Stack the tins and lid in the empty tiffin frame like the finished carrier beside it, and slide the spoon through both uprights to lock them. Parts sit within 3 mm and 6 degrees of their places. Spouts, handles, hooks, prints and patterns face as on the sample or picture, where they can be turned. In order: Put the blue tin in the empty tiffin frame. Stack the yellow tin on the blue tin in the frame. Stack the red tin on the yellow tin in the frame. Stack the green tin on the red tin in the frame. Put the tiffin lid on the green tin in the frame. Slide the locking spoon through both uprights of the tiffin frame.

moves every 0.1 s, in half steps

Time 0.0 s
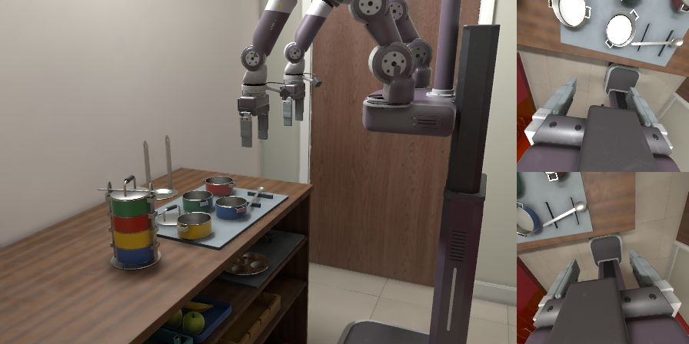C516 R528577659500600500542500591094e571464660 L495575585500600500542500591094e536462580

R503498500 L503498500
B500500503
B501502512
B502503524
B503505535
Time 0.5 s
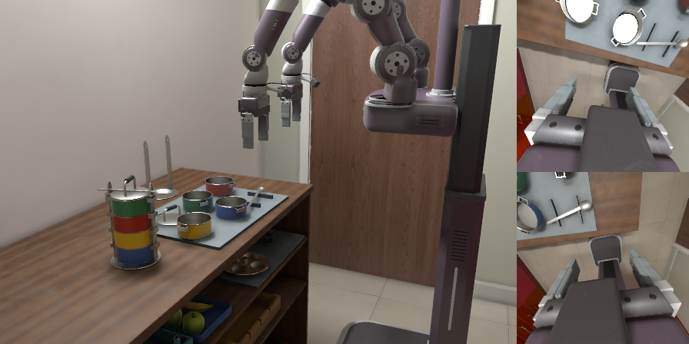C516 R525577654500600500537500593094e568464657 L496575578500600500537500593094e536462576

B504506545
B505508555
B505509563
B506510569
B506510573
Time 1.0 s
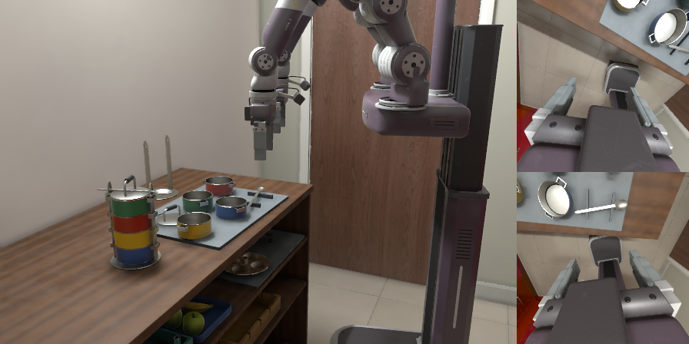C516 R513577627501600500515500599094e555464642 L502575547500600500515500599094e542462556

B506511576
B506511576
B506510575
B506510573
B505510568
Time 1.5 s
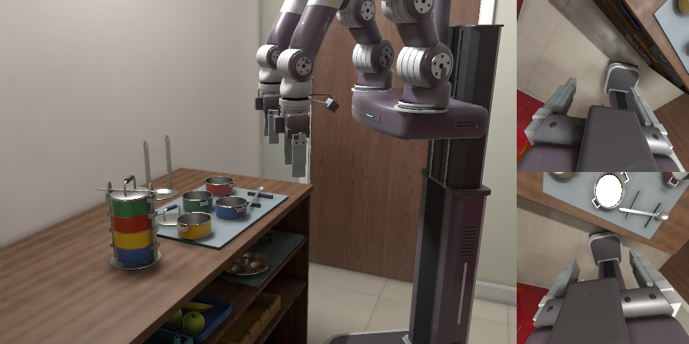C516 R507577592501600500486500599094e544464618 L520575512500600500486500599094e555462532

B505509561
B504507553
B504506543
B503504532
B502503521
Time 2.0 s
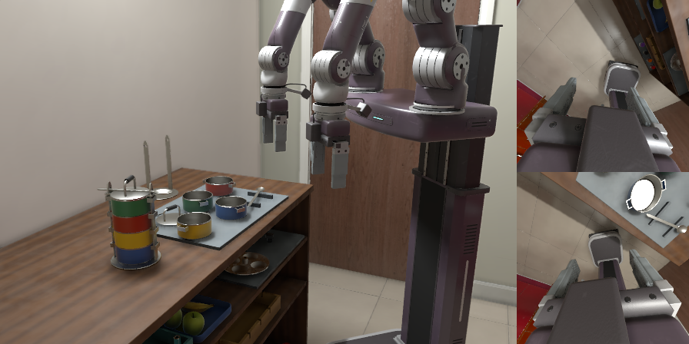C516 R509577571500600501470500595094e540464602 L535575495500600500469500595094e568462519

B501501511
B501499507
B503496514
B506494526
B509491537
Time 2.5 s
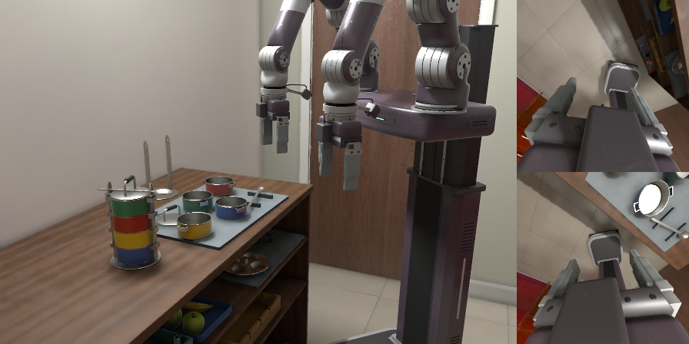C516 R509577566500600500463500593094e538464598 L540575491500600500463500593094e571462517

B512488548
B515486557
B516485565
B517483570
B519482574
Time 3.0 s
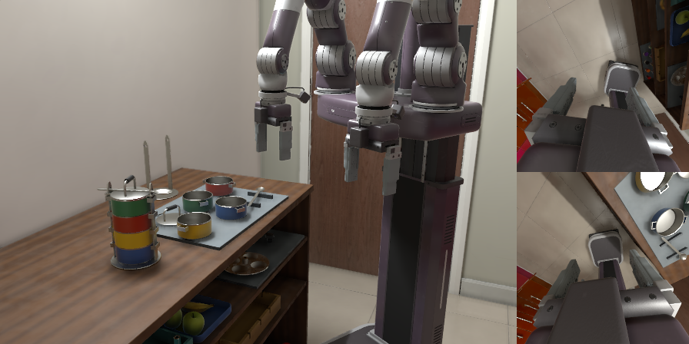C516 R508577548500600500442500582094e530464587 L556575482500600500442500582094e579462515

B519482576
B519483576
B519483573
B518484570
B516485564
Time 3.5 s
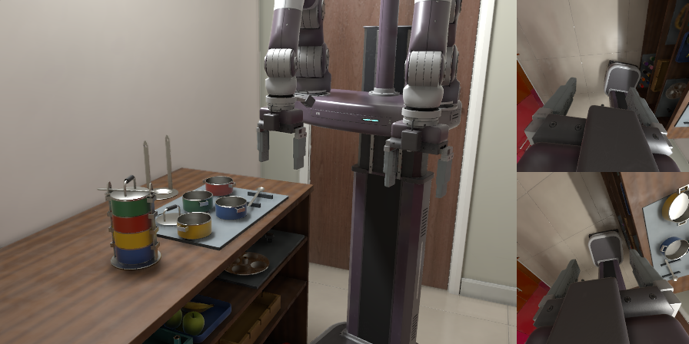C516 R513577526500600501422500562094e523464570 L577575477500600500422500562094e590462515

B514486556
B511488547
B509491537
B506494525
B503497514
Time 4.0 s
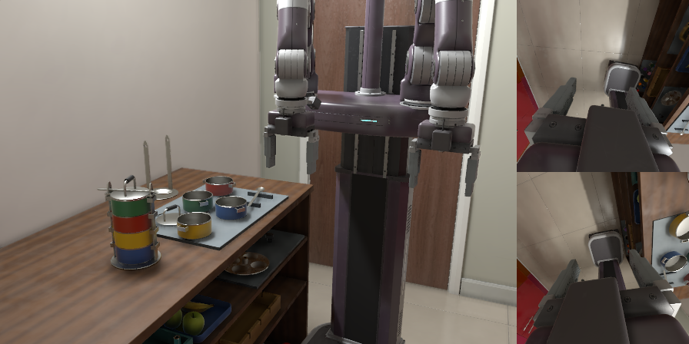C516 R517577516500600501414500551094e521464560 L588575477500600500414500550094e597462516

hold
hold
hold
hold
hold
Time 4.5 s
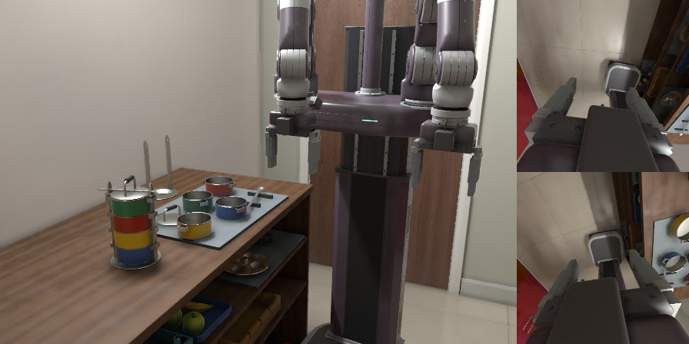C516 R518577516500600501414500550094e521464559 L588575477500600500413500550094e597462517

R495510504500504500460
R491520508500510500460
R478528521500518500460
R464530535500526500472
R452524549498532501500
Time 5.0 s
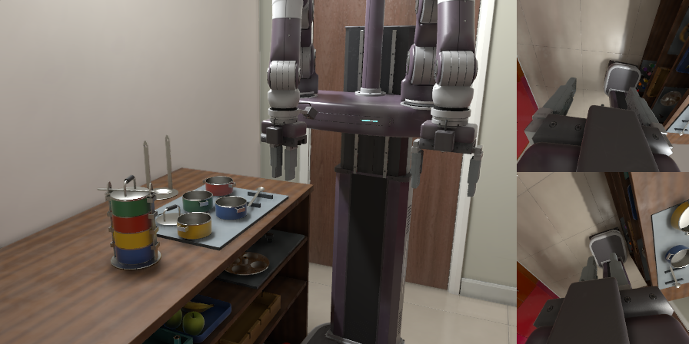C516 R512584521500600501423500564026e518467558 L588575477500600500413500550094e597462517

R447514558498534501500
R451508563500536500500
R455504562500536500500
R458502562500536500500
R461500559500536500500
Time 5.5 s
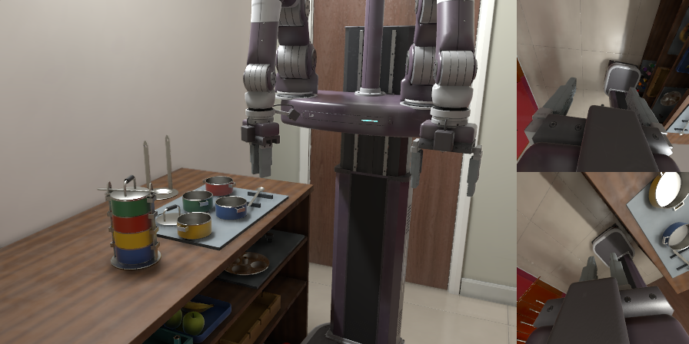C516 R499586537501600500449501586026e509464563 L588575477500600500413500550094e597462517

R463500558501536502500
R463500558501536502500
R464502560501536502500
R465502558501536502500
R467502560500536500500
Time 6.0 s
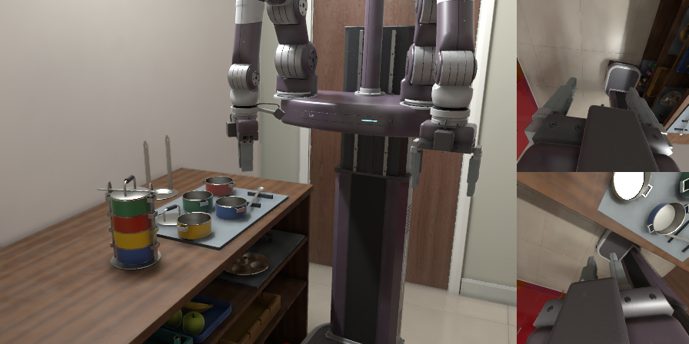C516 R489586553500600500481500598026e501462571 L588575477500600500413500550094e597462516

R468504558500536500500
R467504557501536502500
R468506558501534502500
R471508559500534500500
R471510559500536500500
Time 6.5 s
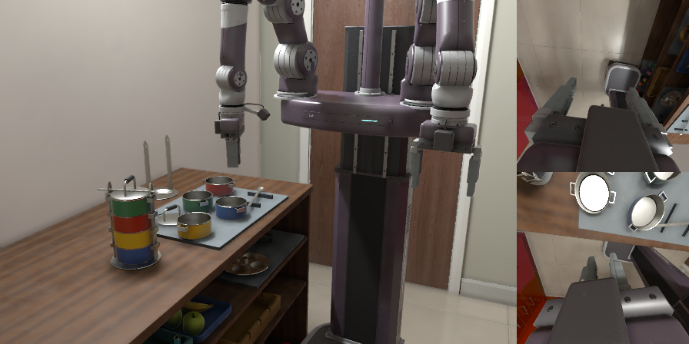C516 R481588568501600500515500599026e492463579 L588575477500600500413500550094e597462516

R468514558501536502500
R470516560501536502500
R471520559501536502500e454516526
R473526557500536500500e445522525 Le500498497
R474532556500536500500e442528528 Le500500500
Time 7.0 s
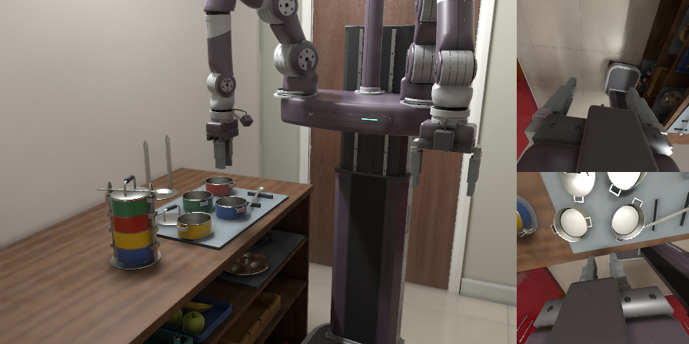C516 R473595584501600500548500588026e480467586 L588575477500600500413500550094e597461516

R474538553500536500500e448536531
R477546551500536500500e449546533
R481554545500536500500e447554527
R483560536501534502500
R488566526501532502500
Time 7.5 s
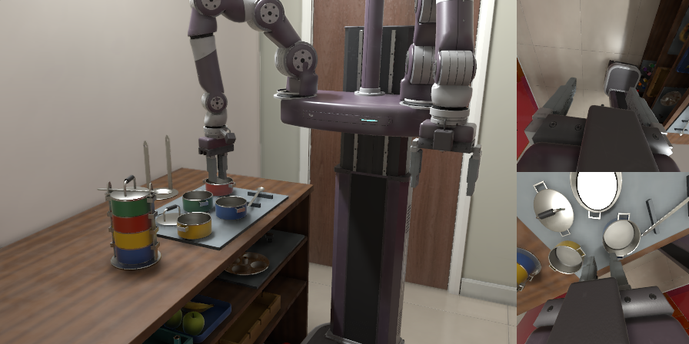C516 R467609596501600500574499567026e465480595 L588575477500600500413500550094e597462517

R493562516500528503500
R498550510500522503500
R500534506501514502500
R501520502500508500500
R503508500
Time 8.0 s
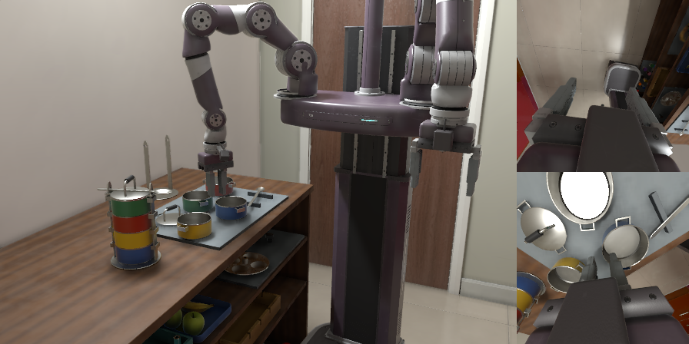C516 R466620597501600500584499555026e459493596 L588575477500600500413500550094e597462517

R501502502
hold
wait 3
R503498500
R503496500
hold
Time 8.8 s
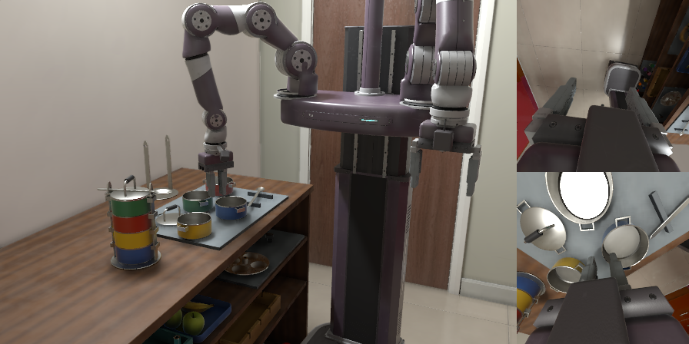C516 R467620597501600500584500555026e459493596 L588575477500600500413500550094e597462517

hold
hold
R501508502
R503518503
R503528503
R503538503
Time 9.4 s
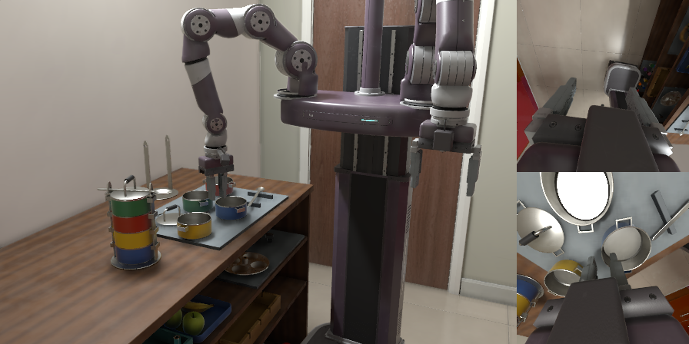C516 R467624598501600500584499555026e457497596 L588575477500600500413500550094e597462517

R503540503
R501536502
R501526502
R503514500
R503506500
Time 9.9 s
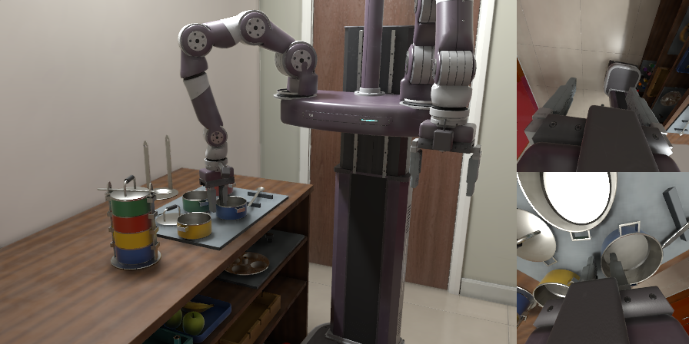C516 R467633598501600500584499555026e455506595 L588575477500600500413500550094e597462517

hold
hold
hold
R501498502500502500474
hold
hold
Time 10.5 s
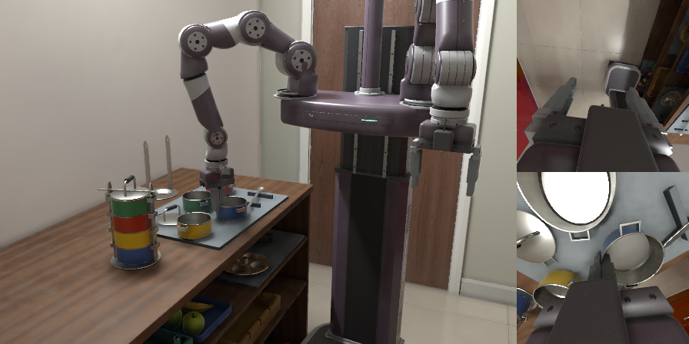C516 R467633598501600500584499554005e455506595 L588575477500600500413500550094e597462517

hold
R501492502
R501480502
R501460502501492502500
R503440503500480500500
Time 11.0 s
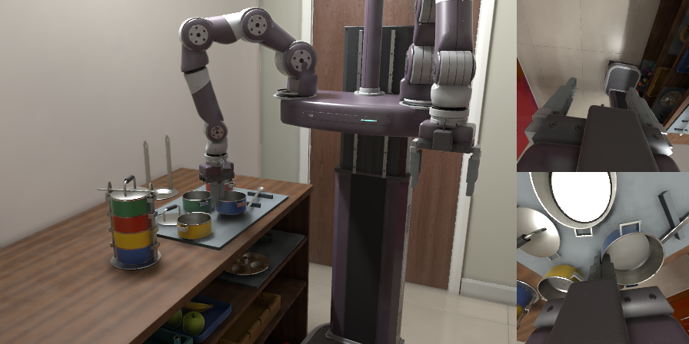C516 R467627598500600500581500558005e456502596 L588575477500600500413500550094e597462517

R501426504500472500500
R496420508500466500500
R493420511500464500500
R492424515502464499500
R489428518502464499500
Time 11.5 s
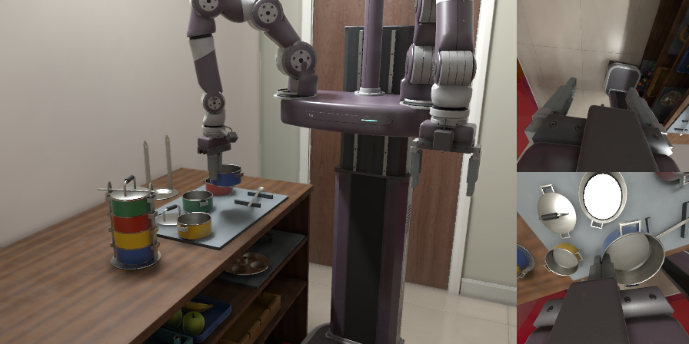C516 R465606600500600500559500581005e464480600 L588575477500600500413500550094e597462517

R486432520500464500500
R482436526500464500500
R481440530502464499500
R478444532502464499500
R473446533500464500500
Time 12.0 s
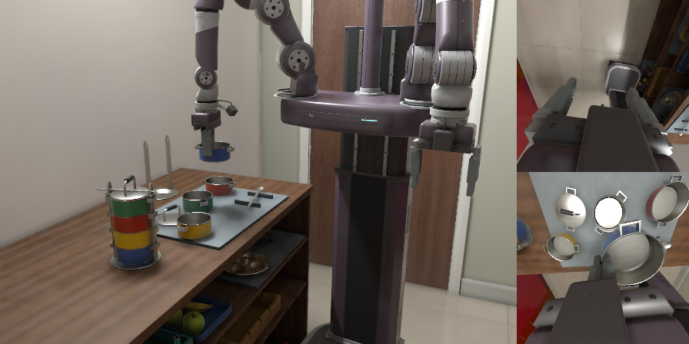C516 R459590608500600500528500596005e473465608 L588575477500600500413500550094e597462517

R473450536500464500500
R471454540502464499500
R470458542502464499500
R468462543500464500500
R465466545500464500500
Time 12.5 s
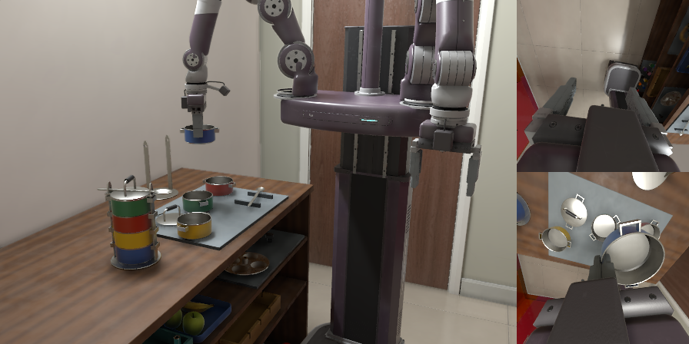C516 R450578618500600499493501600005e479458616 L588575477500600500413500550094e597462517

R464470547503464500500
R465472548503464500500
R465476548500464500500
R462478551500464500500
R460482552501464502500
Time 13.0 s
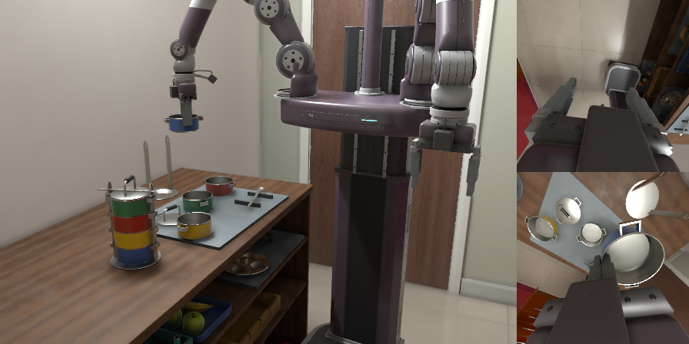C516 R440572631501600499459501591005e479457623 L588575477500600500413500550094e597462517

R459486553501464502500
R459490553501464502500
R459494556501464502500
R457498558503464500500
R455506559501464502500
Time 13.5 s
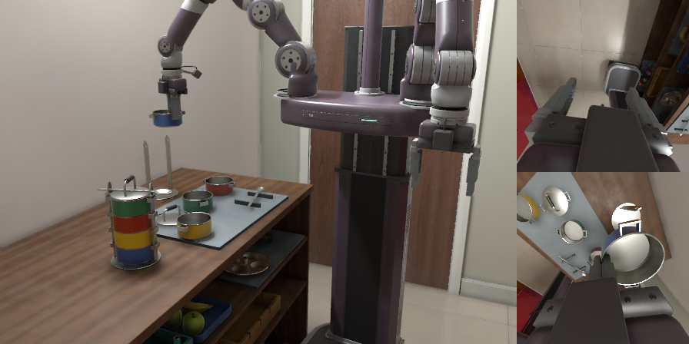C516 R427571646501600499430501572005e474463631 L588575477500600500413500550094e597462517

R454516557501466502500
R461524549501470502500
R471530537501476502500
R483528523503482503500
R495522510503488503500
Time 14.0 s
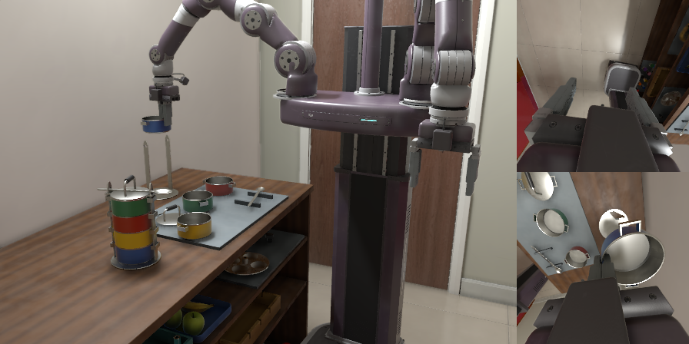C516 R419578657500600500415500553005e467473638 L588575477500600500414500550094e597462517

R501512502501494502500
hold
hold
hold
R500510500
R500524500
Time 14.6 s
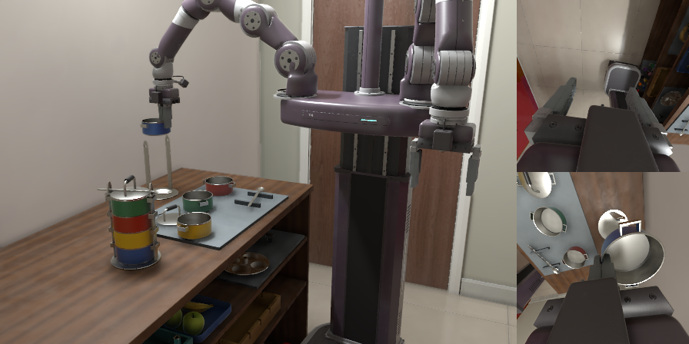C516 R419581657501600500415500552005e465475638 L588575477500600500414500550094e597462517

R500540500
R500552500
R502554499500500503500
R504550499
R503554500
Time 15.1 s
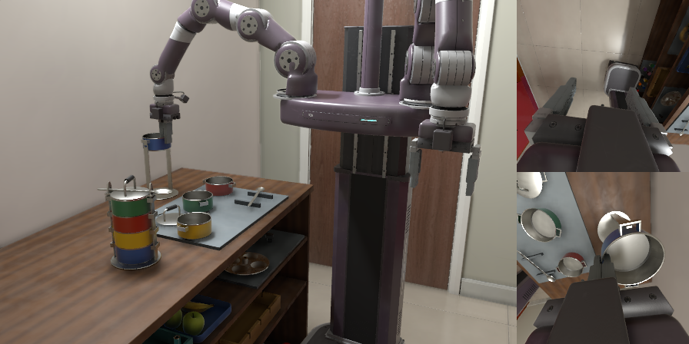C516 R418595657500600500415500552005e461484640 L588575477500600500413500550094e597462517

R501562502
R503572500
R503578500
R500582500
R500580500
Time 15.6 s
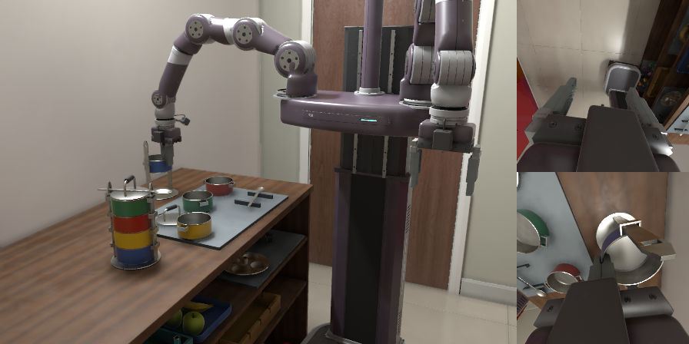C516 R418616657500600500415501552005e455501642 L588575477500600500413500550094e597462517

R503574500
R503568500
R503552500
R503534500
R503522500
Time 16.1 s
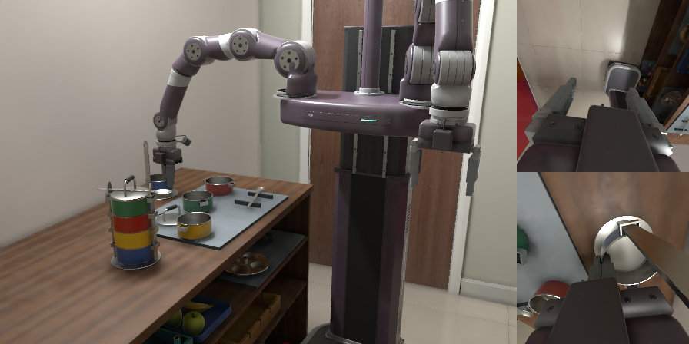C516 R418633657500600500415500552005e453516643 L588575477500600500413500550094e597462517

R503514500
hold
hold
R500498500
hold
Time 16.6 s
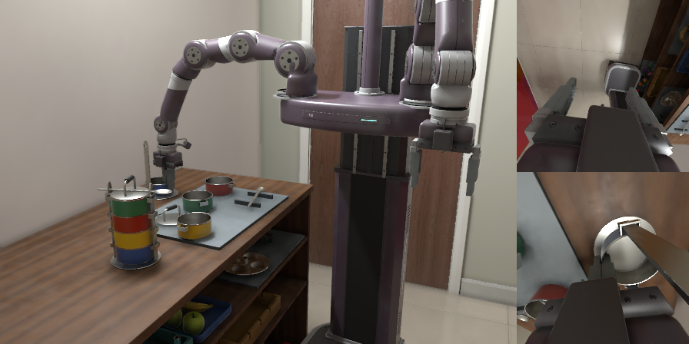C516 R418635657500600500415500552005e453518643 L588575477500600500413500550094e597462517

hold
R503498500500500500521
hold
hold
hold
R503496500
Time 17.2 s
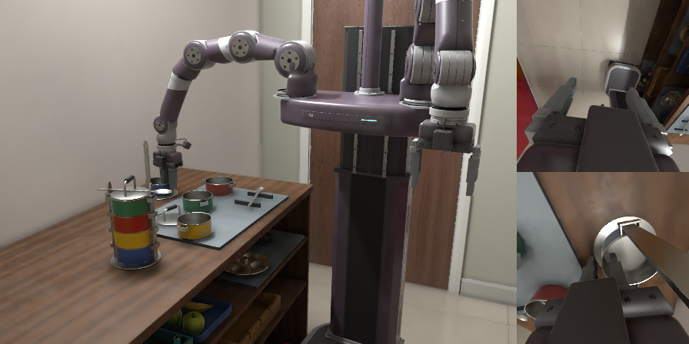C516 R418635657500600500415500552026e453518643 L588575477500600500413500550094e597462517

R503486500
R503474500
R503462500
R503456497
R512460480
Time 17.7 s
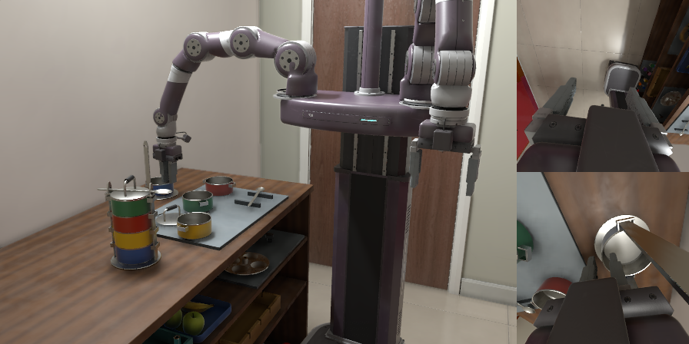C516 R418628656500600500415500552026e453511643 L588575477500600500413500550094e597462517

R520468459
R532472436500498500500
R541476418
R546480409499498498500
R547482407
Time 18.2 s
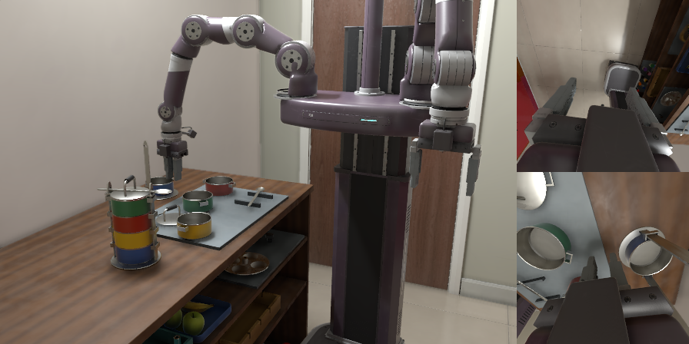C516 R427621638500600500414499551026e454498632 L588575477500600500413500550094e597462517

R547484407499498498500
R546484406499496498500
R546486406
R549488406497498500500
R549490406497498500500
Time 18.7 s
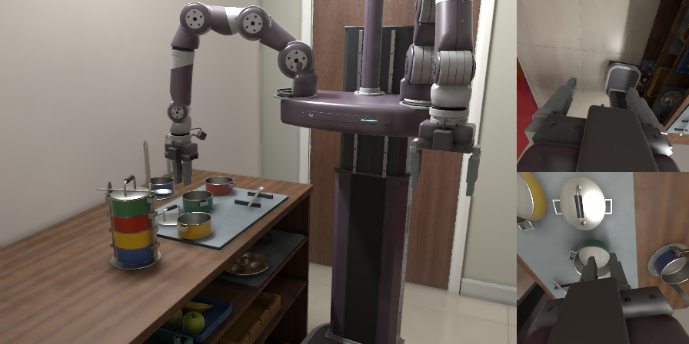C516 R439617613500600500413500549026e455491613 L588575477500600500413500550094e597462517

R546490406500496500500
R546492406
R547494405499498498500
R547496405499498498500
R545498404
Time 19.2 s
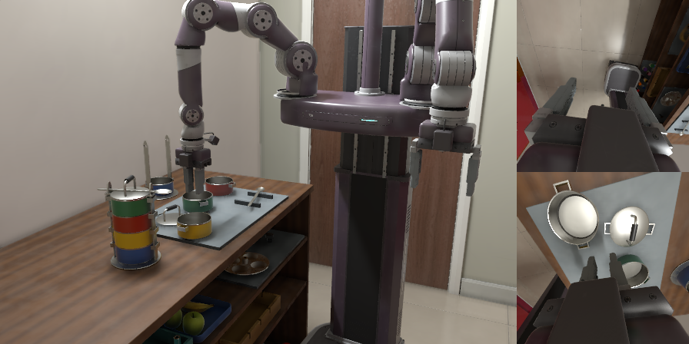C516 R452615587500600500412500547026e461488591 L588575477500600500413500550094e597462517

R542502407500498500500
R538506412
R532510426499498498500
R522514442
R511516464497498500500
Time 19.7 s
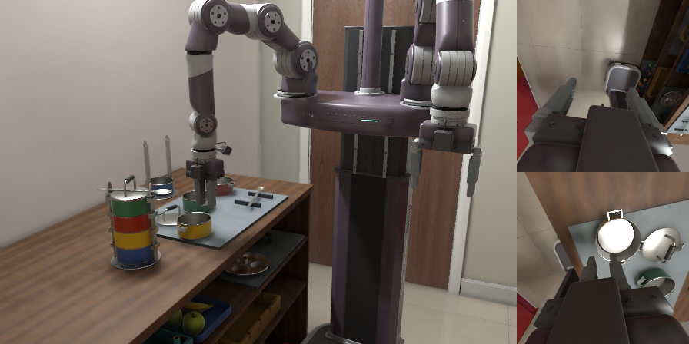C516 R462618566500600500411500546026e469491572 L588575477500600500414500550094e597462517

R504514483
R499506493
hold
R500500500500500500500
hold
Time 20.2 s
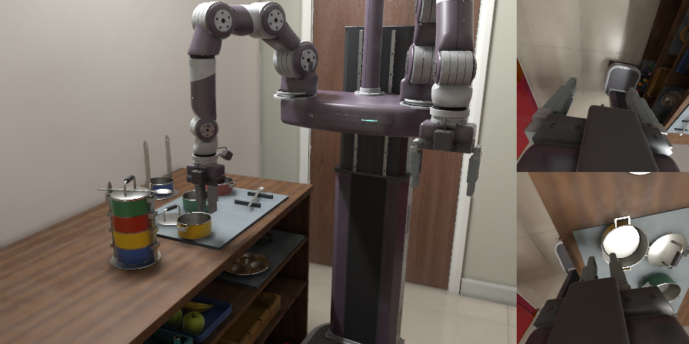C516 R463620564500600500411500545026e470494571 L588575477500600500413500550094e597462517

R501498502
hold
hold
hold
hold
R501508502
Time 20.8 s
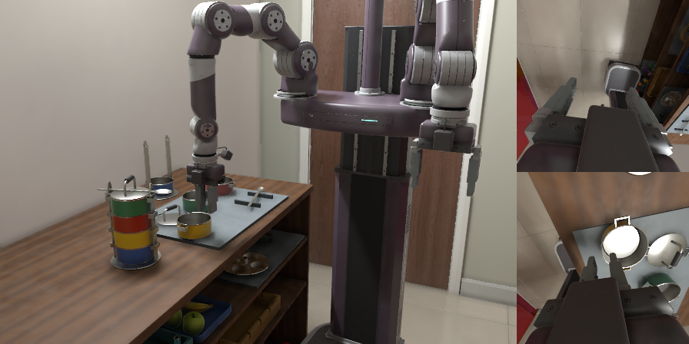C516 R463620564500600500411500545026e470493571 L588575477500600500413500550094e597462517

R501516502
R501528502
R501538502
R500540500
R501536502
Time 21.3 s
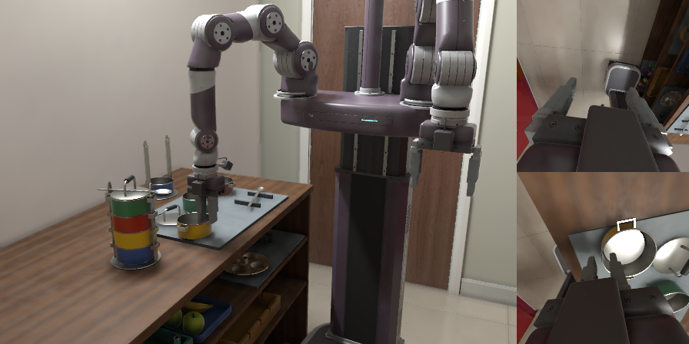C516 R463629564500600500411500545026e470502570 L588575477500600500413500550094e597462517

R501524502
R501514502
hold
R501500502
hold
hold
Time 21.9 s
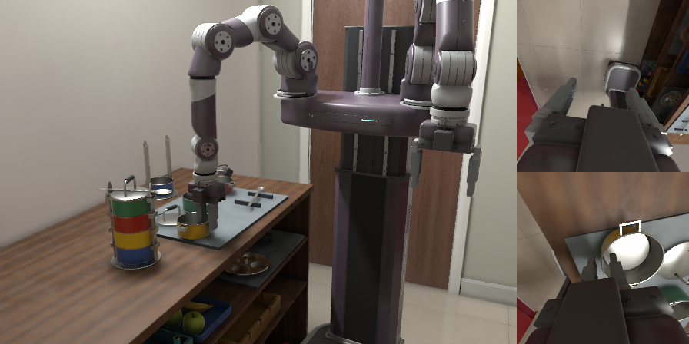C516 R463633564500600500411500545026e470506570 L588575477500600500413500550094e597462517

R501498502500500500474
hold
hold
hold
R501492502
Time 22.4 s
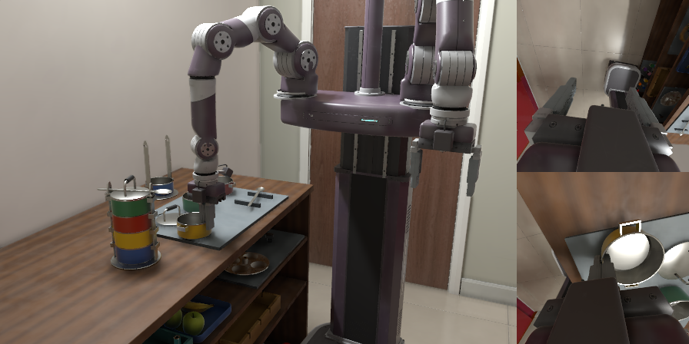C516 R463633564500600500411500545005e470506570 L588575477500600500413500550094e597462517

R501480502
R496462511
R491442529
R480430548
R473432567501502502500
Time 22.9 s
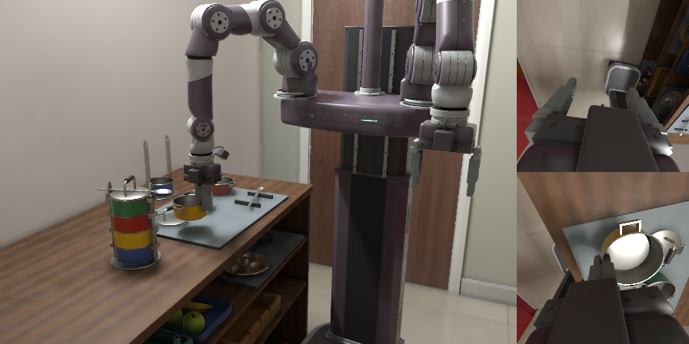C516 R459619571500600499411500545005e469494576 L588575477500600500413500550094e597462517

R468436577
R466440581
R468442585502502499500
R466442587
R463442586500502500500
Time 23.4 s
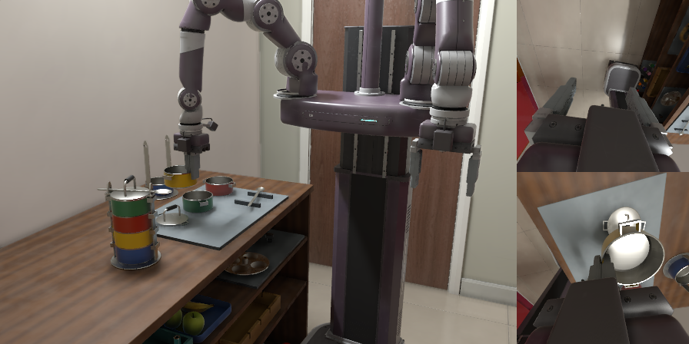C516 R449603592500600499412501547005e465479596 L588575477500600500413500550094e597462517

R463444586501502502500
R460446586503502500500
R460446586503502500500
R460446586
R462448588501502502500
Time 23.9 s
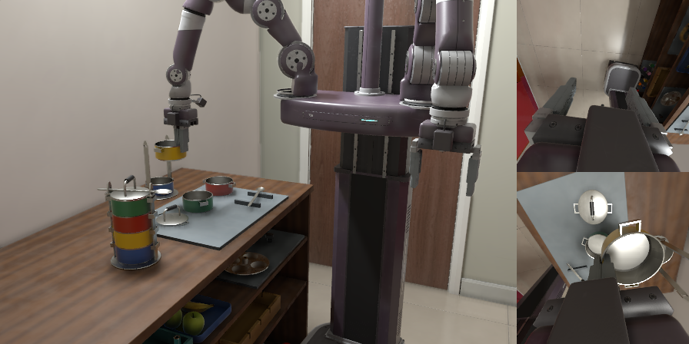C516 R438589615500600499413500549005e468469614 L588575477500600500413500550094e597462517

R460450589502502499500
R460452589502502499500
R459456590501502502500
R458460593501502502500
R458466593503502500500
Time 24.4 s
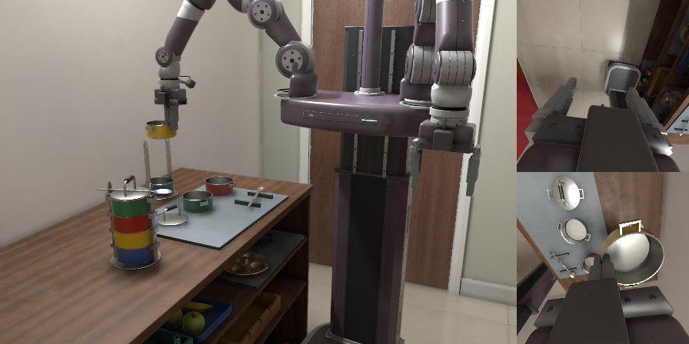C516 R426577639500600499414501550005e471466627 L588575477500600500413500550094e597462517

R460476592503502500500
R464492581501502502500
R469508566
R481518545
R493520522
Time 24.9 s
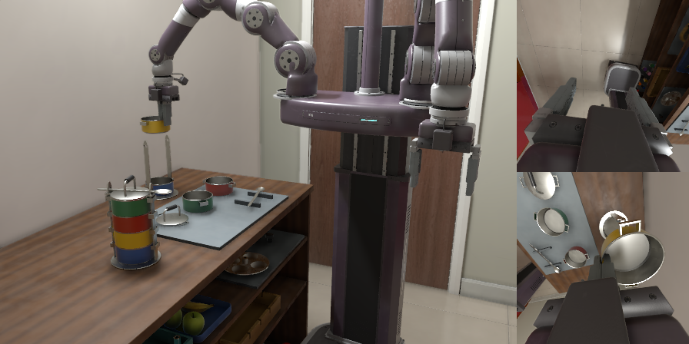C516 R418578657500600499414501551005e467474637 L588575477500600500413500550094e597462517

R498514507
hold
hold
hold
R503508500500502500500
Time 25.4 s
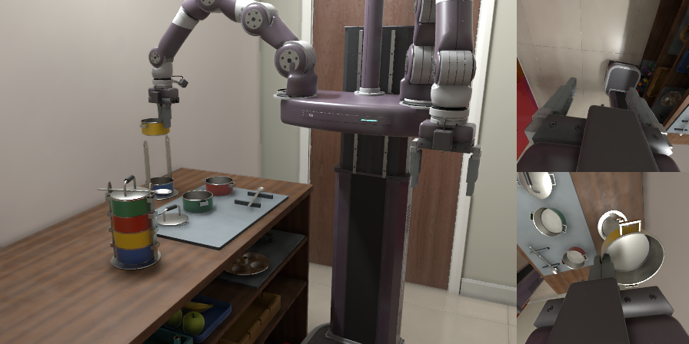C516 R418580657500600500414500551005e466475638 L588575477500600500413500550094e597462517

R504522499
R504540499
R503552500
R503552500
R501548502
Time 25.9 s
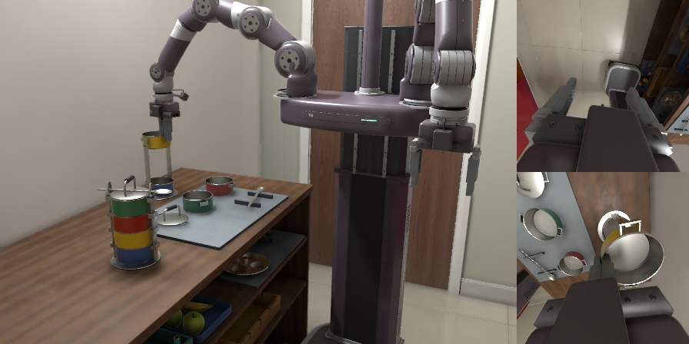C516 R418593657500600499415501552005e462482640 L588575477500600500413500550094e597462517

R503554500
R503562500
R503570500
R503574500
R503572500
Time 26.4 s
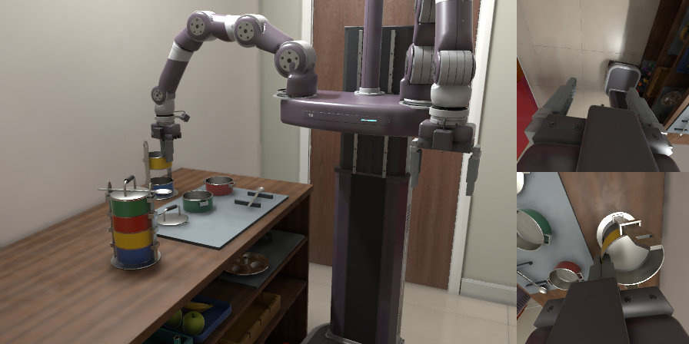C516 R418612657501600499415501552005e457496642 L588575477500600500413500550094e597462517

R503564500
R502548499
R500534500
R501520502
R503512500
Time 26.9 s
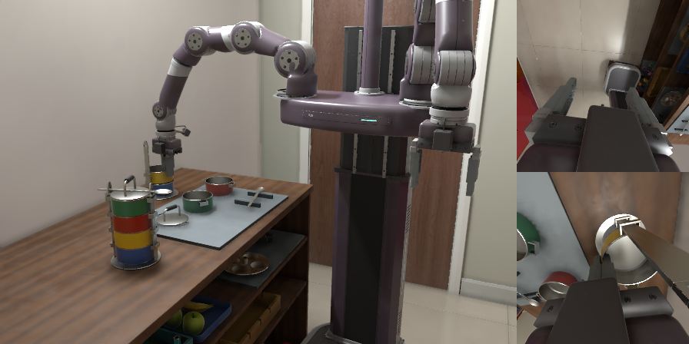C516 R418623657500600500415500552005e454507643 L588575477500600500413500550094e597462517

R503506500
hold
R503498500
hold
R501498502500500500521
R503498500
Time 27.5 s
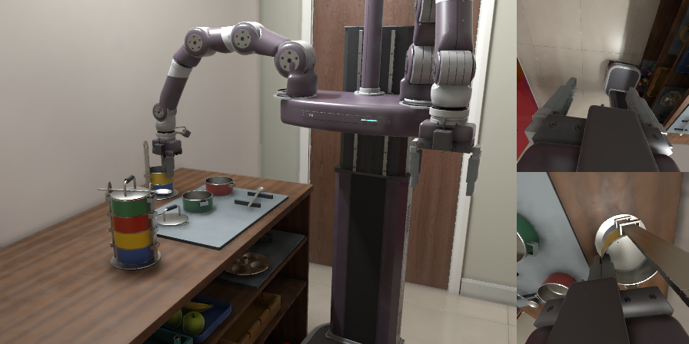C516 R418624657500600500415500552005e454508643 L588575477500600500413500550094e597462517

hold
hold
R503496500
R503484500
R501472502
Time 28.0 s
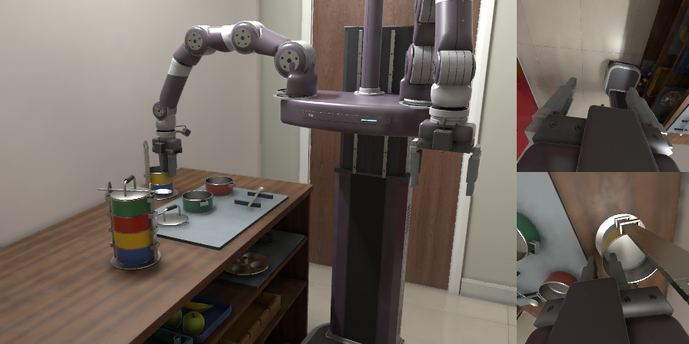C516 R418622657500600500415500552026e454507643 L588575477500600500413500550094e597462517

R501462502
R504458499500504500500
R507458496500512500500
R512462495500522500500
R522466492500530500500
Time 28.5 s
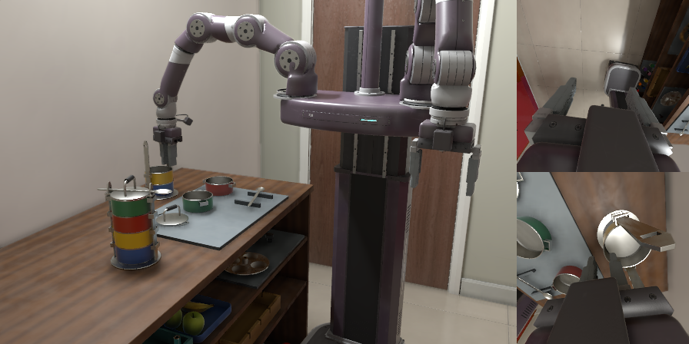C516 R420612656500600500422500562026e457498642 L588575477500600500413500550094e597462517

R531470490500534500500
R536474487499536498500
R539480488499538498500
R541488489500538500500
R541492489500538500500
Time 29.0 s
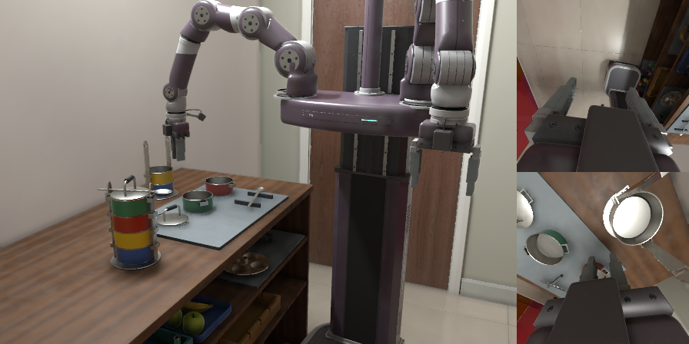C516 R430607653500600500448500585026e461488640 L588575477500600500413500550094e597462517

R541496489499538498500
R539498490499536498500
R540502492500536500500
R539504493500536500500
R539508493500536500500
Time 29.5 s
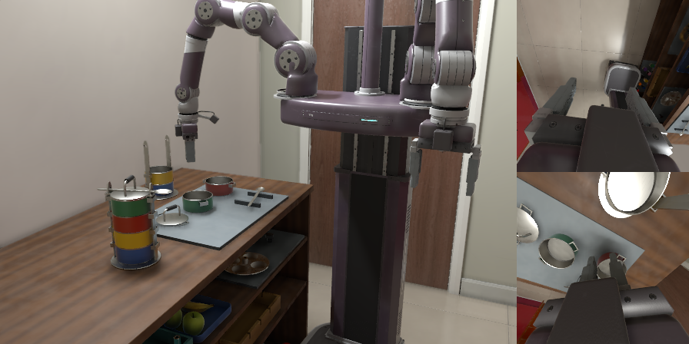C516 R440608650500600500481500598026e464485640 L588575477500600500413500550094e597462517

R536510493500538500500
R539514493500538500500
R537514495500536500500
R539516496500536500500
R539520496500536500500
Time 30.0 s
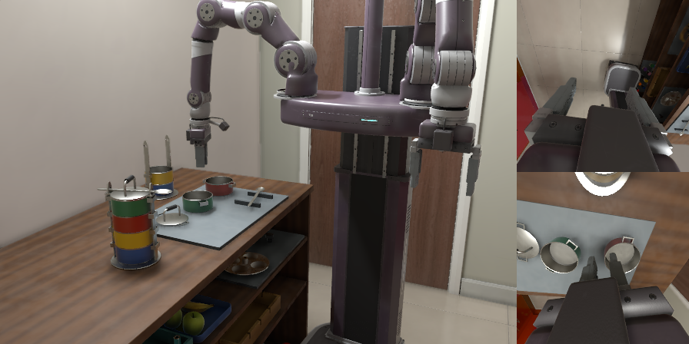C516 R450612649500600500517500599026e465486642 L588575477500600500413500550094e597462517

R537524497500536500500
R534526500500534500500
R527526501500530500500e489522518 Le501500502
R518524500500524500500
R510518499500516500500
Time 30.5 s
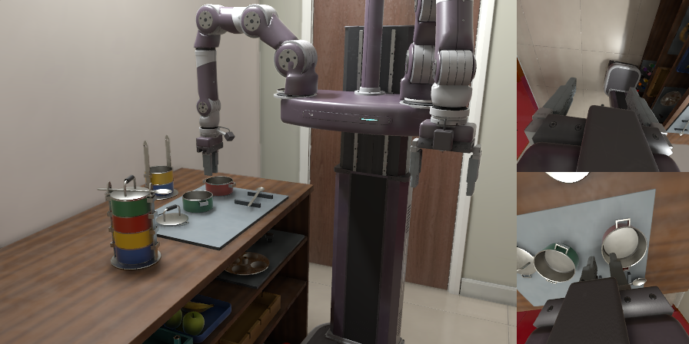C516 R457619649500600500544500590026e463492645 L588575477500600500413500550094e597462517

R506512500500508500500
R503504500500504500500
hold
hold
R503512500
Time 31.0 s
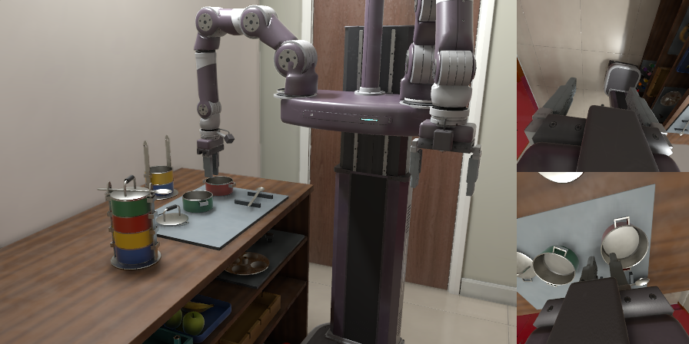C516 R457621649500600500546500589026e463493646 L588575477500600500413500550094e597462517

R503528500
R502542499
R500548500
R500540500
R503526500
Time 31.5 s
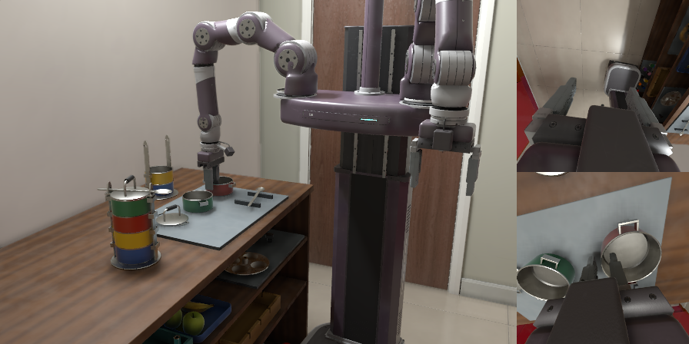C516 R457632648501600500546500589026e460504647 L588575477500600500413500550094e597462517

R503510500
hold
hold
hold
R502500499500500500474
hold
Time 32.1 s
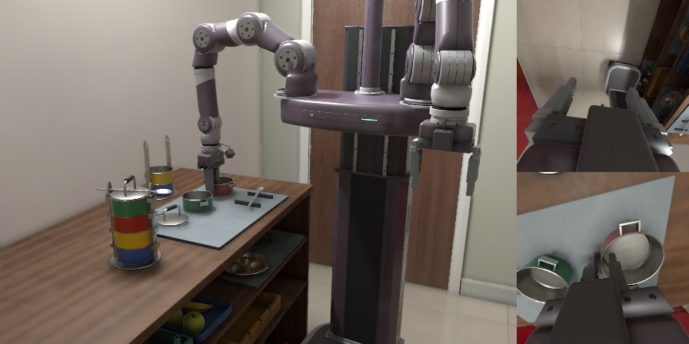C516 R457633648500600500546500589008e460506647 L588575477500600500413500550094e597462517

R503498500
hold
R501496502
R500484500
R502468499500496500500
R501446502500486500500
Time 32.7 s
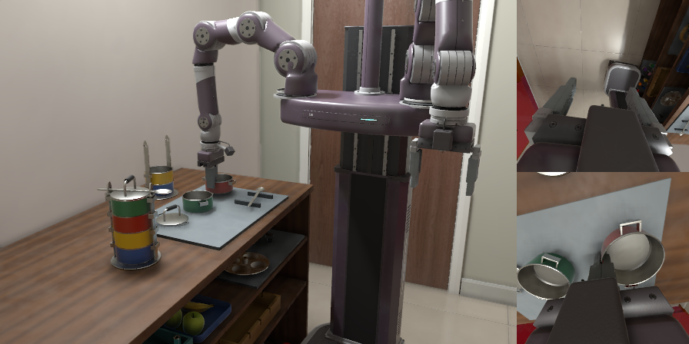C516 R457630648500600500545500589005e461502647 L588575477500600500413500550094e597462517

R501426507500474500500
R499416514500468500500
R494416518500464500500
R489420525499462498500
R486424530499462498500
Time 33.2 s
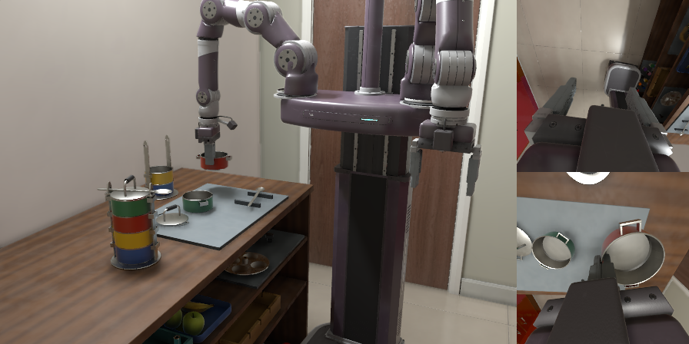C516 R456609652500600500516500599005e468483646 L588575477500600500413500550094e597462517

R483430533500464500500
R482432534500464500500
R479436534500462500500
R476440536500462500500
R472442535502464499500
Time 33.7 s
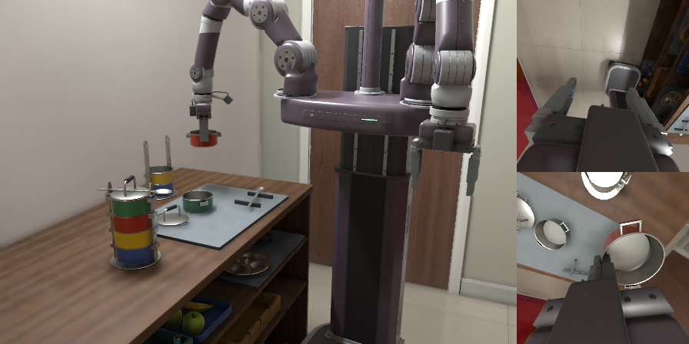C516 R449591661500600499481501598005e476470646 L588575477500600500413500550094e597462517

R470442533502464499500
R466444531501464502500
R461446528501464502500
R453448522500464500500
R445452513500464500500
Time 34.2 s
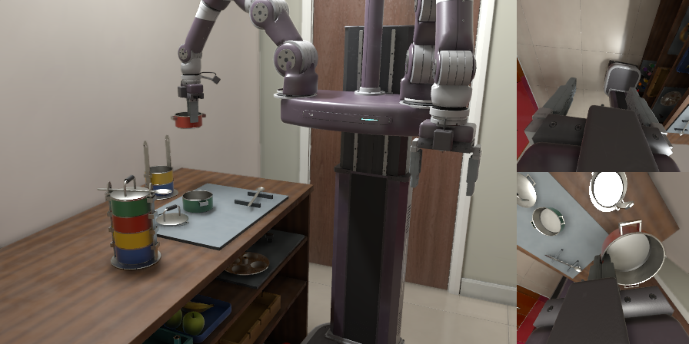C516 R439576669500600500448501586005e478466645 L588575477500600500413500550094e597462517

R436464496501462502500
R434476478501462502500
R439496462498464501500
R447514450498466501500
R463528453500472503500
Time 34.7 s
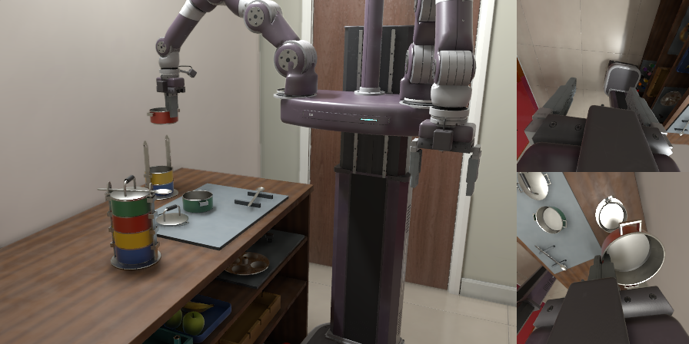C516 R422573662501600499422501562005e470470640 L588575477500600500413500550094e597462517

R478534461500478503500
R491530477500486503500
R498520491501492502500
R503510497500496500500
hold
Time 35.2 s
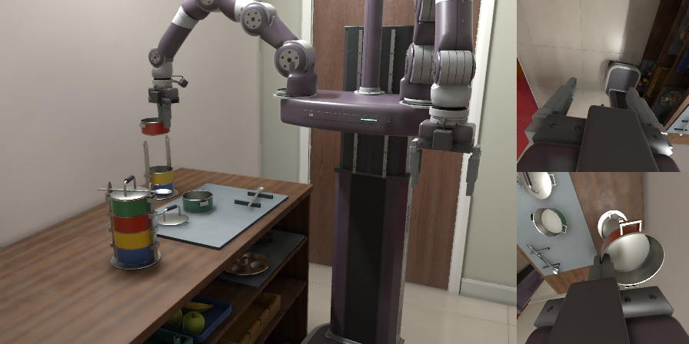C516 R418580657500600500414500552005e466475638 L588575477500600500413500550094e597462517

hold
hold
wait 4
R504508502
R506520500501498502500
R504538502
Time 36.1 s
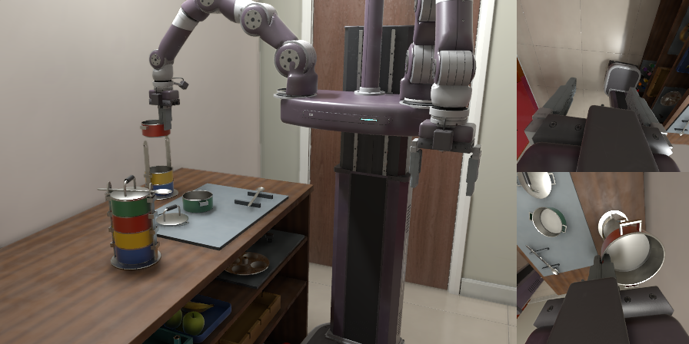C516 R418582657500600500414500551005e465476638 L588575477500600500413500550094e597462517

R503552500
R501552502
R503548500
R503550500
R502556499
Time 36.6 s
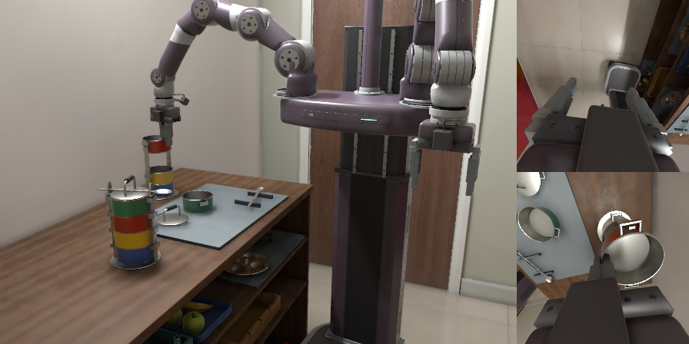C516 R418597657500600500414500551005e460486640 L588575477500600500414500550094e597462517

R503560500
R501560502
R503548500
R503532500
R503518500
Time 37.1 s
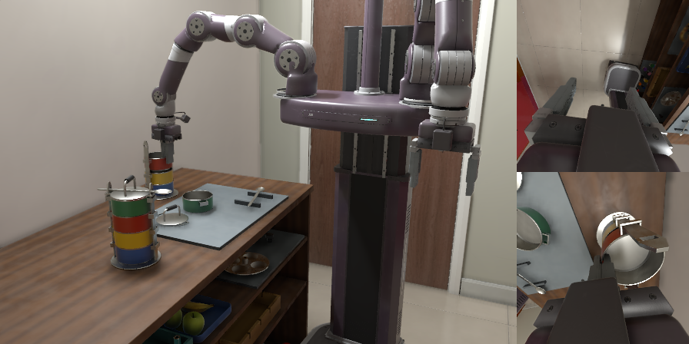C516 R418612657500600500414500551005e456497642 L588575477500600500414500550094e597462517

R503512500
hold
hold
hold
R503498500
R503498500500500500521
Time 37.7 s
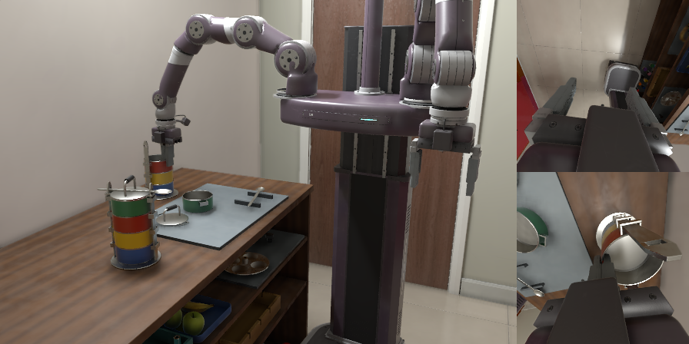C516 R418614657500600500414500551005e456499642 L588575477500600500413500550094e597462517

hold
hold
hold
R502496499
R503484500
R503470500
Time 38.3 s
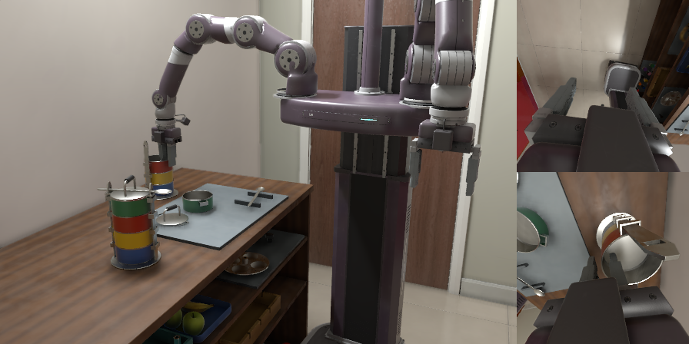C516 R418612657500600500414500551026e456498642 L588575477500600500413500550094e597462517

R506452498500496500500
R512442492500490500500
R533446480500480500500
R552458466500470500500
R563474457499464498500
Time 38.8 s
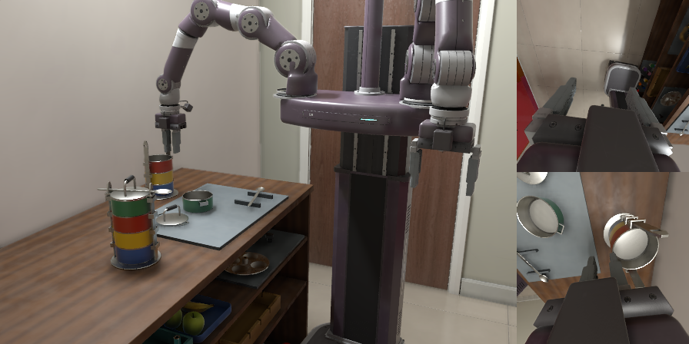C516 R425600653499600500408499538026e461484639 L588575477500600500413500550094e597462517

R565490453499462498500
R563504454499462498500
R562512455499462498500
R557520456500462500500
R555526456500462500500
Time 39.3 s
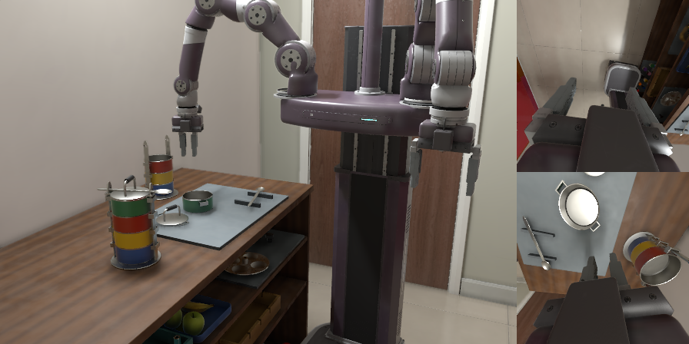C516 R441601640499600500400499503026e465478633 L588575477500600500413500550094e597462517

R553532457499462498500
R552538459499464498500
R547544460500464500500
R543548461500464500500e470540481 Le501500502
R536546465500470500500
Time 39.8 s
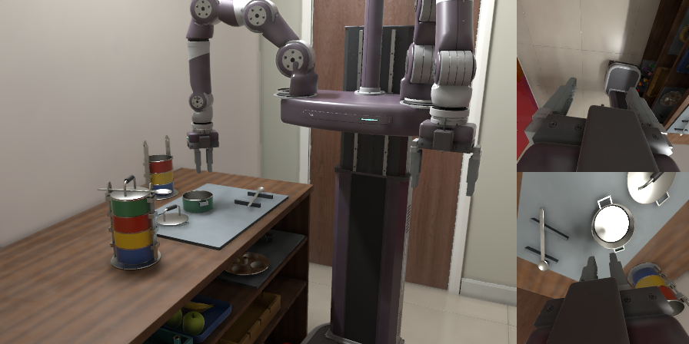C516 R454613629500600500405500468026e460485628 L588575477500600500413500550094e597462517

R528542471500476500500
R519530482498484501500
R511518491498490501500
R507508496
hold
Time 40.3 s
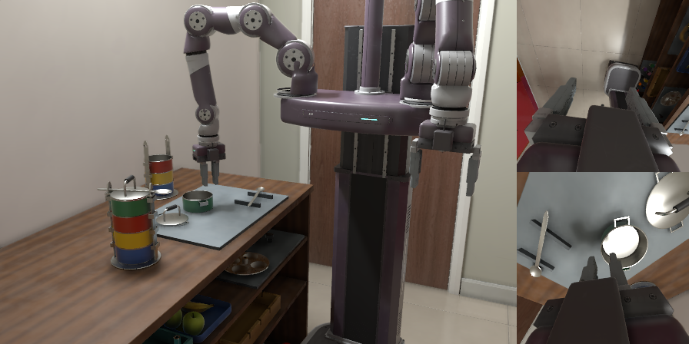C516 R458620624500600500411500455026e457493625 L588575477500600500413500550094e597462517

hold
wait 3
R498500501
hold
hold
hold
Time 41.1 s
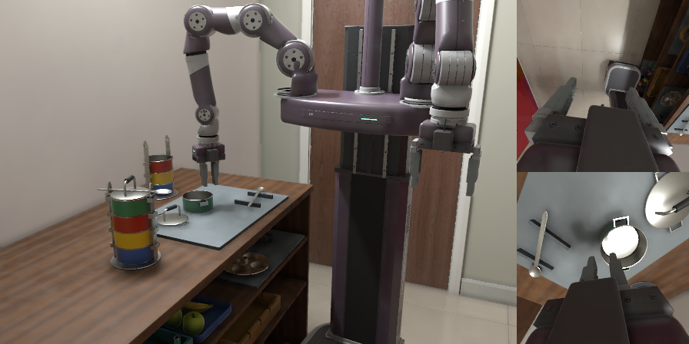C516 R458621624500600500411500455026e457493625 L588575477500600500413500550094e597462517

R504512502
R504528502
R503542500
R503548500
R503540500
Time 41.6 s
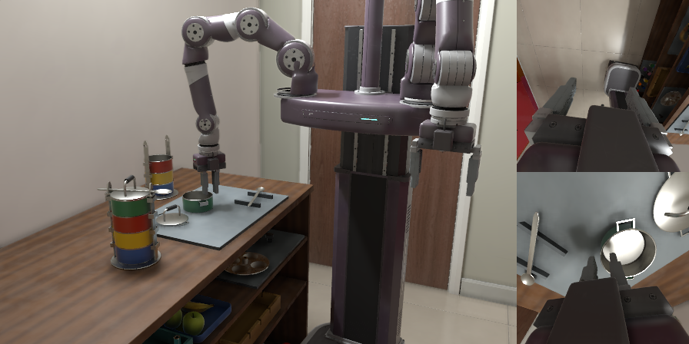C516 R459629624500600500411500455026e454502625 L588575477500600500413500550094e597462517

R503524500
R503510500
hold
hold
R501498502500500500474
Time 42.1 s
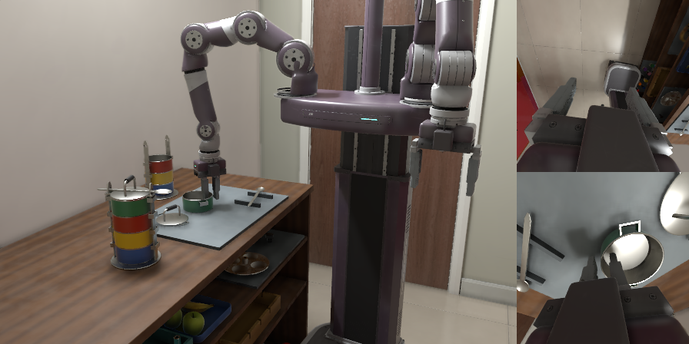C516 R459633624500600500411500455026e454506625 L588575477500600500413500550094e597462517

hold
hold
R503498500
R503496500
R503486500
R501470502500502500500
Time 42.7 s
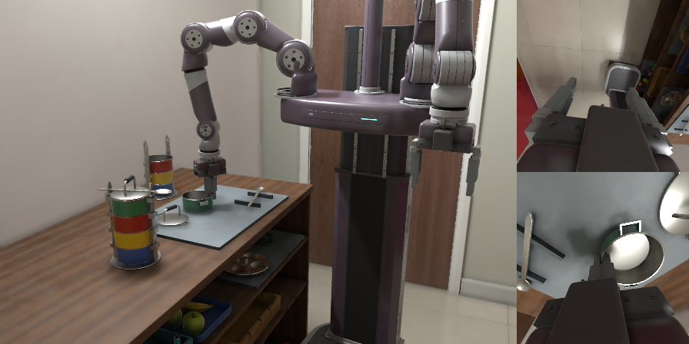C516 R459632624500600500411500455005e454505625 L588575477500600500413500550094e597462517

R500442503500512500500
R498418504500522500500
R492404509500528500500
R485400516500532500500
R474400525500536500500
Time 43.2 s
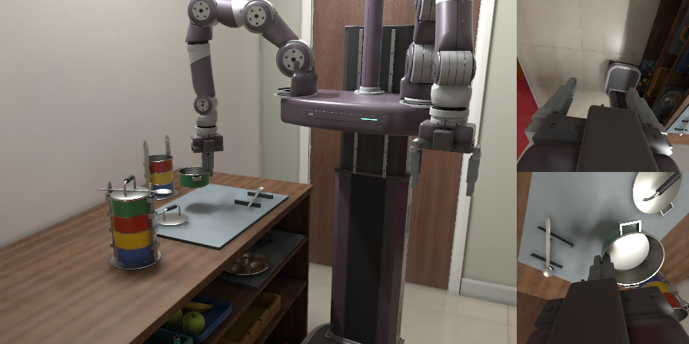C516 R456610626500600500403500474005e461483625 L588575477500600500413500550094e597462517

R466406531499538498500
R460414536499538498500
R454420542500538500500
R447428545500536500500
R442434549500536500500
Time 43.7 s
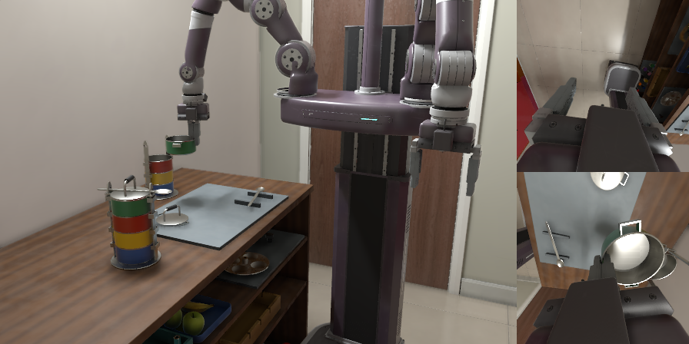C516 R444588636500600499400500509005e472466629 L588575477500600500413500550094e597462517

R436442554500538500500
R433450557501536502500
R430460560501534502500
R430472560501532502500
R439492552501526502500
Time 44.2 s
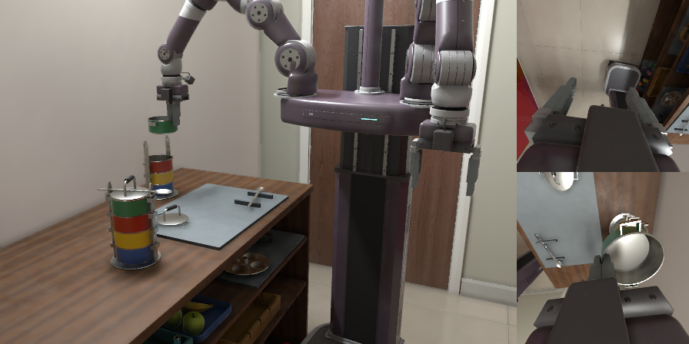C516 R425576651501600499409501541005e470468635 L588575477500600500413500550094e597462517

R453510540501520502500
R473516523501512502500
R491516508500506503500
R501510502
hold
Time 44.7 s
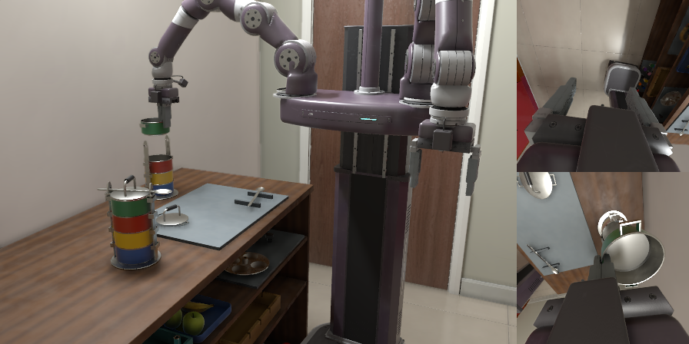C516 R418580657500600499414500551005e466474638 L588575477500600500413500550094e597462517

hold
hold
R502508499
R503518500
R503534500
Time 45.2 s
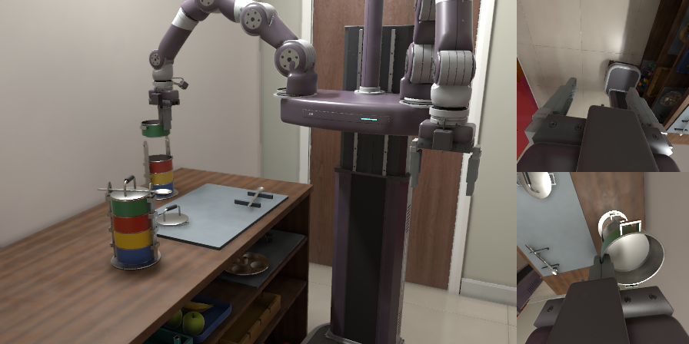C516 R418582657500600499414500551005e465476638 L588575477500600500413500550094e597462517

R503548500
R503550500
R503544500
R503542500
R503540500
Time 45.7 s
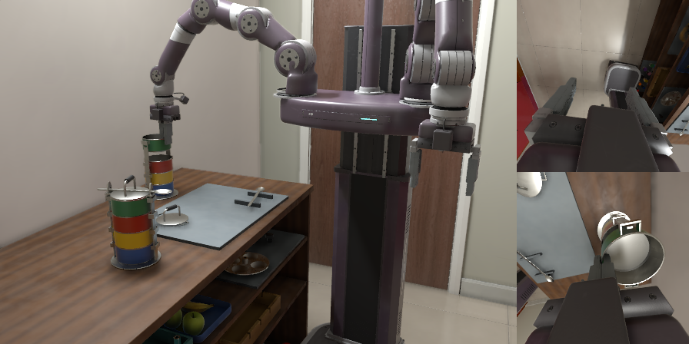C516 R418595657500600499414500551005e460485640 L588575477500600500414500550094e597462517

R503534500
R503526500
R503516500
R503512500
hold
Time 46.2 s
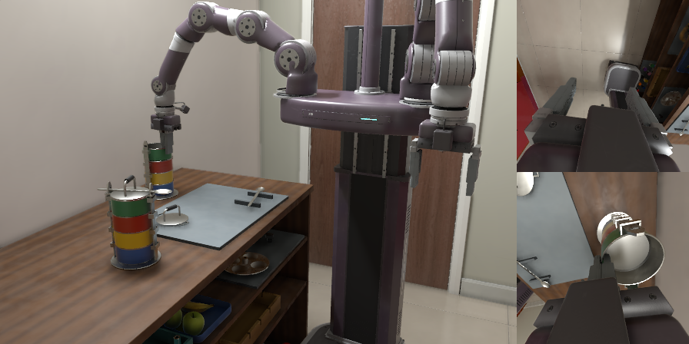C516 R418603657500600499414500551005e458490641 L588575477500600500413500550094e597462517

hold
hold
R503498500500502500531
hold
hold
hold
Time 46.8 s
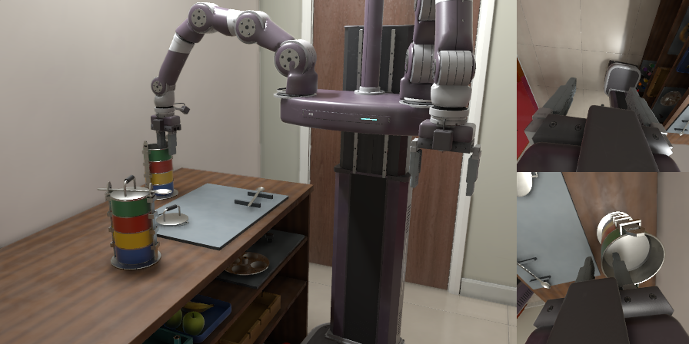C516 R418603657500600500414500552036e458490641 L588575477500600500413500550094e597462517

R502492499
R502480499
R503466500
R504458499
R509460489
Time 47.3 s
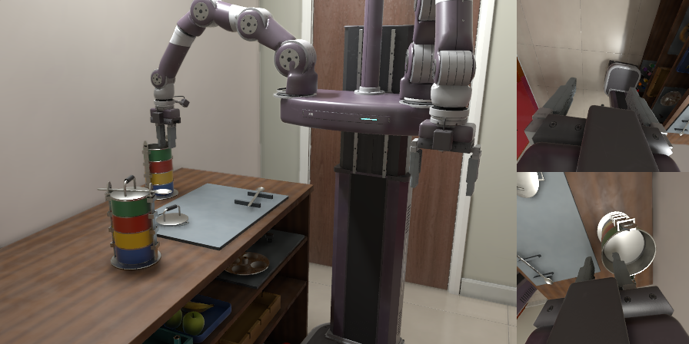C516 R418596656500600500414500552036e460486640 L588575477500600500413500550094e597462517

R519472470
R527488445500502500500
R533504422500506500500
R534518408500506500500
R532528405499506498500
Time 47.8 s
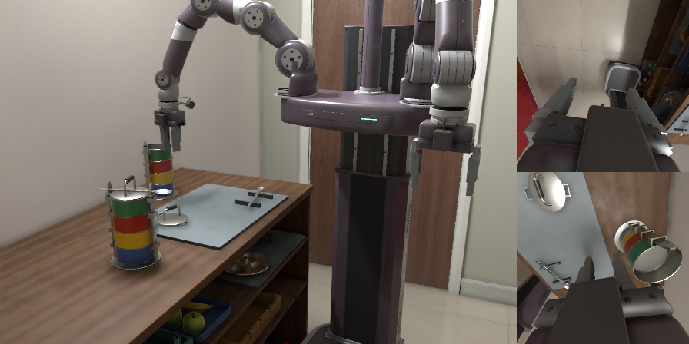C516 R426596638500600500416500555036e462479631 L588575477500600500413500550094e597462517

R528534406499506498500
R522540405500508500500
R518544406498508501500
R518548406497506500500
R514548409497506500500
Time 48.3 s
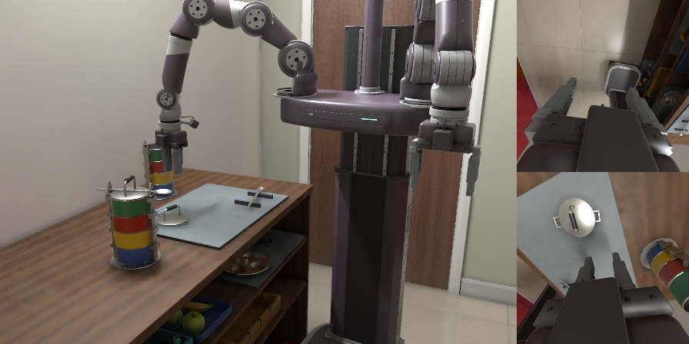C516 R431608612500600500420500560036e457485614 L588575477500600500413500550094e597462517

R510546410498506501500
R505540420498506501500
R505534435
R504524452498502501500
R503516469
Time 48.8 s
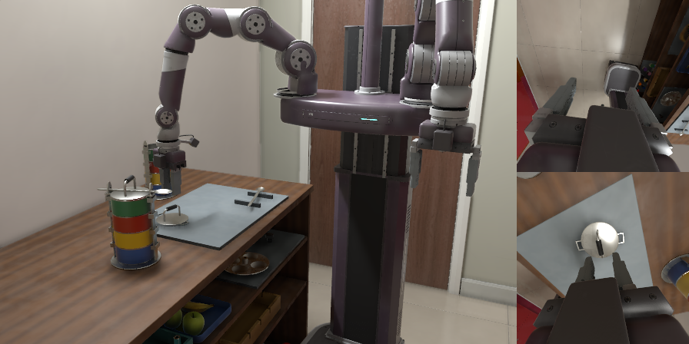C516 R432618594500600500423500563036e455494600 L588575477500600500413500550094e597462517

R500508484
hold
hold
hold
R503506500
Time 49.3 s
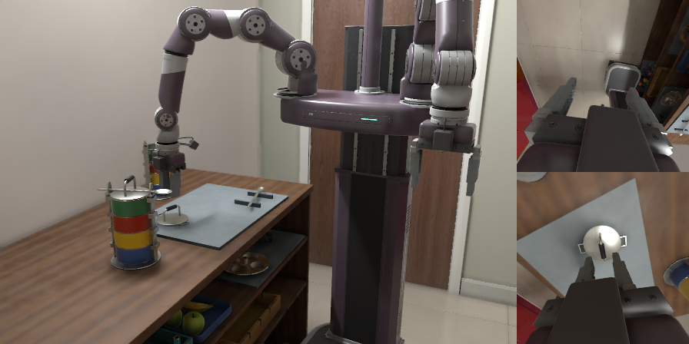C516 R432619593500600500423500563036e455495598 L588575477500600500413500550094e597462517

R503516500500502500500
R500528500
R501538502
R501540502e483536496 Le501500502
R503536500
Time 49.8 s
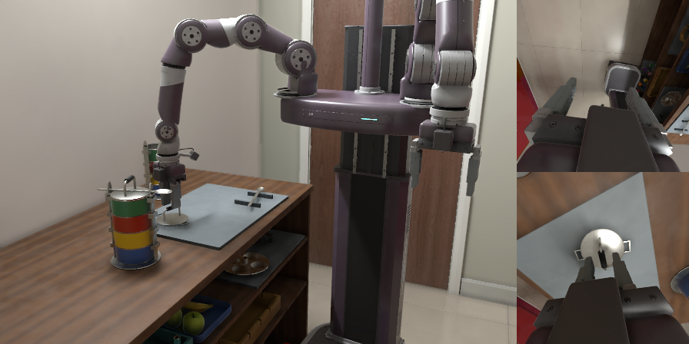C516 R432628593500600500423500564036e452503597 L588575477500600499413500550094e597462517

R503526500
R500514500500500500500
R501504502
hold
hold
R503498500500500500464
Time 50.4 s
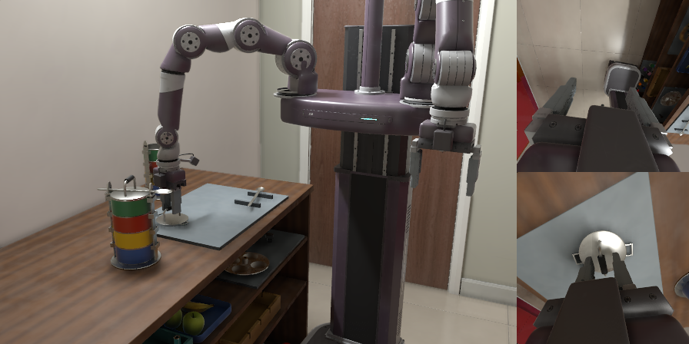C516 R432632593501600500423500564036e451507597 L588575477500600500413500550094e597462517

hold
hold
hold
R501492502
R501480502
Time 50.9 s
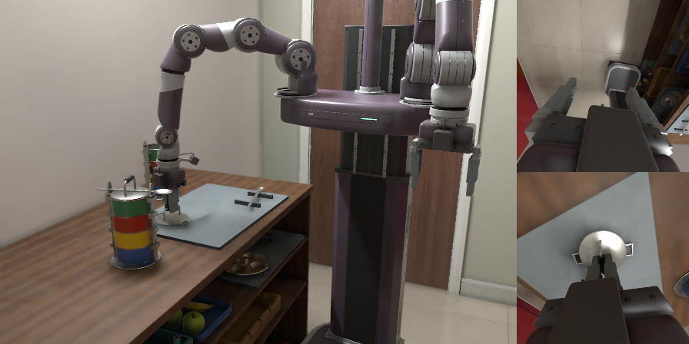C516 R432631593501600500423500564011e451506597 L588575477500600500413500550094e597462517

R505462509498506501500
R512444524500516500500
R518432543500526500500
R519432560500532500500
R516438568500536497500
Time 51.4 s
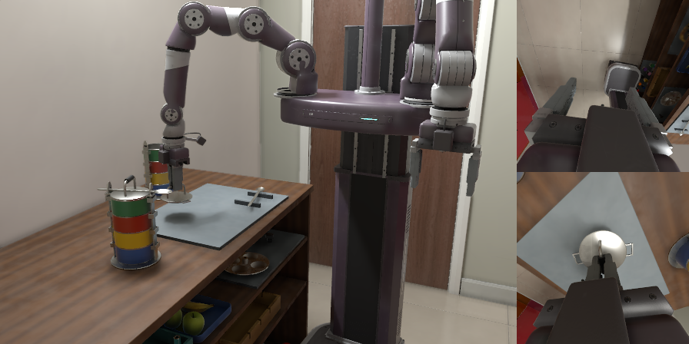C516 R435615603500600500438500579011e454492604 L588575477500600500413500550094e597462517

R509442569500536497500
R504444567502536499500
R500446565502536499500
R498448565500536500500
R495450565500536500500
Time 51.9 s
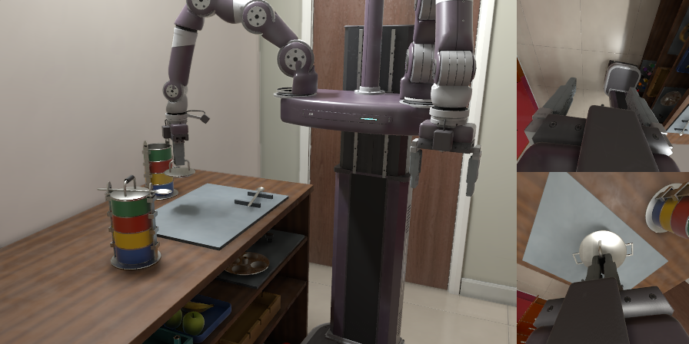C516 R435601620500600499468501595011e460479618 L588575477500600500413500550094e597462517

R491450563502538499500
R485450563502536499500
R482452562502536499500
R482454562500536500500
R477454562501536502500
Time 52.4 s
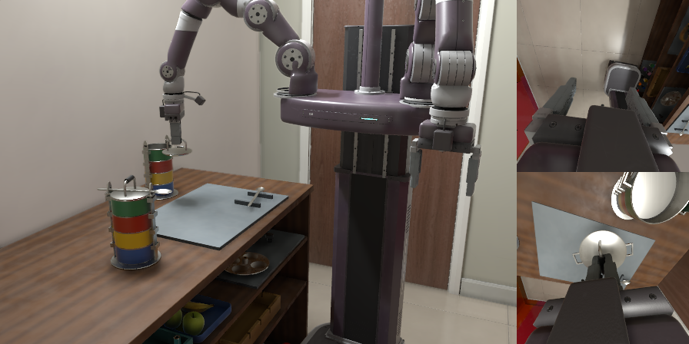C516 R430588637500600499502501600011e466472628 L588575477500600500413500550094e597462517

R474454562501536502500
R468456561502536499500
R462458564502534499500
R454462563501534502500
R450470561501534502500
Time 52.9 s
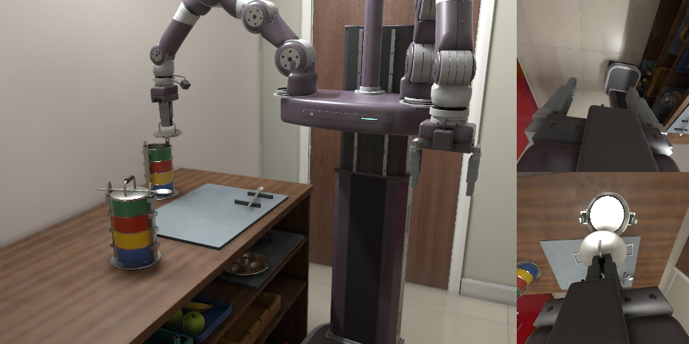C516 R419577654501600500535500594011e467471636 L588575477500600500413500550094e597462517

R449482554500530500500
R451494541501524502500
R464506525501518502500
R482512513501510502500
R494510505500504503500
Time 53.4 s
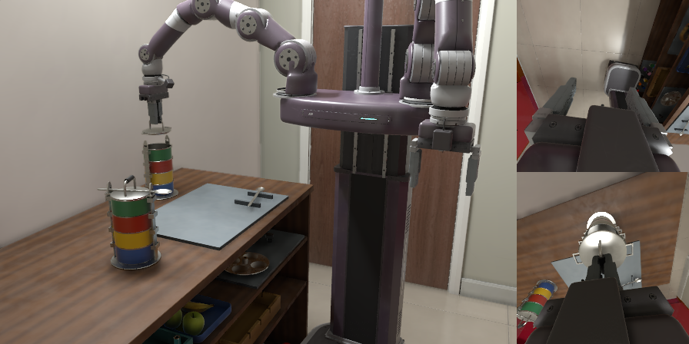C516 R409578663501600500551500586011e462480640 L588575477500600500413500550094e597462517

hold
R502498499
R502498499500500500500
hold
R503504500
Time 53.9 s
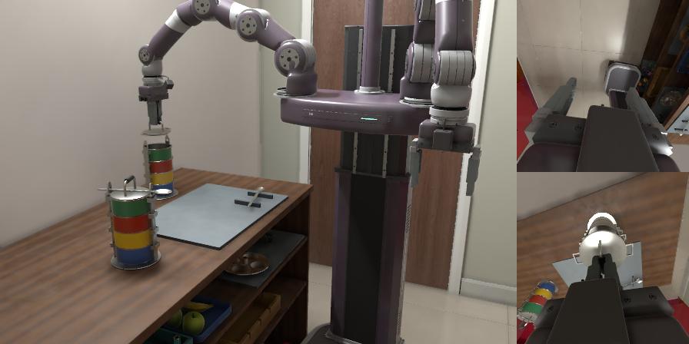C516 R408578663500600500551500586011e461481641 L588575477500600500413500550094e597462517

R503514500
R503526500
R501536502
R501538502
R500532500500500500500
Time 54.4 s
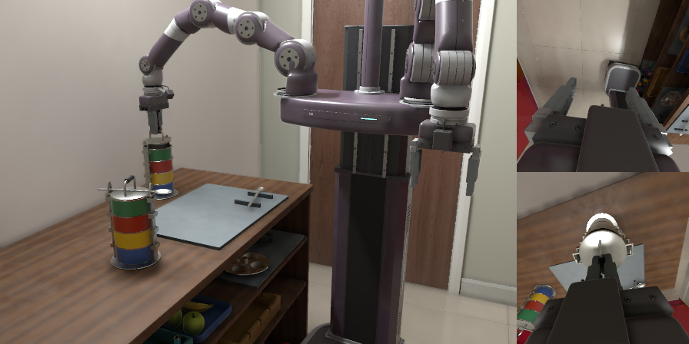C516 R408587663501600499551500586011e459486642 L588575477500600500413500550094e597462517

R503524500
R504518499
R503510500
hold
hold
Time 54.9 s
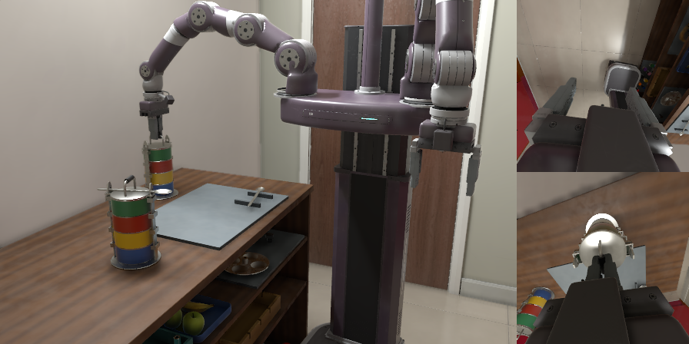C516 R408591663501600499551500586011e458489642 L588575477500600500413500550094e597462517

R503498500500500500540
R503498500500500500540
R503498500500500500534
hold
R503496500
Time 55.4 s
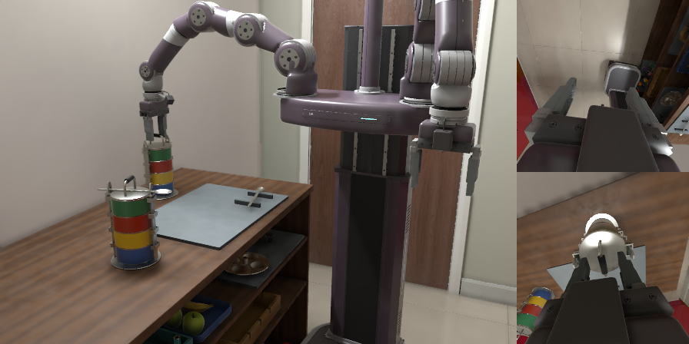C516 R408591663501600499551500586054e458489642 L588575477500600500413500550094e597462517

R503484500
R503470500
R507450499500494500500
R517438499500486500500
R541448496500478500500
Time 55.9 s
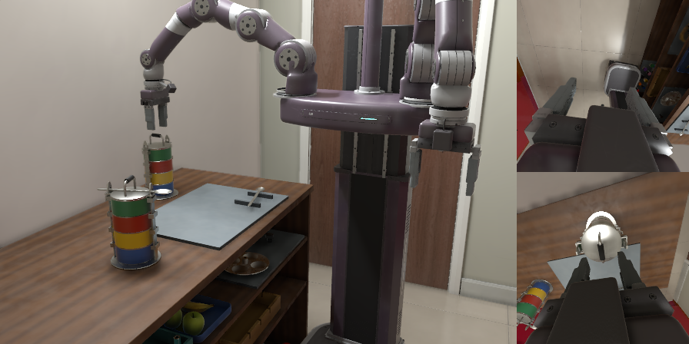C516 R411580662500600500545500589054e461482641 L588575477500600500413500550094e597462517

R566468494500470500500
R579488494500464500500
R581504494499462498500
R579514494499462498500
R576520493499462498500
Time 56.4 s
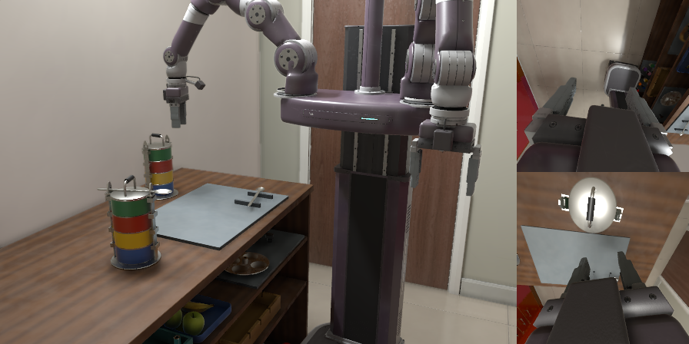C516 R431580661500600499512501599054e471470641 L588575477500600500413500550094e597462517

R573524493500462497500
R570524493502462499500
R569526494500464500500
R566528494500464500500
R564528495500462500500
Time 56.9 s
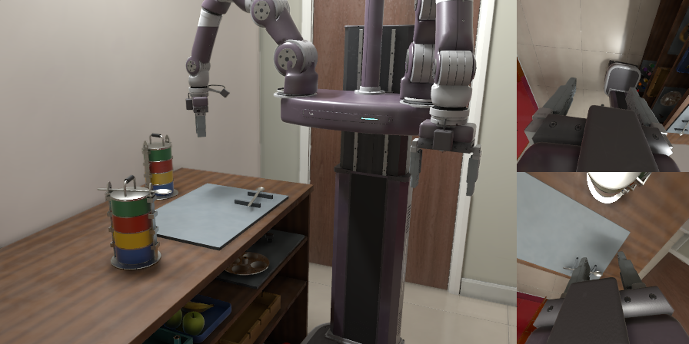C516 R449588659500600500476500597054e476467643 L588575477500600500413500550094e597462517

R561528495500462500500
R561530495500462500500
R561532495500462497500
R561532495502462499500
R561532495500462500500
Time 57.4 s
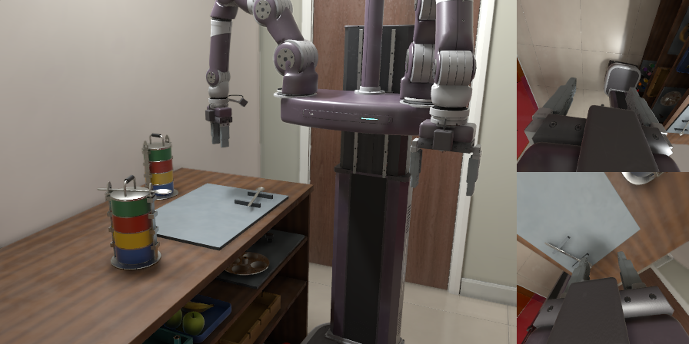C516 R466597657500600500443500582054e479470648 L588575477500600500413500550094e597462517

R560534494500462500500
R561536495500462500500
R561536495500462500500
R561538495500464500500
R561540495502464499500
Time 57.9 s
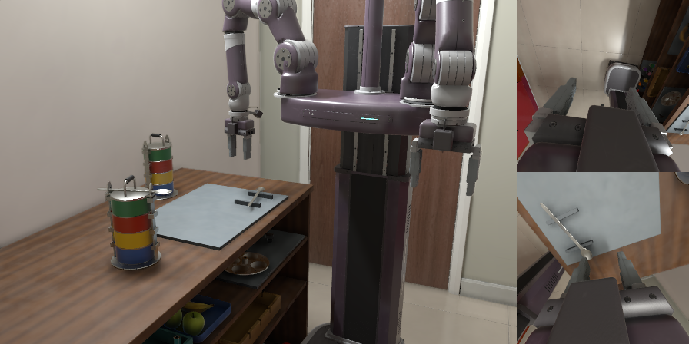C516 R483607656500600499418500557054e483479655 L588575477500600500413500550094e597462517

R561544495502462499500
R560548496500462500500
R557552496500466500500
R546552495502470499500
R533546496502476499500
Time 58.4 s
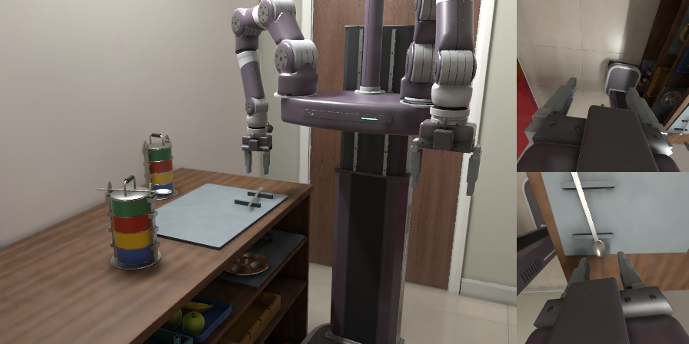C516 R497621655501600499404501528054e489494666 L588575477500600500413500550094e597462517

R519534497503484500500
R507522499501490502500
R501510502
Re470518542
Re468514540
Re468514540
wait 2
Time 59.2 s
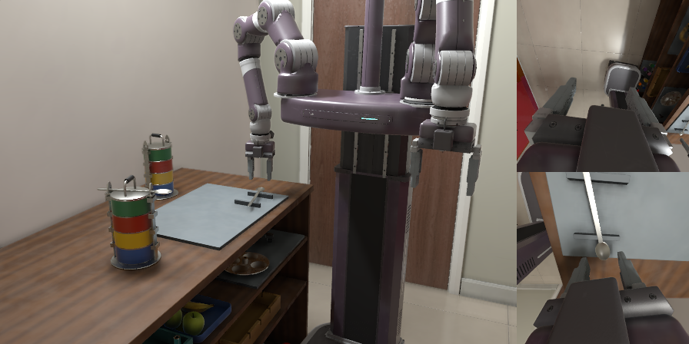C516 R499626655500600500402500521054e490500668 L588575477500600500413500550094e597462517

R502512499
R502526499
R502538499
R502544499
R502536499
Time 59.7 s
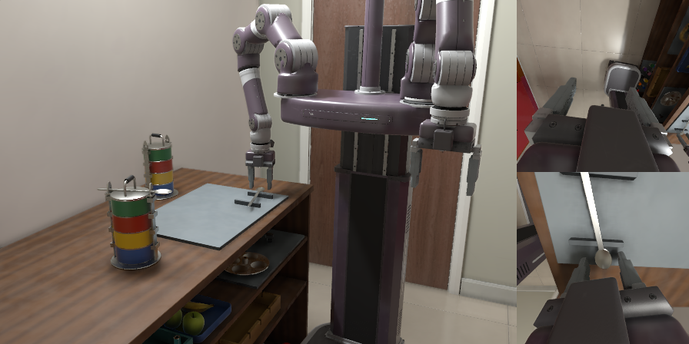C516 R499635654500600500402500522054e490509669 L588575477500600500413500550094e597462517

R502522499
hold
R502502499
R500500500
hold
hold
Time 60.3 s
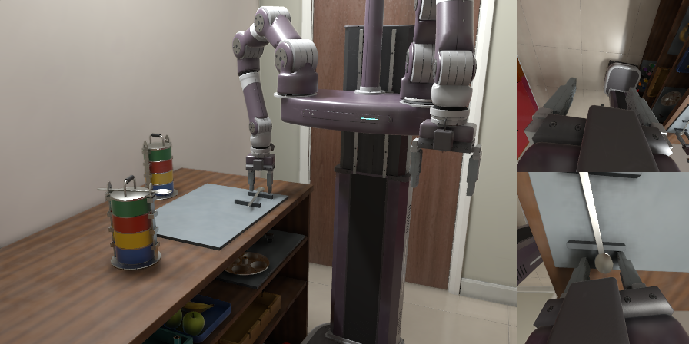C516 R499637654500600500402500522054e489512670 L588575477500600500413500550094e597462517

hold
R500498500500500500460
R500498500500500500460
R502498499500500500460
R502498499500500500470
hold
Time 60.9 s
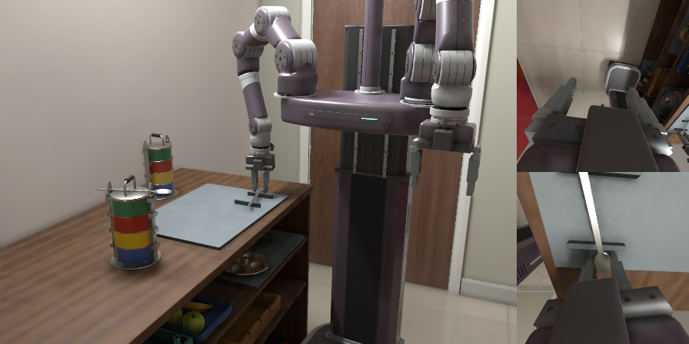C516 R499637654500600500402500521029e489512670 L588575477500600500413500550094e597462517

hold
R501494502
R501482502
R494472505
R483464517500502500500
R468458533499504498500
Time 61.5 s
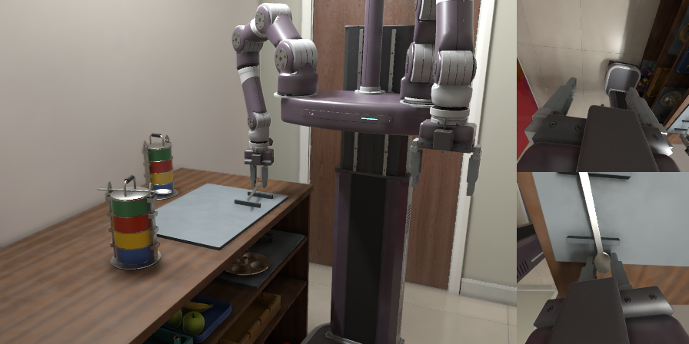C516 R497631656500600500402500522029e489506669 L588575477500600499413500550094e597462517

R451452550500508500500
R441448560500510500500
R437446564500510500500
R435446566500510500500
R436446567498510501500e484456509 Le501500502
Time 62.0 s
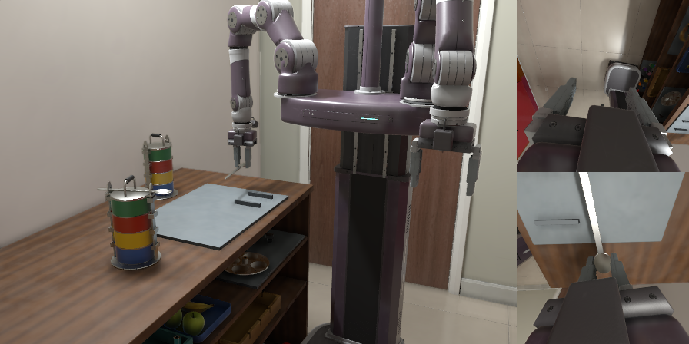C516 R481618672500600500405500530029e486490666 L588575477500600500413500550094e597462517

R436446567500512500500e484462509 Le503500503
R436450567500512500500
R435450566500512500500
R435450566501512502500
R435452566501510502500
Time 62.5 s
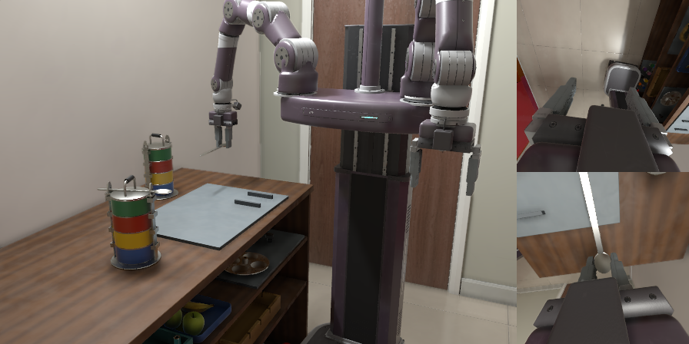C516 R463604691500600500409500541029e483483667 L588575477500600500413500550094e597462517

R435454568500510500500
R433460570500510500500
R432466568501510502500
R440478562501508502500
R452494551501506502500
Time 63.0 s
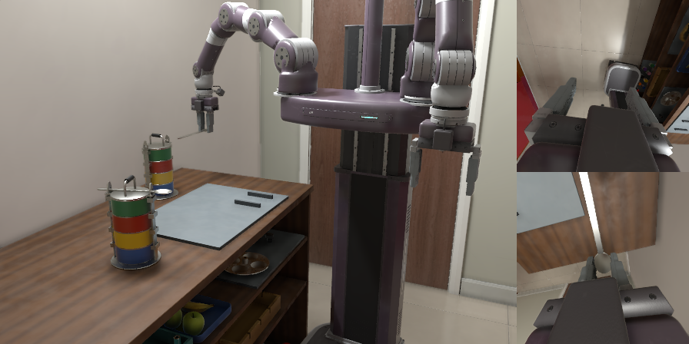C516 R445594709501600499413501549029e478490670 L588575477500600500413500550094e597462517

R467506536501506502500
R483512517
R494512505
hold
hold
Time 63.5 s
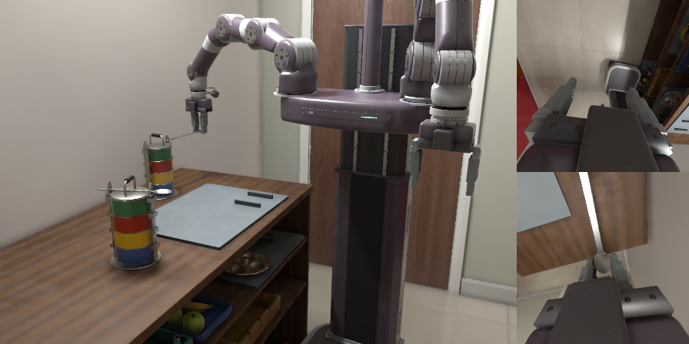C516 R440597714500600500414500551029e476498672 L588575477500600499413500550094e597463517

hold
hold
R499498496
R497498490
R493498485
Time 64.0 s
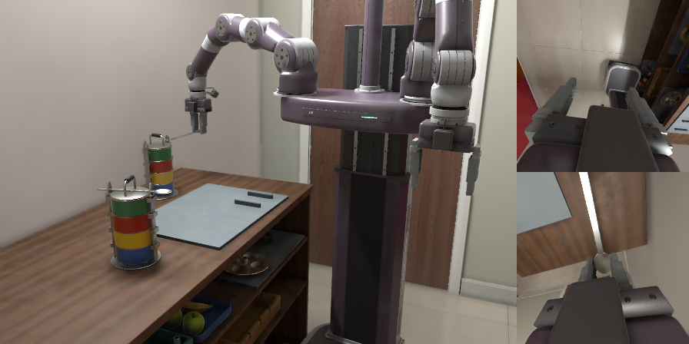C516 R439597713500600500414500551029e476498671 L588575477500600499413500550094e597462517

R493498482498500501500
R493498482
R493496485
hold
hold
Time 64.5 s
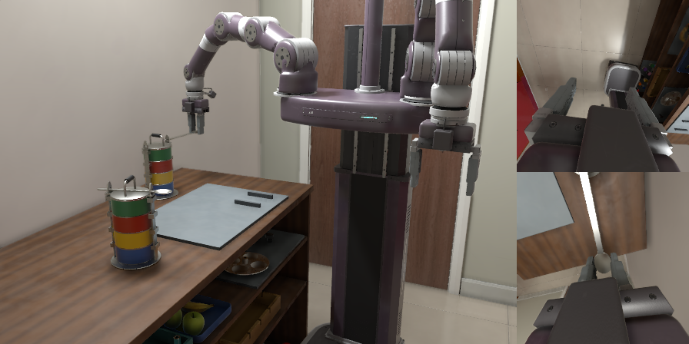C516 R437597710500600499414500551029e475497670 L588575477500600499413500550094e597462517

hold
R506498508
R512498514
R508498506
R498498494
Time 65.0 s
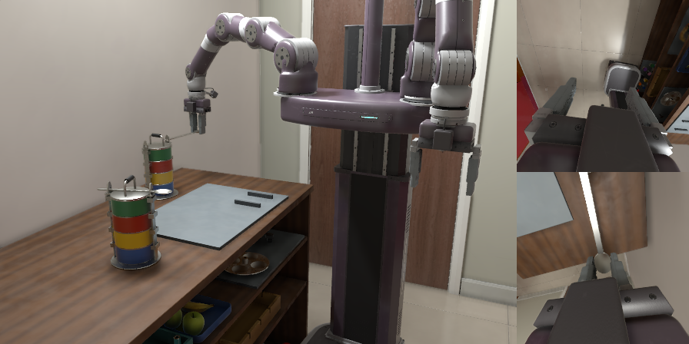C516 R438597711500600499414500551029e475497671 L588575477500600499413500550094e597462517

R490498482502500499500
R487498472
R479498460
R471498451
R470496449
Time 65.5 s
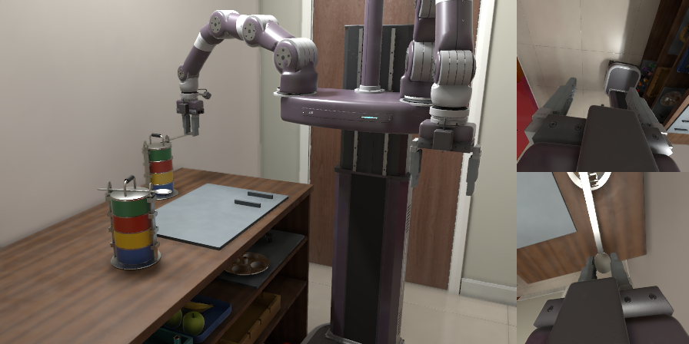C516 R432597702500600500414500551029e472495666 L588575477500600499413500550094e597462517

R472496448
R472498448
R473498450
R478498458
R484498469498500501500
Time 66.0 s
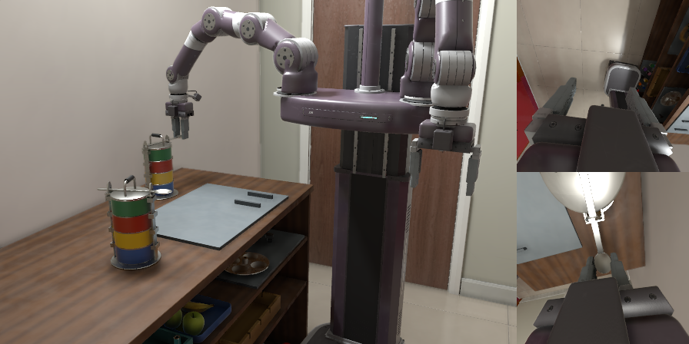C516 R424597689500600500414500551029e467493659 L588575477500600500413500550094e597462517

R488498476
R490498479
R486498475
R483500470
R486500475
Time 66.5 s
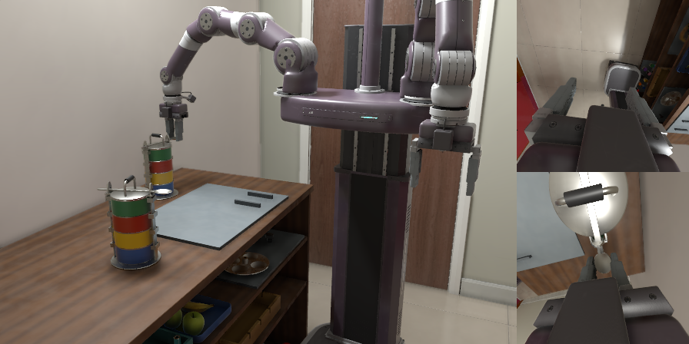C516 R420597682500600500414500551029e464493655 L588575477500600499413500550094e597462517

R492500481
hold
hold
hold
R503498500500500500525
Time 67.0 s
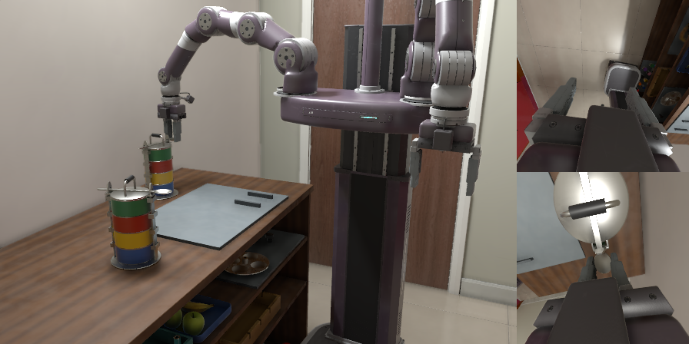C516 R419597681500600499414500551030e463493654 L588575477500600500413500550094e597462517

hold
R502498499
hold
R503490500
R503478500
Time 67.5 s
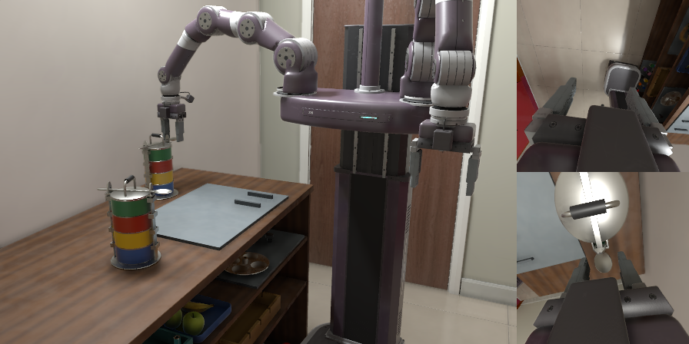C516 R419596681500600499414500551054e463492653 L588575477500600500413500550094e597462517

R504458499
R507434496
R518422490
R531422481
R548434470
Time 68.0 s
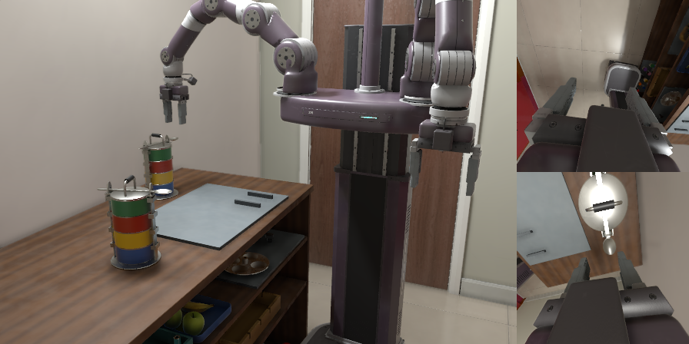C516 R424578678499600500414500551054e469478650 L588575477500600499413500550094e597463517

R561450461
R567468459
R563482463
R551492470
R534496479
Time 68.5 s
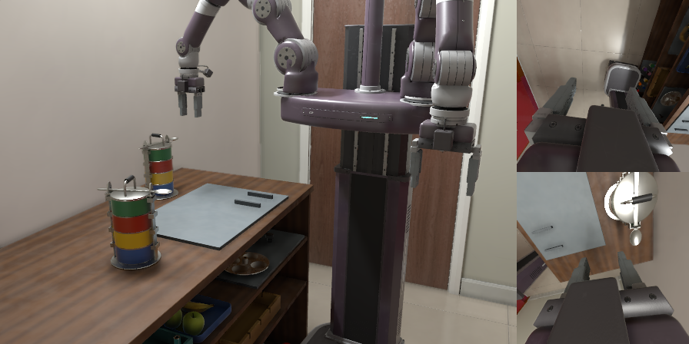C516 R439572668499600500414500551054e479464643 L588575477500600500413500550094e597462517

R519498489
hold
R504500499
hold
hold
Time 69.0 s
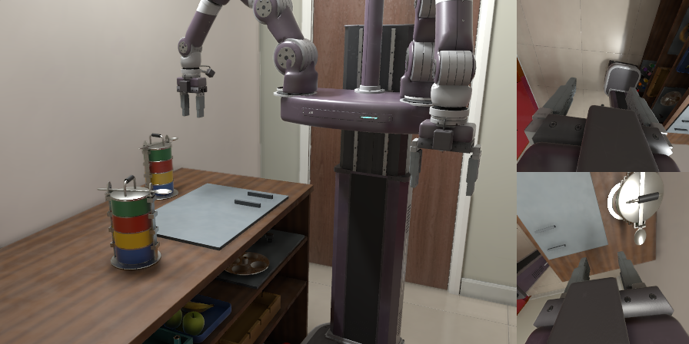C516 R440572667500600499414500551054e480463643 L588575477500600500413500550094e597462517

hold
hold
hold
hold
hold
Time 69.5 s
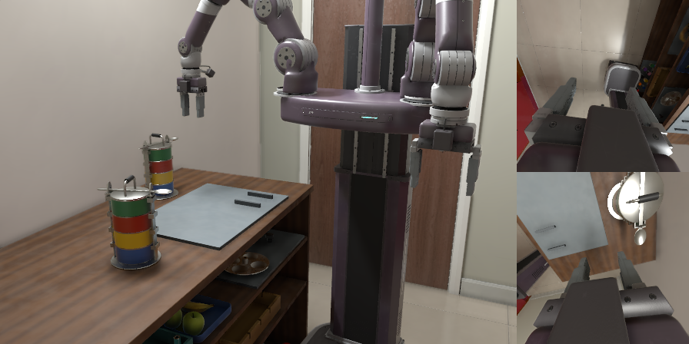C516 R440572667500600499414500551054e480463643 L588575477500600500413500550094e597462517

done
